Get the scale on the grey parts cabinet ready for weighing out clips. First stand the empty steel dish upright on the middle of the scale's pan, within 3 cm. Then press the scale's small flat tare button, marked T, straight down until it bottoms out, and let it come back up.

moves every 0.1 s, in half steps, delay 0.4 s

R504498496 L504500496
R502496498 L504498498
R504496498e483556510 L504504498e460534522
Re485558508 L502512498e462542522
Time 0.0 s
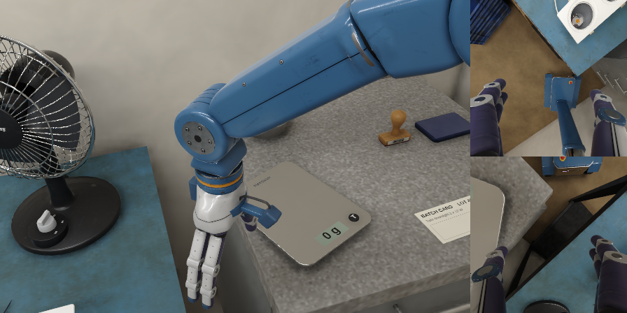C538 R492629355500600500452500412126t500425646i512574647m488574647e556525320 L462576243500600500548500588126t500575645i512426647m488426647e534486204

Re487562507 L502520498e462550522
Re487562507 L504524498e462554522
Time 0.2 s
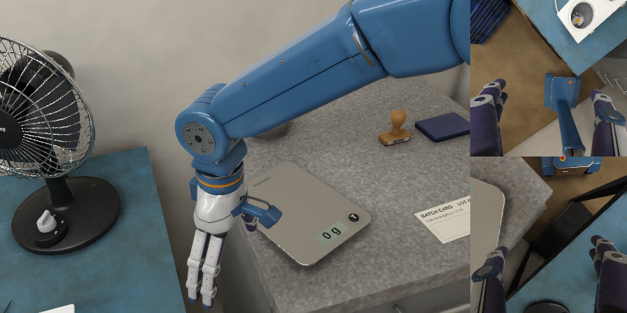C538 R491629355500600500452500412126t500425646i512574647m488574647e556525320 L463576242500600500548500588126t500575645i512426647m488426647e534486204

R504496496e487566507 L504528498e462558522
Re487568507 L504532498e462562522
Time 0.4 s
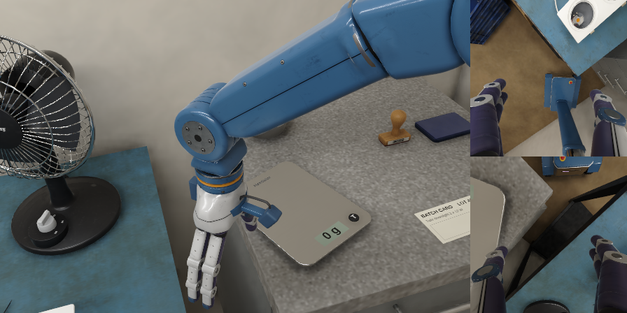C538 R491629355500600500452500412126t500425646i512574647m488574647e556525320 L463577242500600500548500588126t500575645i512426647m488426647e534487204

Re487568507 L504536498e462566522
Re487570507 L502538498e462566520
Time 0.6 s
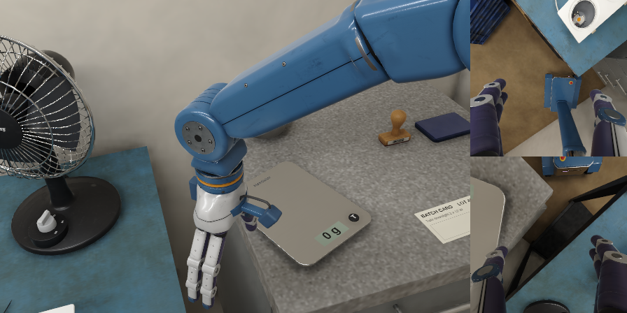C538 R491629355500600500452500412126t500425646i512574647m488574647e556526320 L462580242500600500548500588126t500575645i512426647m488426647e533489204

Re487570507 L502538498e462566520
Re485572508 L504538498e462566520
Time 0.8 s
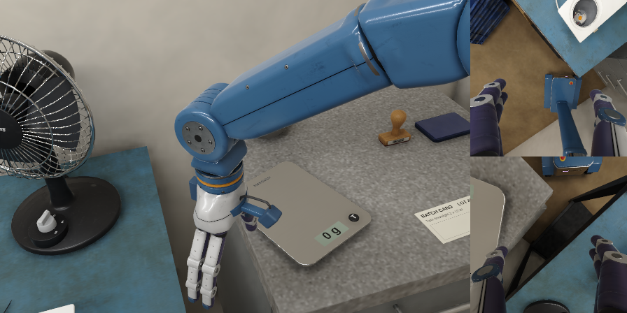C538 R491629355500600500452500412126t500425646i512574647m488574647e557528319 L462584242500600500548500588126t500575645i512426647m488426647e533493204

Re485572508 L504536498e464566520
Re483572510 L504532498e464562520
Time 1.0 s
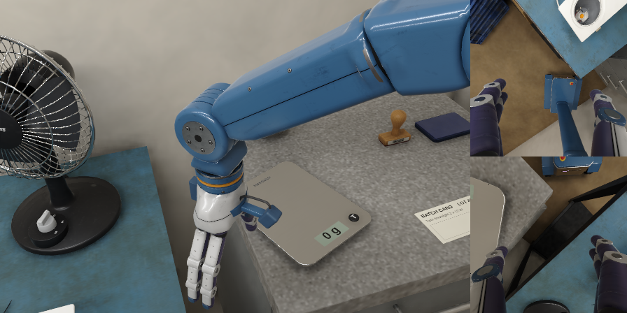C538 R491629355500600500452500412126t500425646i512574647m488574647e558530319 L463588243500600500548500588126t500575645i512426647m488426647e533497204

R504498498e481568510 L502526498e464556520
Re479564512 L502520498e464548520
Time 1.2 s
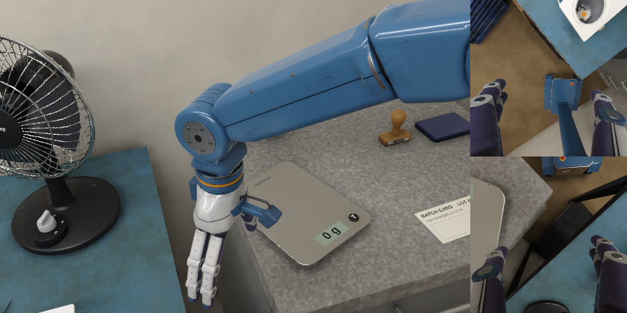C538 R491629355500600500452500412126t500425646i512574647m488574647e559532318 L462592243500600500548500588126t500575645i512426647m488426647e533501204

R504500496e479560512 L504514496e464542520
L504508496e464534520
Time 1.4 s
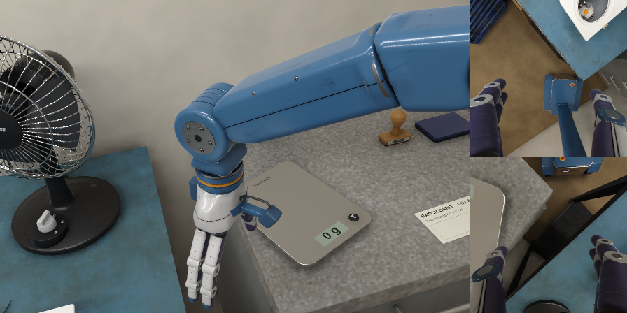C538 R491629355500600500452500412126t500425646i512574647m488574647e560534317 L462597243500600500548500588126t500575645i512426647m488426647e533506204

hold
hold
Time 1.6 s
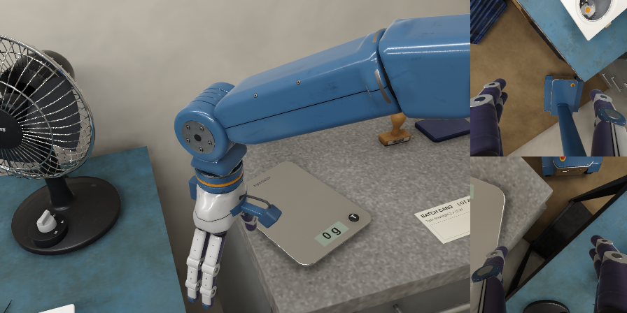C538 R491629355500600500452500412126t500425646i512574647m488574647e561536317 L462599243500600500548500588126t500575645i512426647m488426647e533509204

hold
R516490522500510504500t500503500i500497500m500497500
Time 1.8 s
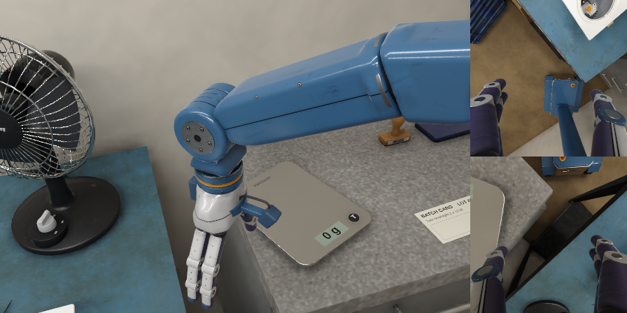C538 R491629355500600500452500412126t500425646i512574647m488574647e561538317 L462601242500600500548500588126t500575645i512426647m488426647e533511204

R525480545499520510500t500512500i500488500m500488500
R530474559499528514500
R532474564499532514500t500510499i500490499m500490499
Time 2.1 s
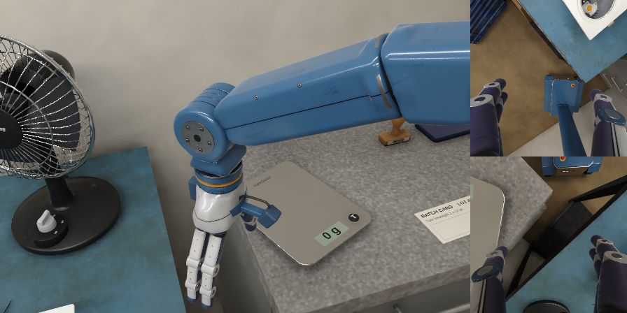C538 R491629355500600500452500412126t500425646i512574647m488574647e561538317 L462601242500600500548500588126t500575645i512426647m488426647e533512204

R532476562501532514500t500507499i500490499m500490499
R528478555501532514500t500506500i500489500m500489500
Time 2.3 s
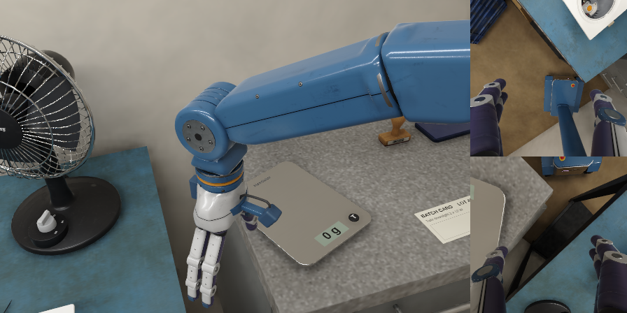C538 R492628356499600500450499413126t500426646i512573647m488573647e562538318 L462601242500600500548500588126t500575645i512426647m488426647e533512204

R527478553501534514500t500506500i500488500m500488500
R529482551499534514500t500506500i500487500m500487500
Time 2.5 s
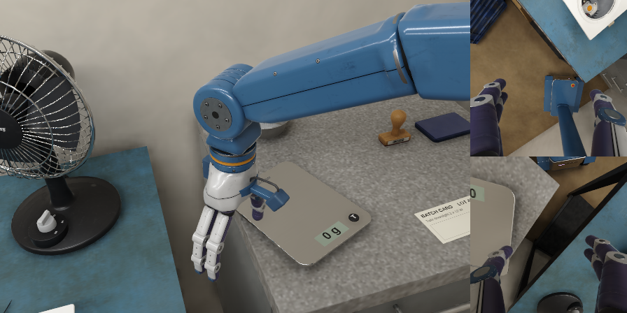C538 R494626363494600499441496419111t500435646i512563647m488563647e567536322 L462601242500600500548500588126t500575645i512426647m488426647e533512204

R529482551499534514500t500508500i500488500m500488500
R527484549501534514500t500508500i500488500m500488500
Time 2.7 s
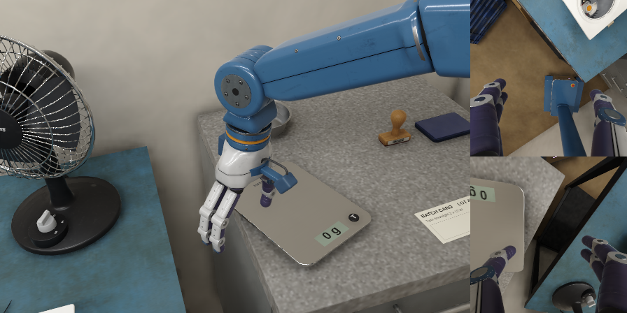C538 R497623370489599499432492427101t500440645i512558647m488558647e571534327 L463601242500600500548500588126t500575645i512426647m488426647e533512204

R525486547501534514500t500509500i500488500m500488500
R525486545499534514500t500509500i500488500m500488500
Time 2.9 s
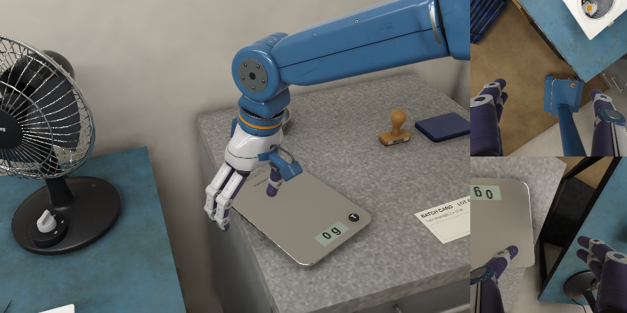C538 R499621376483599501424488436090t500443646i512551647m488551647e576533330 L462601242500600500548500588126t500575645i512426647m488426647e533512204

R527486545499534514500t500509500i500488500m500488500
R527488547501534514500t500511500i500489500m500489500
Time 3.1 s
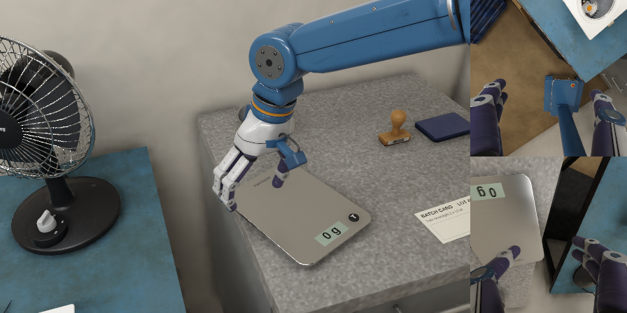C538 R502619382478598502418483446078t500447645i512543646m488543646e580532334 L462601242500600500548500588126t500575645i512426647m488426647e533512204

R527490545501534514500t500512500i500495500m500495500
R528490543501534514500t500512500i500496500m500496500
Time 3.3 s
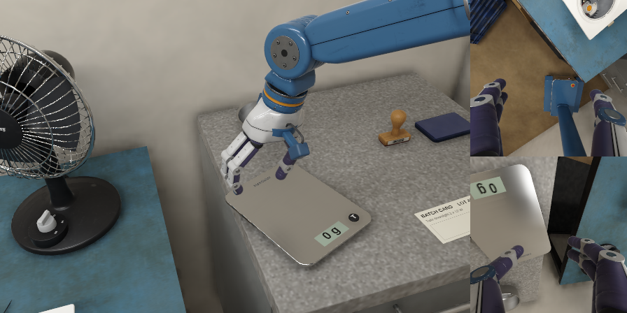C538 R504618387473596505412478457066t500453646i512536647m488536647e584532336 L462601242500600500548500588126t500575645i512426647m488426647e533512204

R527490545499534514500t500512500
R529494545499534514500t500505499i500494499m500494499
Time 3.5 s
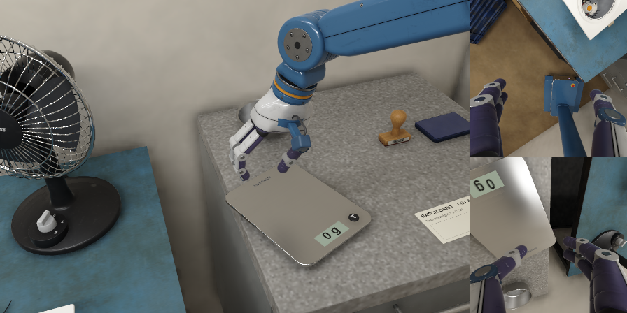C538 R506616393469595508409472469053t500458646i512529647m488529647e588532339 L462601242500600500548500588126t500575645i512426647m488426647e533512204

R529494545501534514500t500504500i500499500m500499500
R529496545501534514500t500507498i500495499m500495499
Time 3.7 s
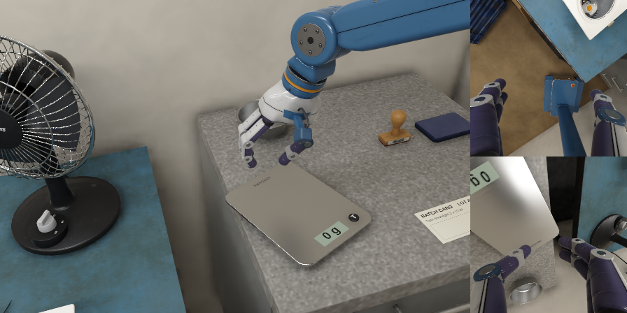C538 R508616398465593512408467480041t500466646i512523647m488523647e592532341 L462601242500600500548500588126t500575645i512426647m488426647e533512204

R529496545499534514500t500514496i500491497m500491497
R529498545499534514500t500501500i500502500m500502500
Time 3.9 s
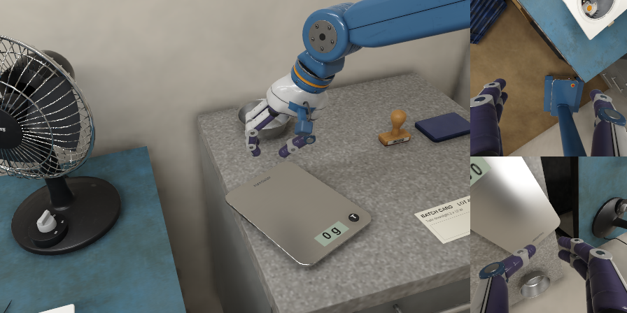C538 R510615403461591515408462492032t500473646i512522647m488522647e596533343 L462601242500600500548500588126t500575645i512426647m488426647e533512204

R531500547501534514500t500496502
R531504549501534514500i500506502m500506502
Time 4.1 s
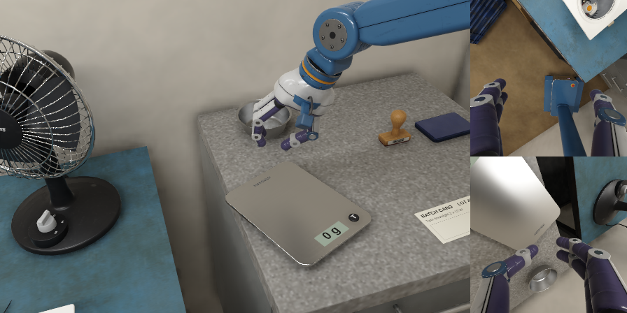C538 R512614408458589520410457504027t500475645i512520646m488520646e599533345 L462601242500600500548500588126t500575645i512426647m488426647e533512204

R533504552499536514500
R533506552499536514500
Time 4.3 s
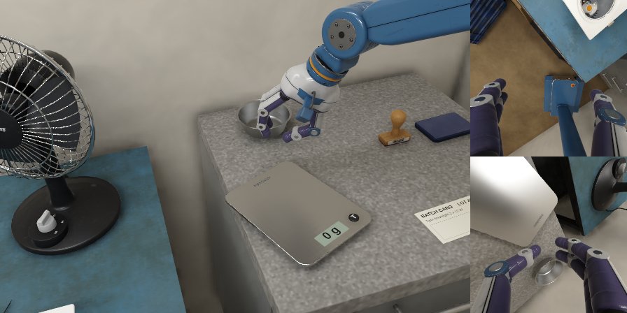C538 R514614414456587525414452515017t500482644i512516645m488516645e601535347 L462601242500600500548500588126t500575645i512426647m488426647e533512204

R533508554499534514500
R534510556499534512500
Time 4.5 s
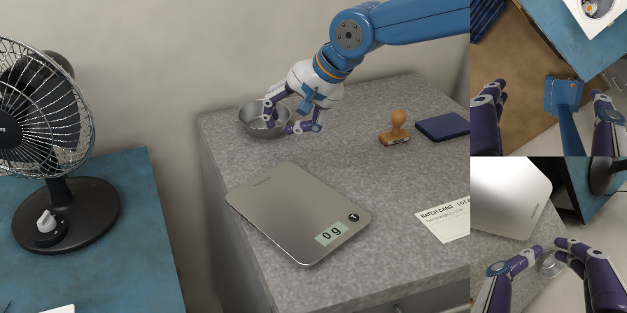C538 R516614420455584530419447526021t500481644i512518646m488518646e604536349 L462601242500600500548500588126t500575645i512426647m488426647e533512204

R532512556501530512500
R527518549501526510500
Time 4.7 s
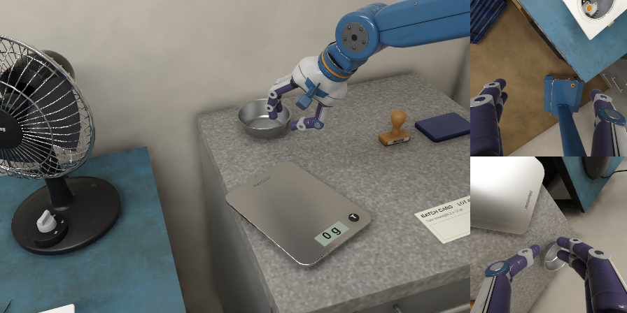C538 R519615426455582535426443537025t500479645i512521646m488521646e605538350 L462601242500600500548500588126t500575645i512426647m488426647e533512204

R519522534501516506500
R512522519502508502500
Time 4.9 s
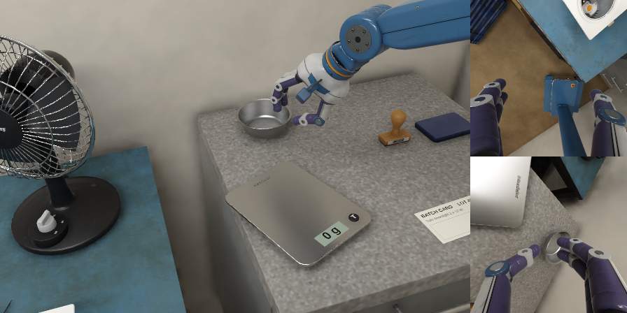C538 R521616432455580540435440546026t500478646i512521647m488521647e605541352 L462601242500600500548500588126t500575645i512426647m488426647e533512204

R510512505
hold
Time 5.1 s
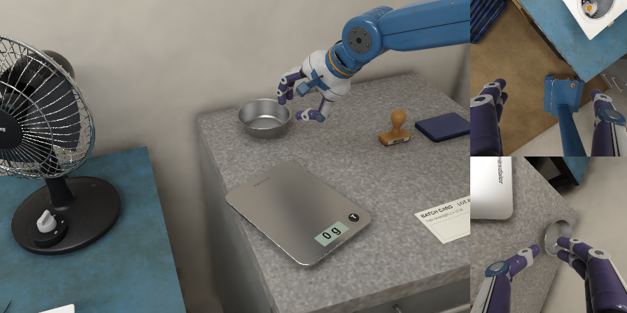C538 R524618440456578544443437554026t500478646i512521647m488521647e604544354 L462601242500600500548500588126t500575645i512426647m488426647e533512204

R511496493
hold
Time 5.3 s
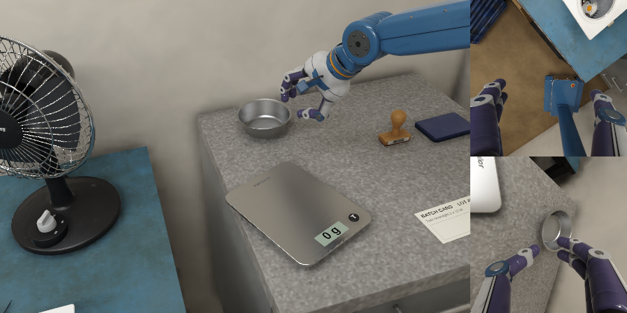C538 R525620445457577547449436557026t500478646i512521647m488521647e602547355 L462601242500600500548500588126t500575645i512426647m488426647e533512204

R509500495
R496512502
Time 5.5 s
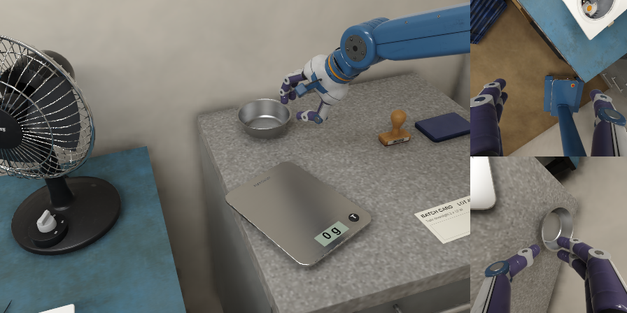C538 R525622446457577548449436557026t500478646i512521647m488521647e601549355 L462601242500600500548500588126t500575645i512426647m488426647e533512204

R483526506500502498500
R483538506
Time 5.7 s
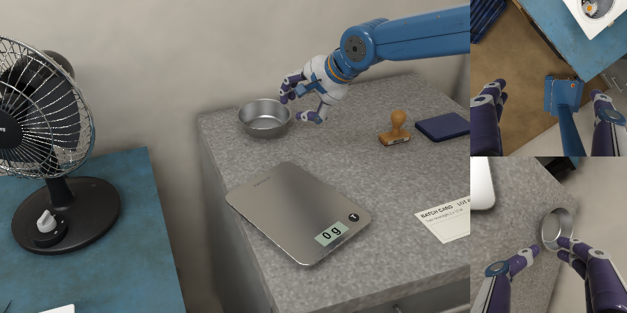C538 R525622446457576548449436557026t500478646i512521647m488521647e601549355 L462601242500600500548500588126t500575645i512426647m488426647e533512204

R489546507
R498540504
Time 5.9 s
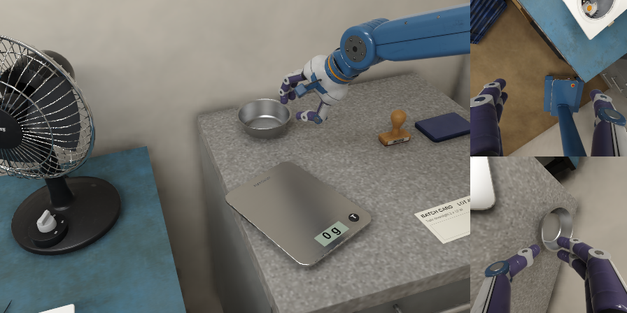C538 R525622446457576548449436557026t500478646i512521647m488521647e600549355 L463601242500600500548500588126t500575645i512426647m488426647e533512204

R502532500
R506522499
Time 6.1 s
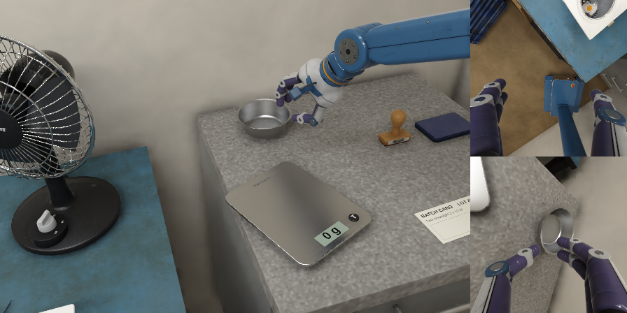C538 R522625448457577548449436558026t500478646i512521647m488521647e596553356 L463601242500600500548500588126t500575645i512426647m488426647e533512204

R508516497
R511508495
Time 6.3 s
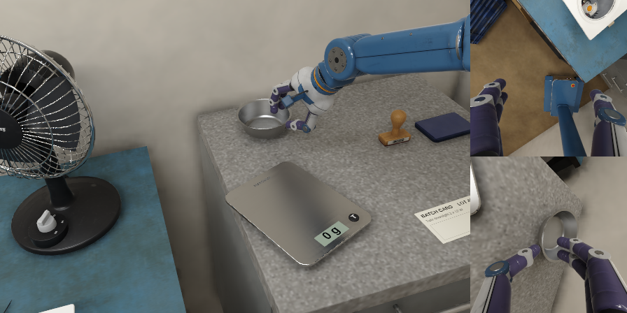C538 R519631449458577548449436558026t500478646i512521647m488521647e591558356 L462601242500600500548500588126t500575645i512426647m488426647e533512204

hold
hold
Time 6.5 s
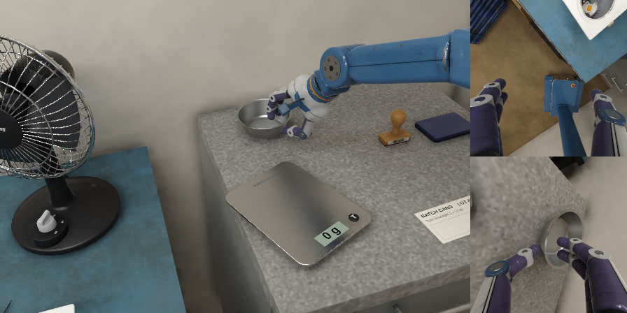C538 R518635450458577548449436558026t500478646i512521647m488521647e589562356 L462601242500600500548500588126t500575645i512426647m488426647e533512204

hold
hold
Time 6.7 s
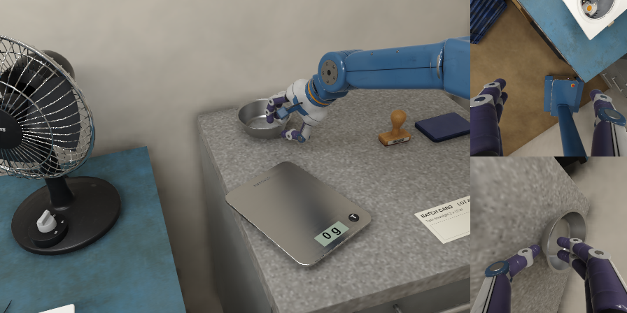C538 R518637451458577548449436558026t500478646i512521647m488521647e588565356 L462601242500600500548500588126t500575645i512426647m488426647e533511204

hold
R515494490
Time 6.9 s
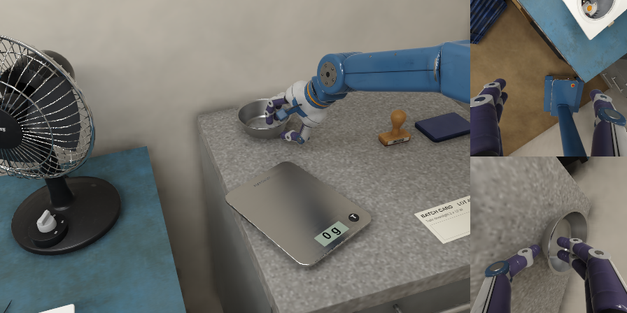C538 R518638451457577548449436558026t500478646i512521647m488521647e587565356 L462601242500600500548500588126t500575645i512426647m488426647e533512204

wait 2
R513494491
hold
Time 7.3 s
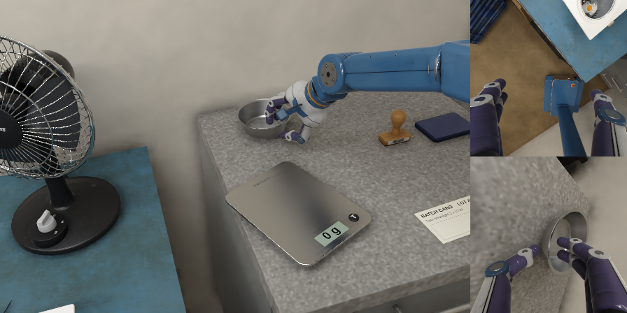C538 R518638451457577548449436557026t500478646i512521647m488521647e587565356 L462601242500600500548500588126t500575645i512426647m488426647e533512204

Rt500505500i500495500m500495500
hold
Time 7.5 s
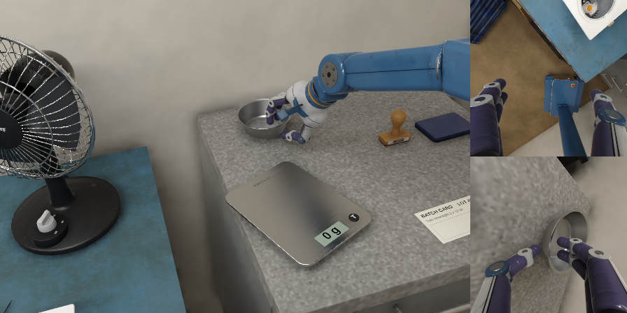C538 R518638451457577548449436557026t500478646i512521647m488521647e588565356 L462601242500600500548500588126t500575645i512426647m488426647e533512204

Rt500505500i500495500m500495500
Rt500505500i500495500m500495500
Rt500505500i500495500m500495500
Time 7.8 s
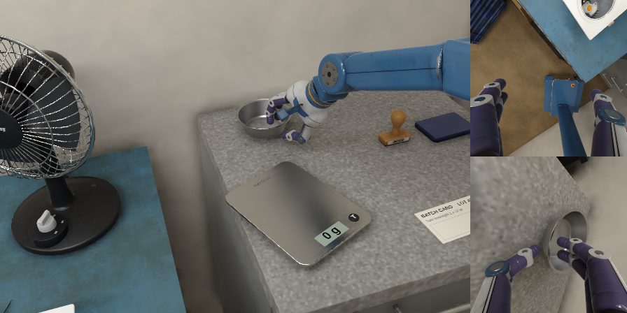C538 R518638451457577548449436557025t500478646i512521647m488521647e588565356 L462601242500600500548500588126t500575645i512426647m488426647e533512204

Rt500505500i500495500m500495500
Rt500505500i500495500m500495500
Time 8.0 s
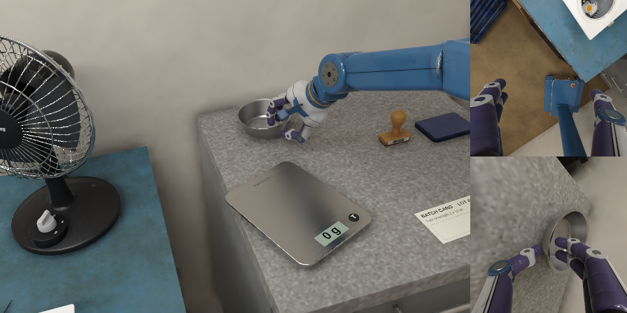C538 R518638451457577548449436557018t500482646i512517647m488517647e588565356 L462601242500600500548500588126t500575645i512426647m488426647e533512204

Rt500505500i500495500m500495500
Rt500505500i500494500m500494500
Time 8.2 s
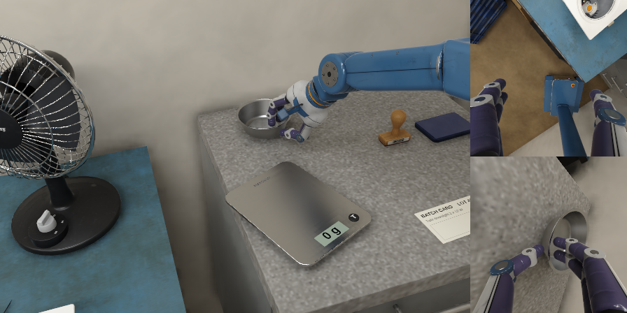C538 R518638451457577548449436557012t500485646i512514647m488514647e588565356 L462601242500600500548500588126t500575645i512426647m488426647e533512204

Rt500501500i500499500m500497500
Rt500509495i500492496m500493496
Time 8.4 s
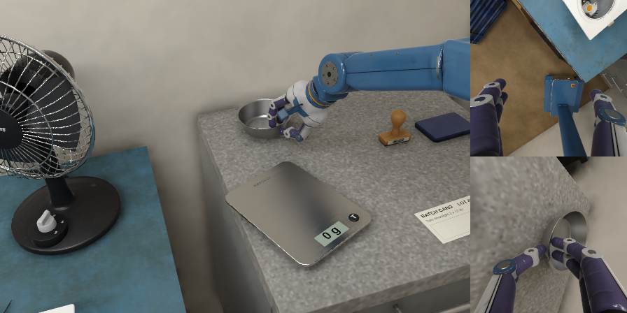C538 R518638451457577548449436557006t500488646i512512647m488512647e588565356 L462601242500600500548500588126t500575645i512426647m488426647e533512204

Rt500519489i500485492m500486492
Rt500526484i500480489m500481489
Rt500524485
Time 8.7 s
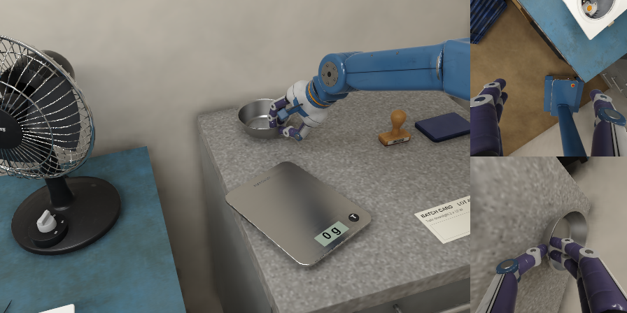C538 R518637451457577548449436557001t500491646i512509648m488509648e588565356 L462601242500600500548500588126t500575645i512426647m488426647e533512204

hold
Rt500523486
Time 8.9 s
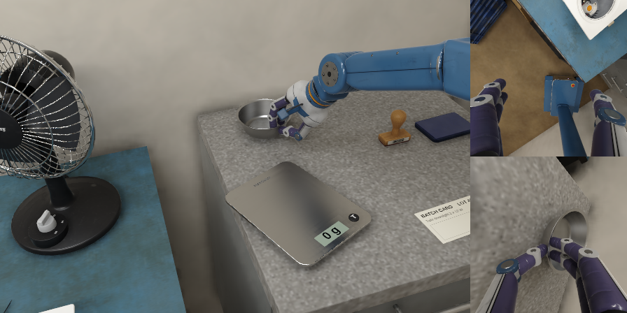C538 R518638451457577548449436558000t500491645i512508647m488508647e588565356 L462601242500600500548500588126t500575645i512426647m488426647e533512204

hold
R513492491
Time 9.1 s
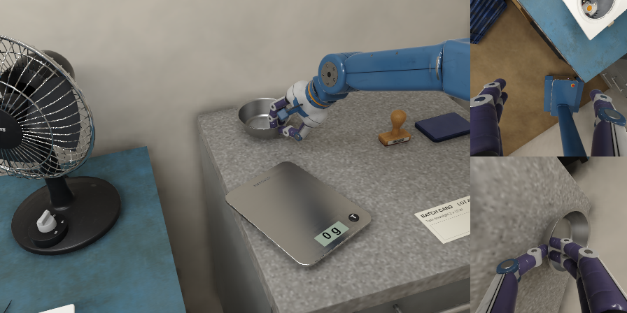C538 R518638451457577548449436558000t500493645i512508646m488507646e588565356 L462601242500600500548500588126t500575645i512426647m488426647e533512204

R514478485
R514458477502500500500
R522444466500490500500
R529434455500478498500
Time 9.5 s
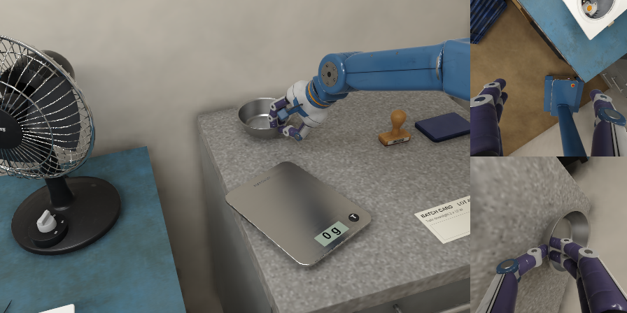C538 R518638451457577548449436558000t500493644i512508646m488507646e588565356 L462601242500600500548500588126t500575645i512426647m488426647e533512204

R534444445500468498500
R534460439500464498500
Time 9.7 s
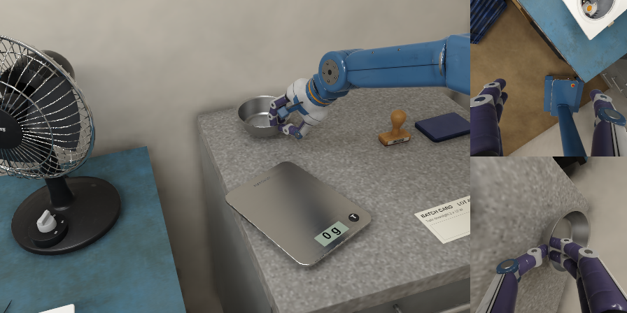C538 R518635450457577548449436557000t500493644i512508646m488507646e589563356 L462601243500600500548500588126t500575645i512426647m488426647e533512204

R533476437500462498500
R530488439498462498500
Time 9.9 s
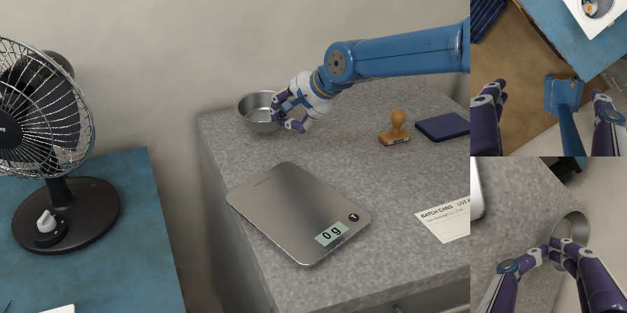C538 R519629446454577545446436554000t500493644i512508646m488507646e592557356 L462601242500600500548500588126t500575645i512426647m488426647e533512204

R528496441498462498500
R528496445498462500500
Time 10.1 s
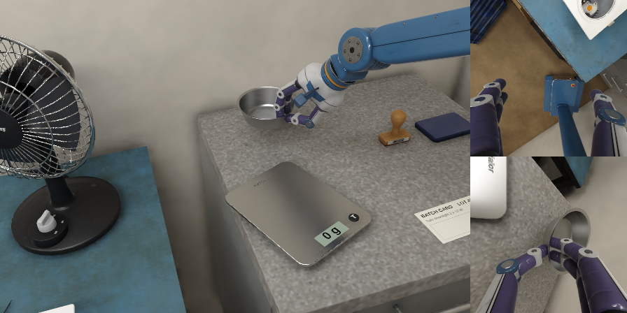C538 R521624440449577539439436546000t500493644i512508646m488507646e600550356 L462601242500600500548500588126t500575645i512426647m488426647e533512204

R528496445498462500500
R526496444498462498500
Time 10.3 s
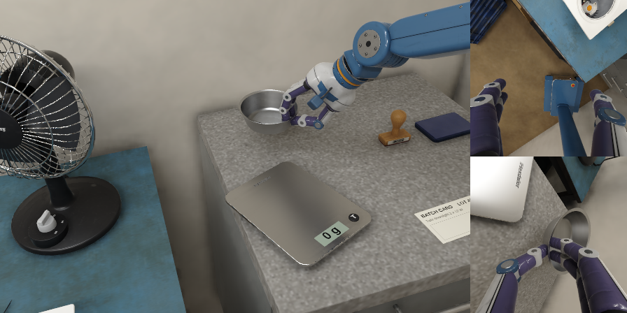C538 R523622434444577532433436537000t500493644i512508646m488507646e607546356 L462601242500600500548500588126t500575645i512426647m488426647e533512204

R524498442498462498500
R523500438500462498500
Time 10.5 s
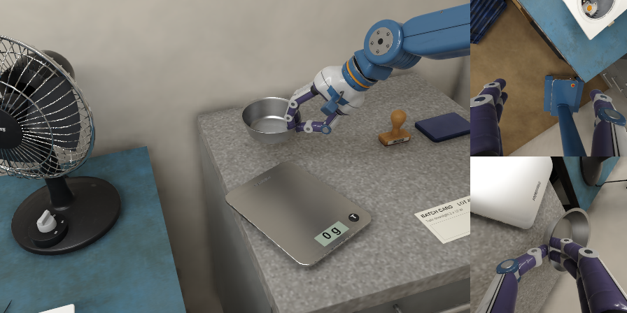C538 R525622428441577523428436527000t500493644i512508646m488507646e613546356 L462601242500600500548500588126t500575645i512426647m488426647e533512204

R521506434500464498500
R521512432498464498500
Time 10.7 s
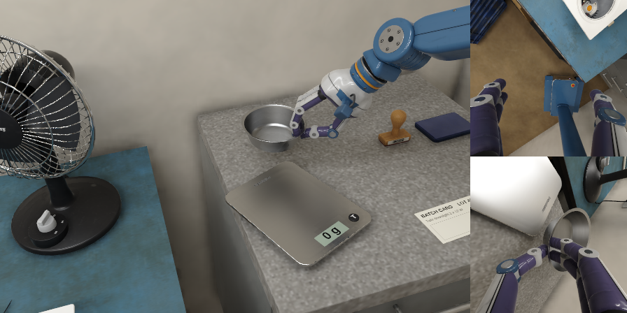C538 R526622422438577514425436516000t500493644i512508646m488507646e618546357 L462601242500600500548500588126t500575645i512426647m488426647e533512204

R520518440498472498500
R520524448498480500500
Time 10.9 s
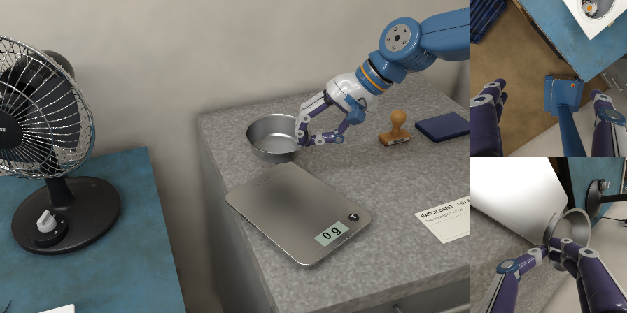C538 R528622416437577505423436505000t500493644i512508646m488507646e621546357 L462601242500600500548500588126t500575645i512426647m488426647e533512204

R518526462498490500500
R517520474
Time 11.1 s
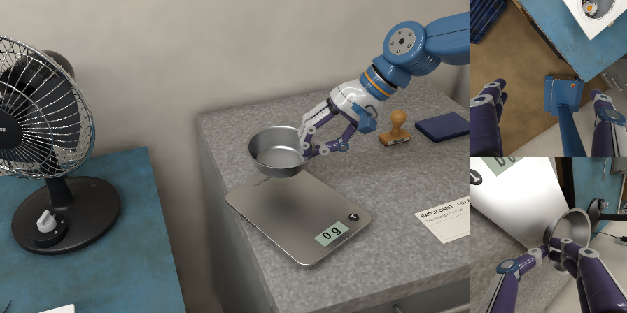C538 R529623409437578497423437494000t500493644i512508646m488507646e624547357 L462601242500600500548500588126t500575645i512426647m488426647e533512204

R516510484
hold
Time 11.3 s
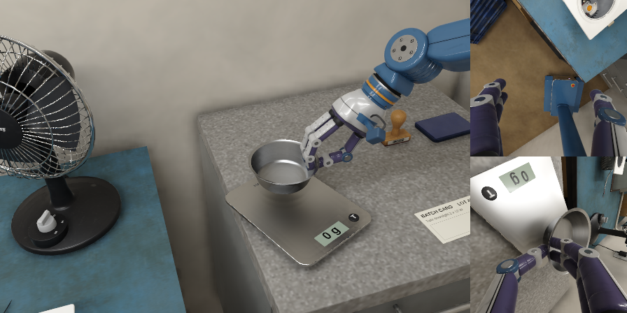C538 R529626403438578490423437486000t500493644i512508646m488507646e625547357 L462601242500600500548500588126t500575645i512426647m488426647e533512204

hold
R513494495
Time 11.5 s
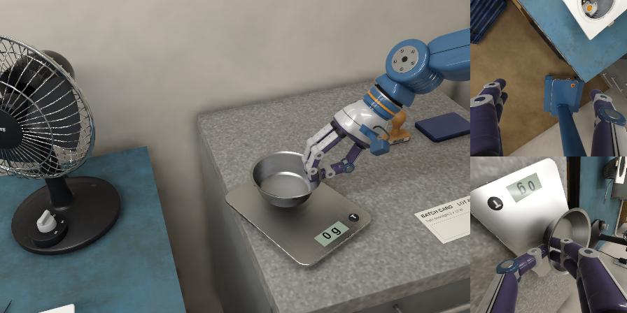C538 R530629400438577488424437484000t500493644i512508646m488507646e627548358 L462601242500600500548500588126t500575645i512426647m488426647e533512204

hold
R513498495
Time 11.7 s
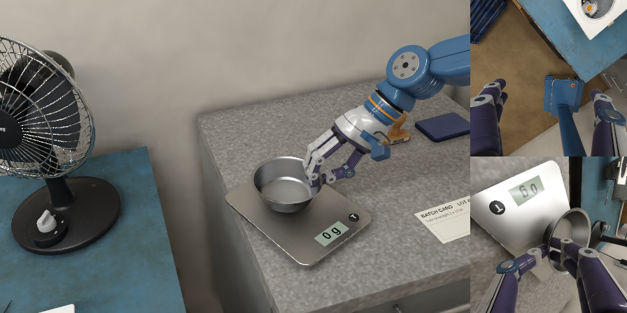C538 R530630399438578488424437484000t500493644i512508646m488507646e627549358 L462601242500600500548500588126t500575645i512426647m488426647e533512204

R513502495
R513502495
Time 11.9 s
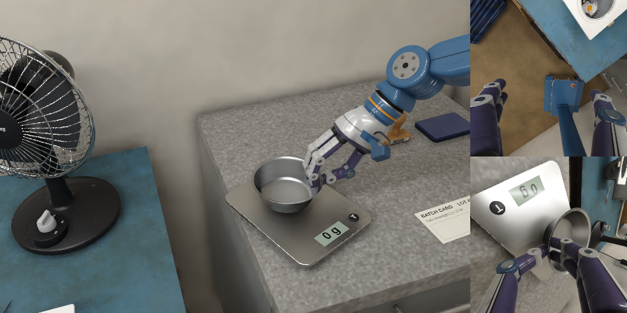C538 R530630399438578488424437484000t500493644i512508646m488507646e627549358 L462601242500600500548500588126t500575645i512426647m488426647e533512204

R515502493498500498500
R515504493
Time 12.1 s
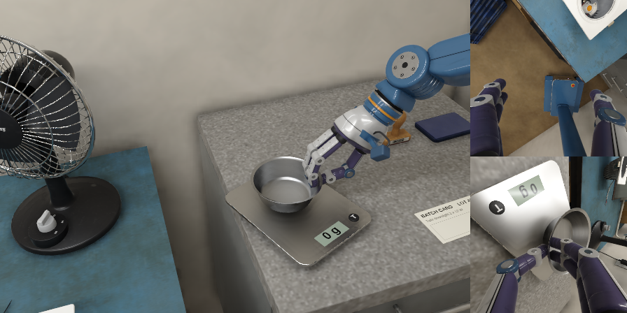C538 R530630399438578488424437484000t500493644i512508646m488507646e627549358 L462601242500600500548500588126t500575645i512426647m488426647e533512204

R513504495
R513502495
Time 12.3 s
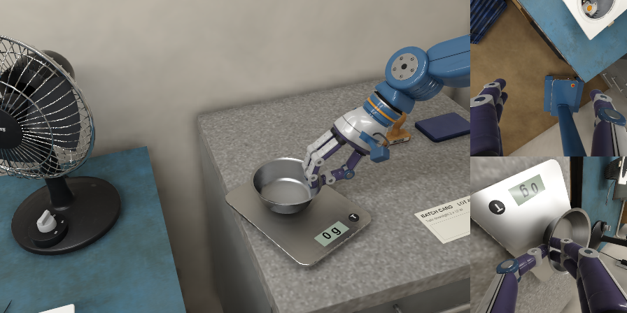C538 R530631399438578488424437484000t500493644i512508646m488507646e627549358 L462601242500600500548500588126t500575645i512426647m488426647e533512204

R513500495
hold
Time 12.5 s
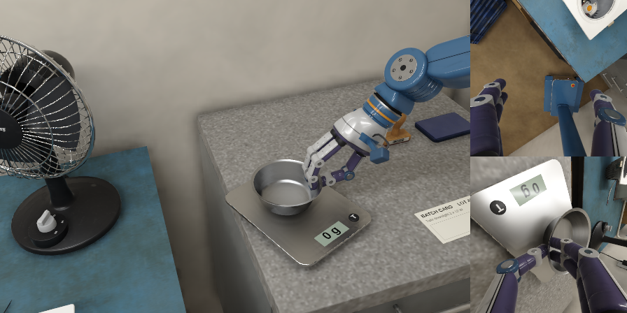C538 R530632399439578487424437485000t500493644i512508646m488507646e626549358 L462601242500600500548500588126t500575645i512426647m488426647e533512204

R513494495 L504500496
hold
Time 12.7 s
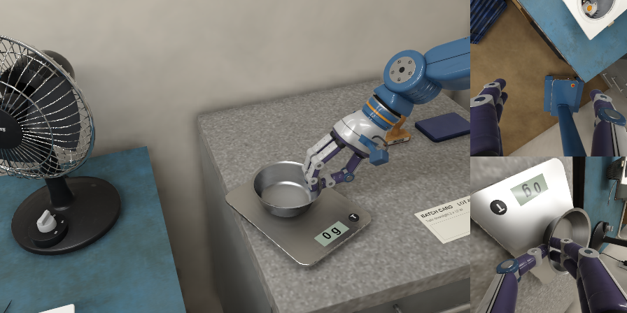C538 R530633399439578487424437485000t500493644i512508646m488507646e625550358 L462601242500600500548500588126t500575645i512426647m488426647e533512204

hold
hold
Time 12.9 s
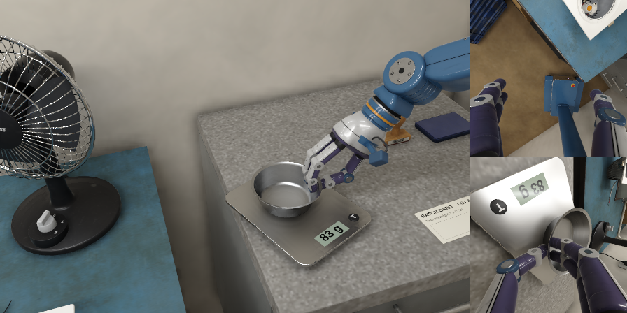C538 R530633399439578487424437484000t500493644i512508646m488507646e625550358 L462601242500600500548500588126t500575645i512426647m488426647e533512204

hold
hold
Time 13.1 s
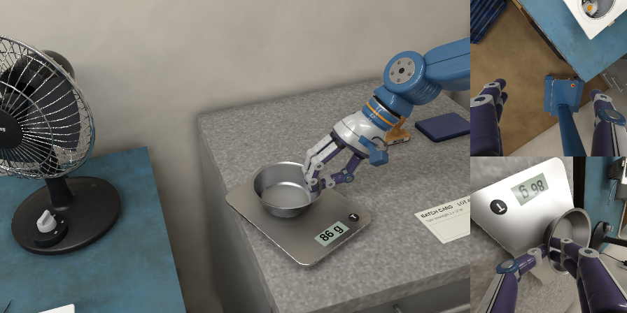C538 R530633399439578487424437484000t500493644i512508646m488507646e625550358 L463601242500600500548500588126t500575645i512426647m488426647e533512204

R513496493t500520489i500482491m500483491
Rt500510496i500492497m500492497
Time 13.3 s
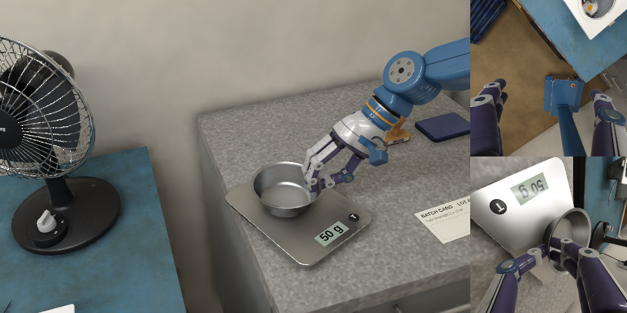C538 R530633399439578487424437485000t500493644i512508646m488507646e625550358 L462601242500600500548500588126t500575645i512426647m488426647e533512204

Rt500499500i500501500m500501500
Rt500498500i500503500m500503500
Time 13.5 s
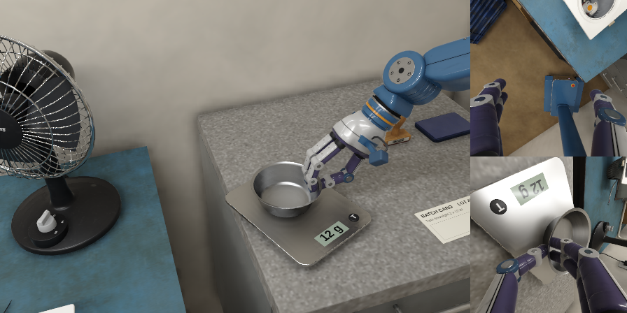C538 R530633399439578487424437485000t500493644i512508646m488507646e625550358 L463601242500600500548500588126t500575645i512426647m488426647e533512204

Rt500496500i500504500m500504500
Rt500490500i500509500m500509500
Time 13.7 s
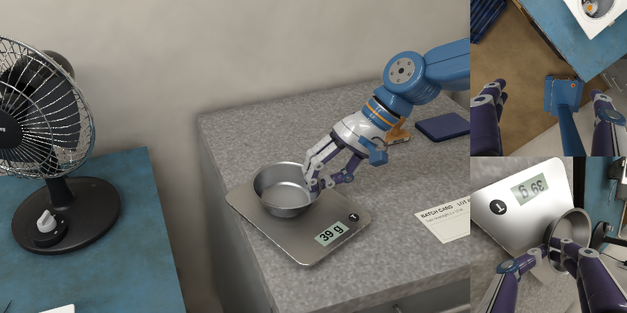C538 R530633399439578487424437484000t500493644i512508646m488507646e625550358 L463601242500600500548500588126t500575645i512426647m488426647e533512204

R515496495t500490500i500509499m500509500
Ri500506500m500506500
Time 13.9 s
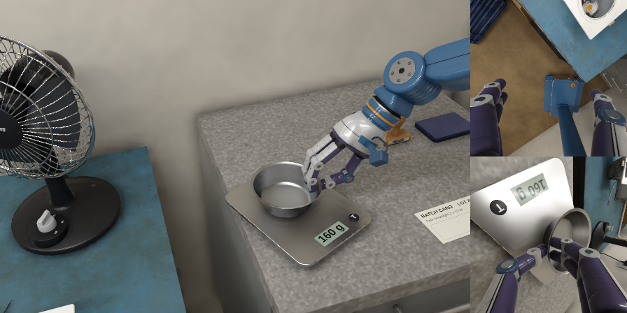C538 R530633399439578487424437484001t500491645i512509647m488509647e625550358 L463601242500600500548500588126t500575645i512426647m488426647e533511204

Rt500498500i500502500
hold
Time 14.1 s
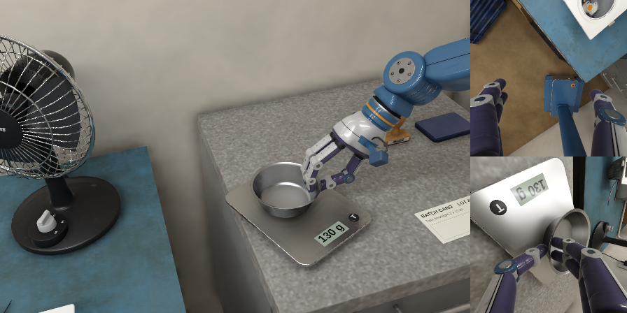C538 R530633399439578487424437485006t500489645i512512647m488511646e625550358 L463601242500600500548500588126t500575645i512426647m488426647e533512204

hold
R521474496t500491500i500509500m500509500
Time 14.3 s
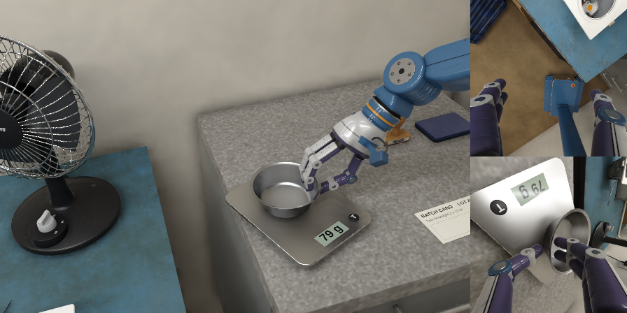C538 R530634399439578487424437484019t500482645i512518646m488517646e625550358 L463601242500600500548500588126t500575645i512426647m488426647e533512204

R528454497500498498500t500490500m500510500
R533444495505488492500m500508500
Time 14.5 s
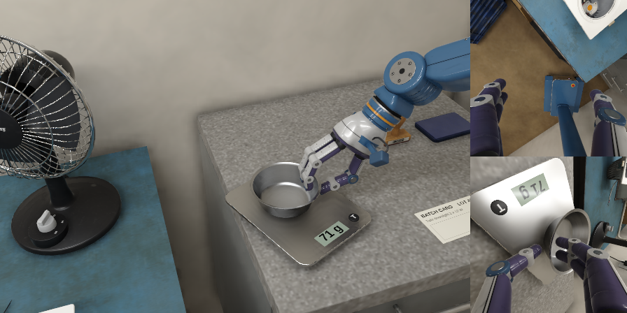C538 R530633399439578487424437484021t500481645i512519646m488518646e625550358 L463601242500600500548500588126t500575645i512426647m488426647e533512204

R531446491509476487500
R528458479510470483500 L502498498
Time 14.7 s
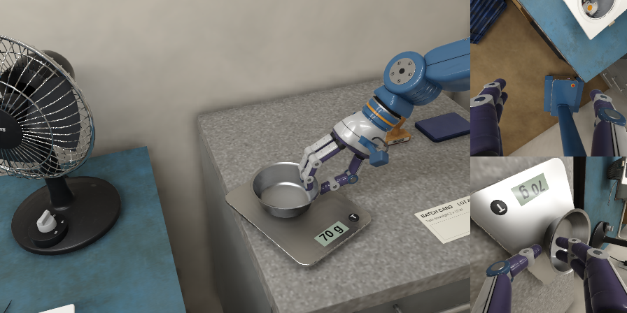C538 R530633399439578487424437485021t500481645i512519646m488519646e625550358 L462601242500600500548500588126t500575645i512426647m488426647e533512204

R526472466510470481500
R522486460510470481500
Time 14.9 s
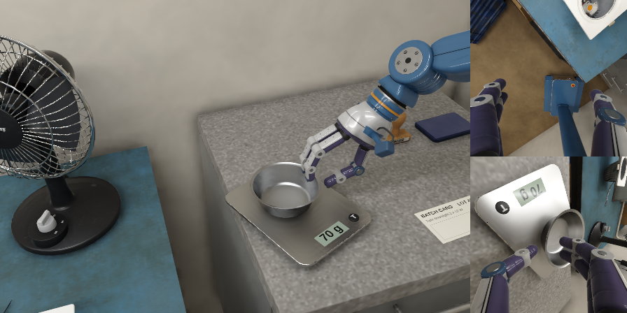C538 R532628399439578487423438483036t500473645i512526646m488526646e629549358 L463601242500600500548500588126t500575645i512426647m488426647e533512204

R522496460508470483500
R520502458508468483500
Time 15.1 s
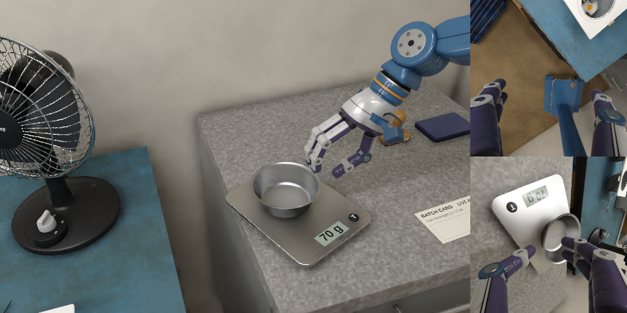C538 R534623398445582484423443472040t500471645i512528646m488528646e629547357 L463601242500600500548500588126t500575645i512426647m488426647e533512204

R518504458510468483500
R516508457510470481500
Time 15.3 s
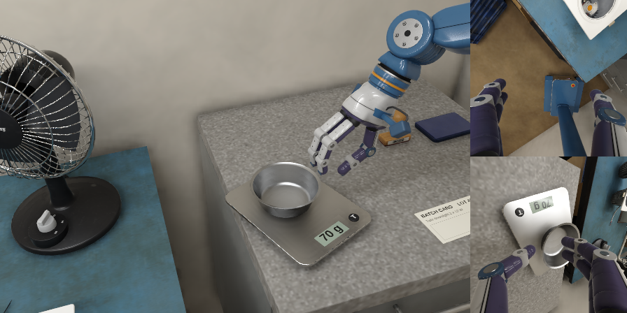C538 R536621395453586482423449461040t500471645i512528646m488528646e627544355 L462601242500600500548500588126t500575645i512426647m488426647e533512204

R516514459510472483500
R516526465508472485500
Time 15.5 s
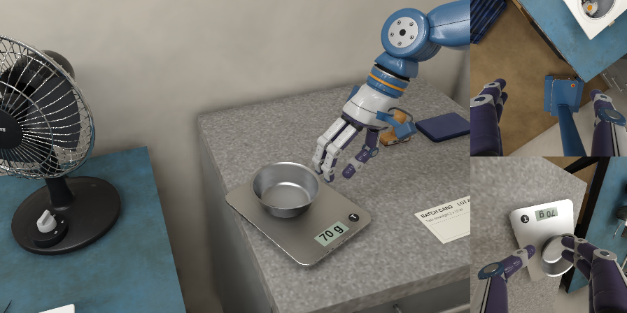C538 R537621391460589479425456450040t500471645i512528646m488528646e625541354 L463601242500600500548500588126t500575645i512426647m488426647e533512204

R515534473507476487500
R512532485
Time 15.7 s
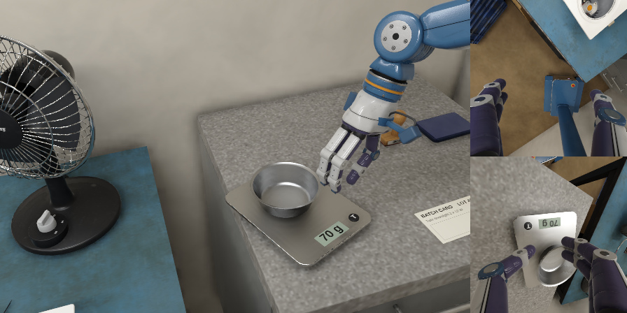C538 R538622386469593479430462440040t500471645i512528646m488528646e623538352 L463601242500600500548500588126t500575645i512426647m488426647e533512204

R511526493500496496500
R510514497
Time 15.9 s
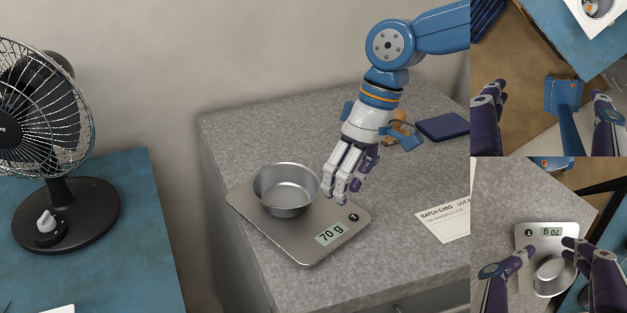C538 R539624382477595479435469431040t500471645i512528646m488528646e620536351 L462601242500600500548500588126t500575645i512426647m488426647e533512204

hold
hold
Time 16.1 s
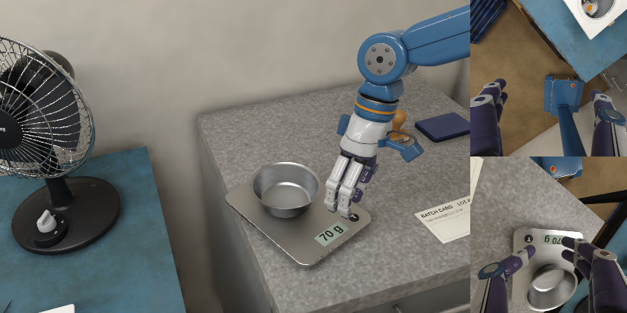C538 R540628380483597480439474425040t500471645i512528646m488528646e616535350 L463601242500600500548500588126t500575645i512426647m488426647e533512204

hold
hold
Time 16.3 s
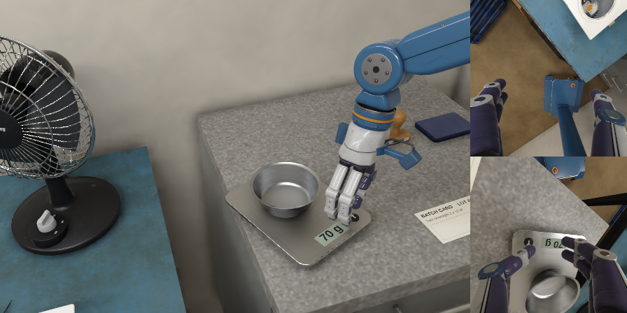C538 R540631380484597480440474424040t500471645i512528646m488528646e614536350 L462601242500600500548500588126t500575645i512426647m488426647e533512204

hold
R508498501
hold
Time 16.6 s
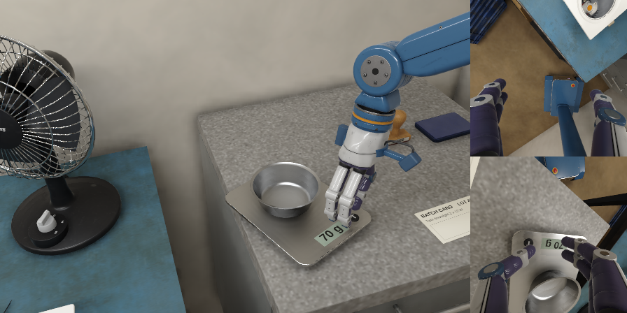C538 R540631380484597480440474424040t500471645i512528646m488528646e614536350 L463601242500600500548500588126t500575645i512426647m488426647e533512204

hold
hold
R510498497
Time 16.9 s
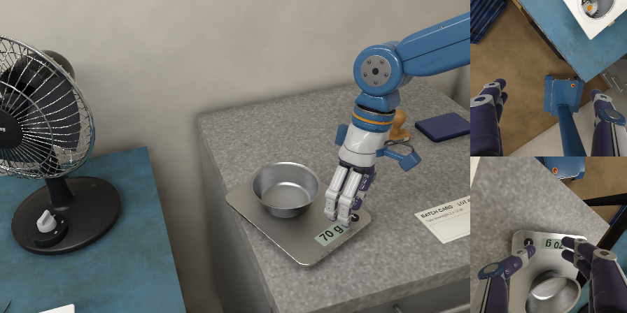C538 R540631380484597480440474424040t500471645i512528646m488528646e614536350 L463601242500600500548500588126t500575645i512426647m488426647e533512204

R512502497
R514506497
R514508497
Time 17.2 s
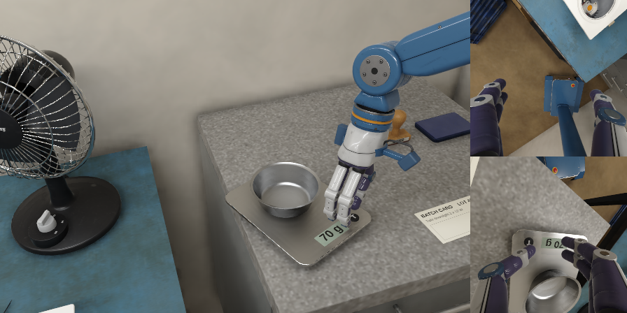C538 R540631380484597480440474424040t500471645i512528646m488528646e613536350 L463601242500600500548500588126t500575645i512426647m488426647e533512204

R512506497
R512504497
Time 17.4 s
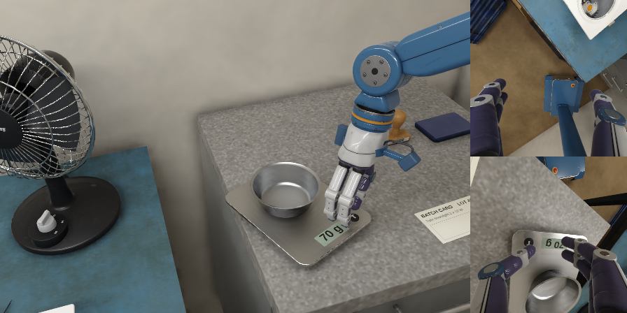C538 R540631380484597480440474424040t500471645i512528646m488528646e614536350 L463601242500600500548500588126t500575645i512426647m488426647e533512204

R510504497
R510504497
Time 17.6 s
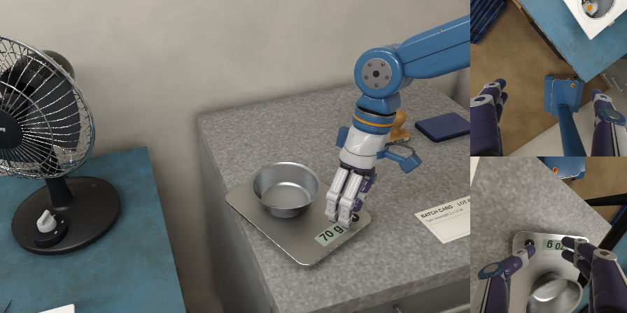C538 R540633380484597480440474424040t500471645i512528646m488528646e614536351 L463601242500600500548500588126t500575645i512426647m488426647e533512204

R510504499
R510502499
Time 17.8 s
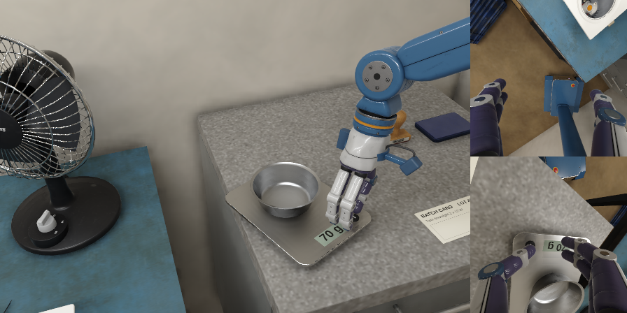C538 R541633380484597480440474424040t500471645i512528646m488528646e614537351 L463601242500600500548500588126t500575645i512426647m488426647e533512204

R508502497
R508502497
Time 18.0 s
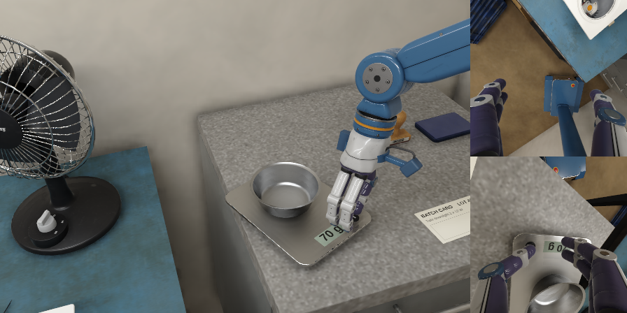C538 R541634380484597480440474424040t500471645i512528646m488528646e614537351 L463601242500600500548500588126t500575645i512426647m488426647e533512204

R510502497
R510502499
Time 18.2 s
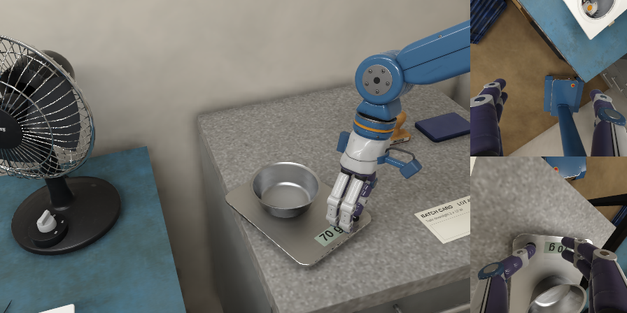C538 R541635380484597480440474424040t500471645i512528646m488528646e614537351 L463601242500600500548500588126t500575645i512426647m488426647e533512204

R510504499
R508504499t500499501
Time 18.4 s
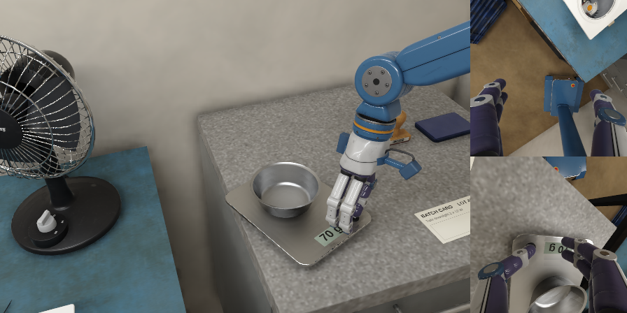C538 R541635380484597480440474424040t500471645i512528646m488528646e614538352 L463601242500600500548500588126t500575645i512426647m488426647e533512204

R508504497t500499501
R508498497 L504500498
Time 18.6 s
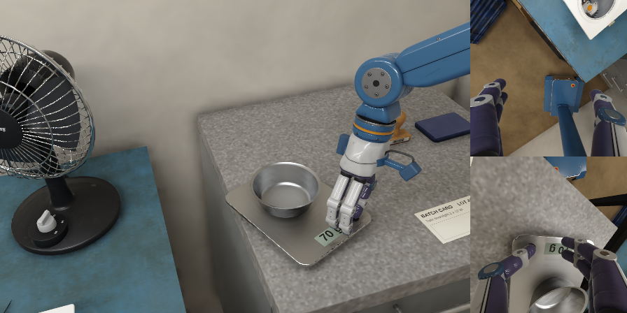C538 R541636380484597480440474424040t500471645i512528646m488528646e614538352 L463601242500600500548500588126t500575645i512426647m488426647e533512204

hold
hold
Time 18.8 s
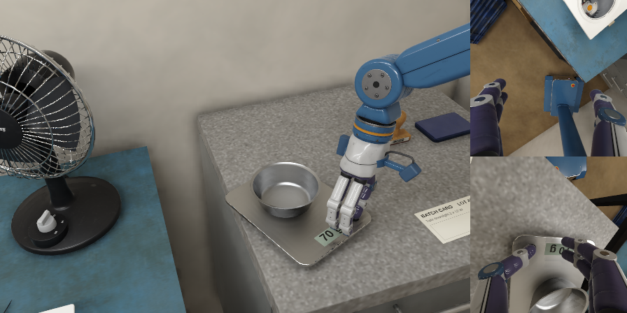C538 R541636380484597480440474424039t500472645i512528646m488528646e614538352 L463601242500600500548500588126t500575645i512426647m488426647e533512204

Rt500498501
hold
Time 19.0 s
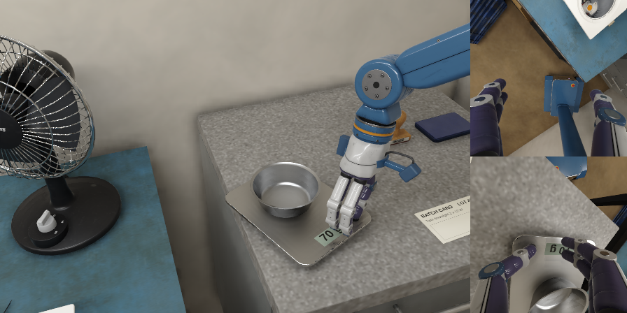C538 R541636380484597480440475424039t500472645i512528646m488528646e613538352 L463601242500600500548500588126t500575645i512426647m488426647e533511204

hold
R510490499
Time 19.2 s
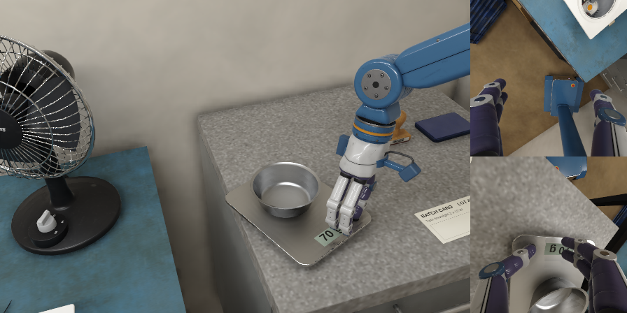C538 R541636380484597480440474424039t500472645i512528646m488528646e613538352 L463602242500600500548500588126t500575645i512426647m488426647e533511204

R510478499
R508468497
R510462497t500500499
R510472497t500501499
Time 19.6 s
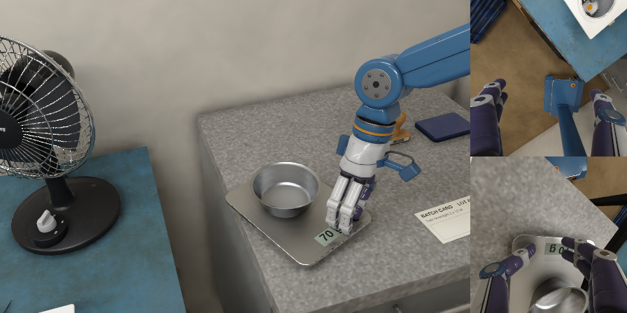C538 R541636380484597480440474424040t500471646i512528646m488528646e613538352 L463602242500600500548500588126t500575645i512426647m488426647e533511204

hold
hold
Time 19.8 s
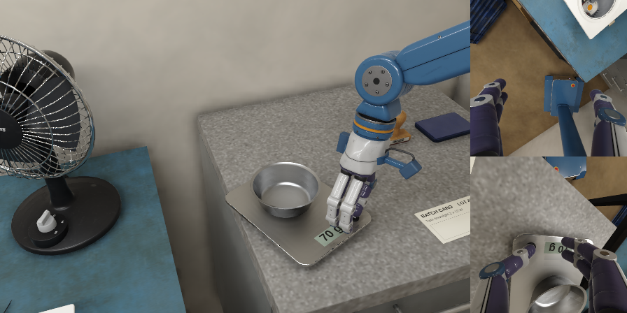C538 R541634380484597480440474424041t500470646i512528646m488528646e614537351 L463602242500600500548500588126t500575645i512426647m488426647e533511204

hold
hold
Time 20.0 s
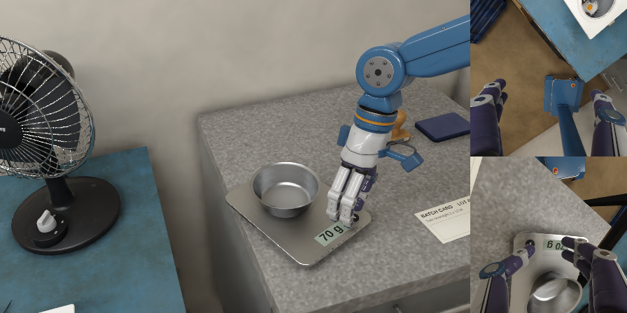C538 R541631380484597480440474424041t500470646i512528646m488528646e615536350 L463602242500600500548500588126t500575645i512426647m488426647e533511204

R508476497504502498500t500494500i500507500m500506500
R508454499507502495500t500482500i500518500m500518500
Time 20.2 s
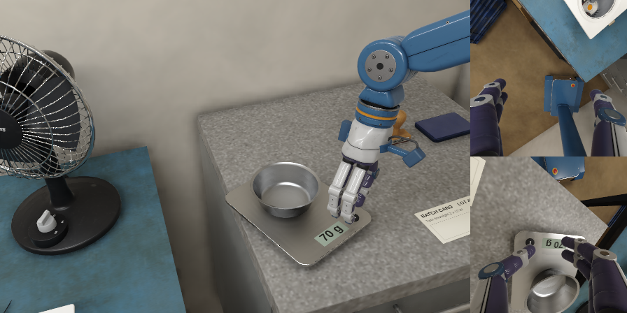C538 R541629380484597480440474424040t500471645i512528646m488528646e616536350 L463601242500600500548500588126t500575645i512426647m488426647e533511204

R512436505509500491500t500472500i500529500m500529500
R515428512511500489500t500464500i500535500m500536500
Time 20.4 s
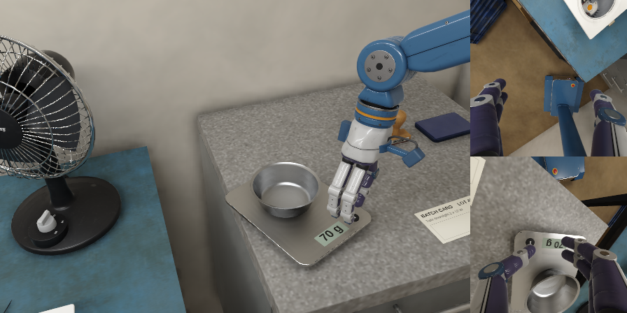C538 R541629380484597480440474424040t500471645i512528646m488528646e616536350 L463602242500600500548500588126t500575645i512426647m488426647e533511204

R518430520513500491500t500473500i500526500m500526500
R521440526511500491500t500485500
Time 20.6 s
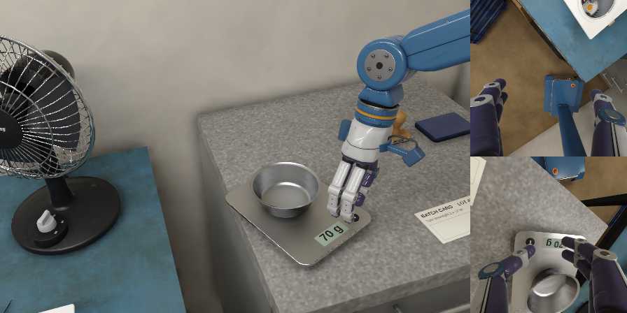C538 R541628380484597481440475424043t500470645i512529646m488529647e616535350 L463602242500600500548500588126t500575645i512426647m488426647e533511204

R523454531509502493500t500494500i500508499m500508499
R521470526507502495500t500495499
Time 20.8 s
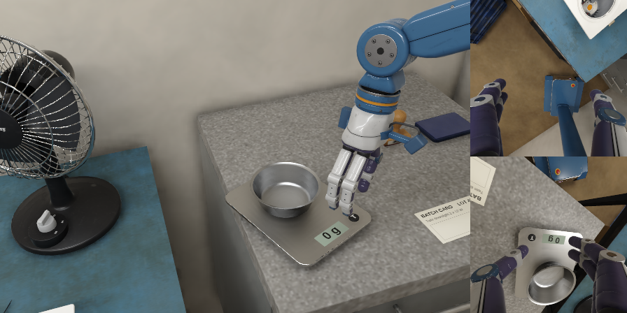C538 R541621381487598484439480423073t500454646i512544647m488544647e616532347 L463602242500600500548500588126t500575645i512426647m488426647e533511204

R514484516t500497500
Rt500499500
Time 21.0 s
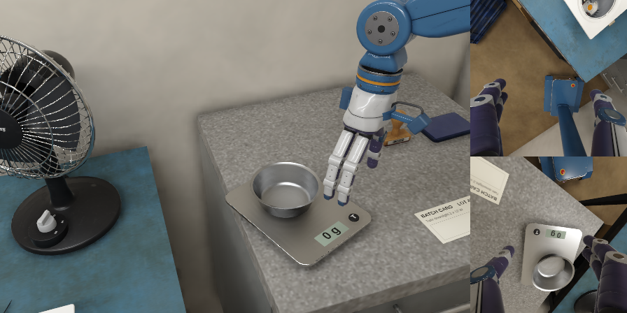C538 R542614383490599489439485422117t500432646i512566647m488566648e616529345 L463602242500600500548500588126t500575645i512426647m488426647e533511204

hold
R508498497
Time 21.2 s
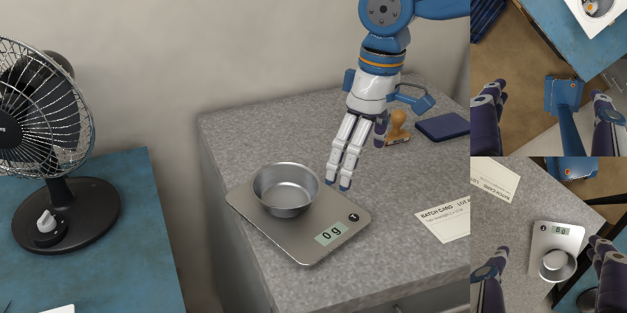C538 R544609386493599493438490422126t500427646i512571647m488571647e616527344 L463602242500600500548500588126t500575645i512426647m488426647e533511204

hold
hold
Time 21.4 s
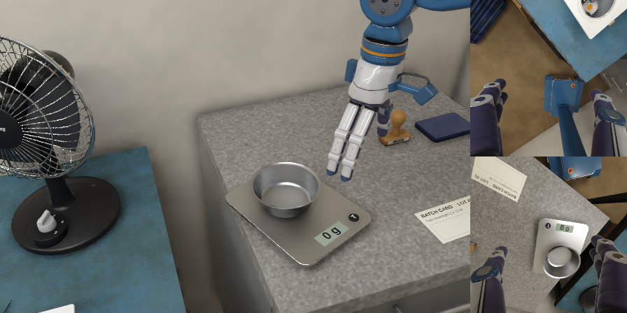C538 R545607389494600494438491422126t500424646i512574646m488574646e616527344 L463602242500600500548500588126t500575645i512426647m488426647e533511204

R508500497
R510500497
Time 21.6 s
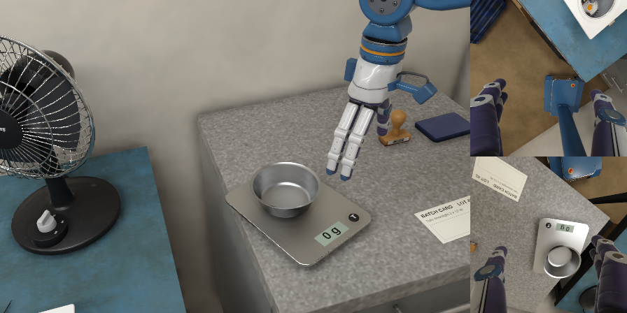C538 R545607389494600494438491422126t500425646i512574646m488574646e616527344 L463602242500600500548500588126t500575645i512426647m488426647e533511204

hold
hold
hold
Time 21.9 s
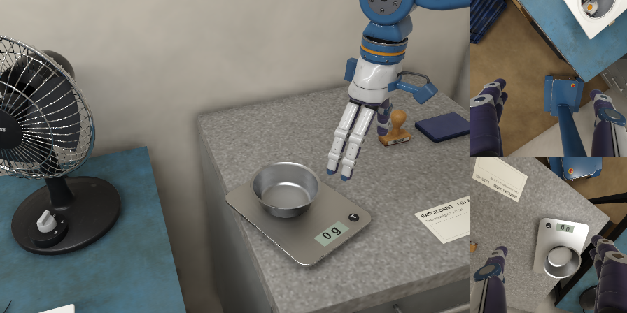C538 R545607389494600494438491422126t500425646i512574646m488574646e616527344 L463602242500600500548500588126t500575645i512426647m488426647e533511204

hold
hold
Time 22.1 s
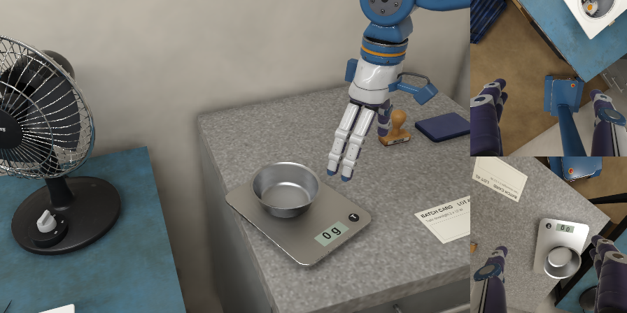C538 R545607389494600494438491422126t500425646i512574646m488574646e616527344 L463602242500600500548500588126t500575645i512426647m488426647e533511204

hold
hold
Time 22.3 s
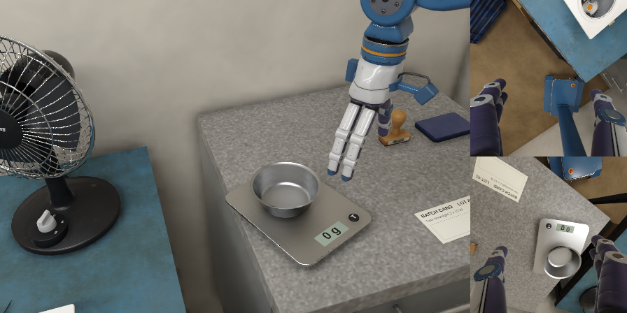C538 R545607389494600494438491422126t500425646i512574646m488574646e617527344 L463602242500600500548500588126t500575645i512426647m488426647e533511204

hold
hold
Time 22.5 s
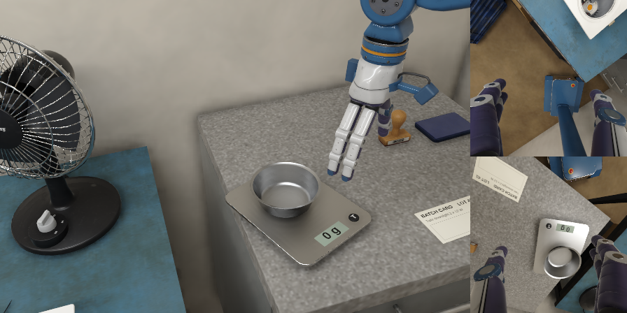C538 R545607389494600494438491422126t500425646i512574646m488574646e617527344 L463602242500600500548500588126t500575645i512426647m488426647e533511204

hold
hold
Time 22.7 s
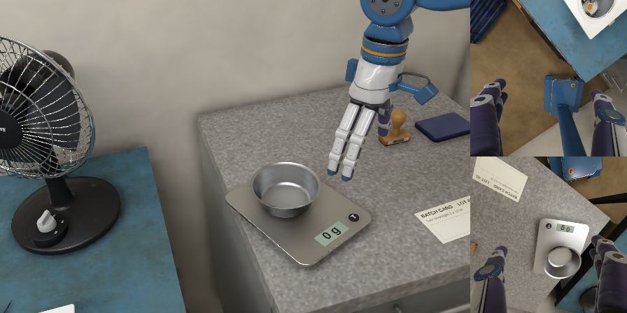C538 R545607389494600494438491422126t500425646i512574646m488574646e617527344 L463602242500600500548500588126t500575645i512426647m488426647e533511204

hold
hold
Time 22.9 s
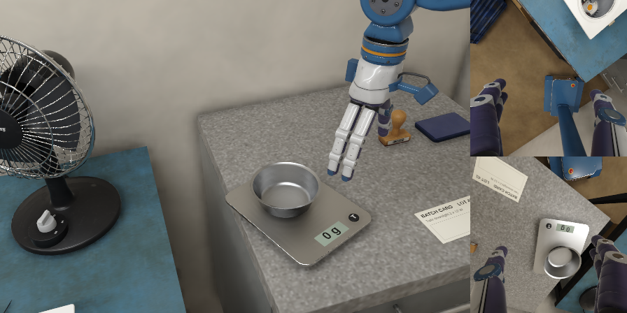C538 R545607389494600494438491422126t500425646i512574646m488574646e617527344 L463602242500600500548500588126t500575645i512426647m488426647e533511204

done
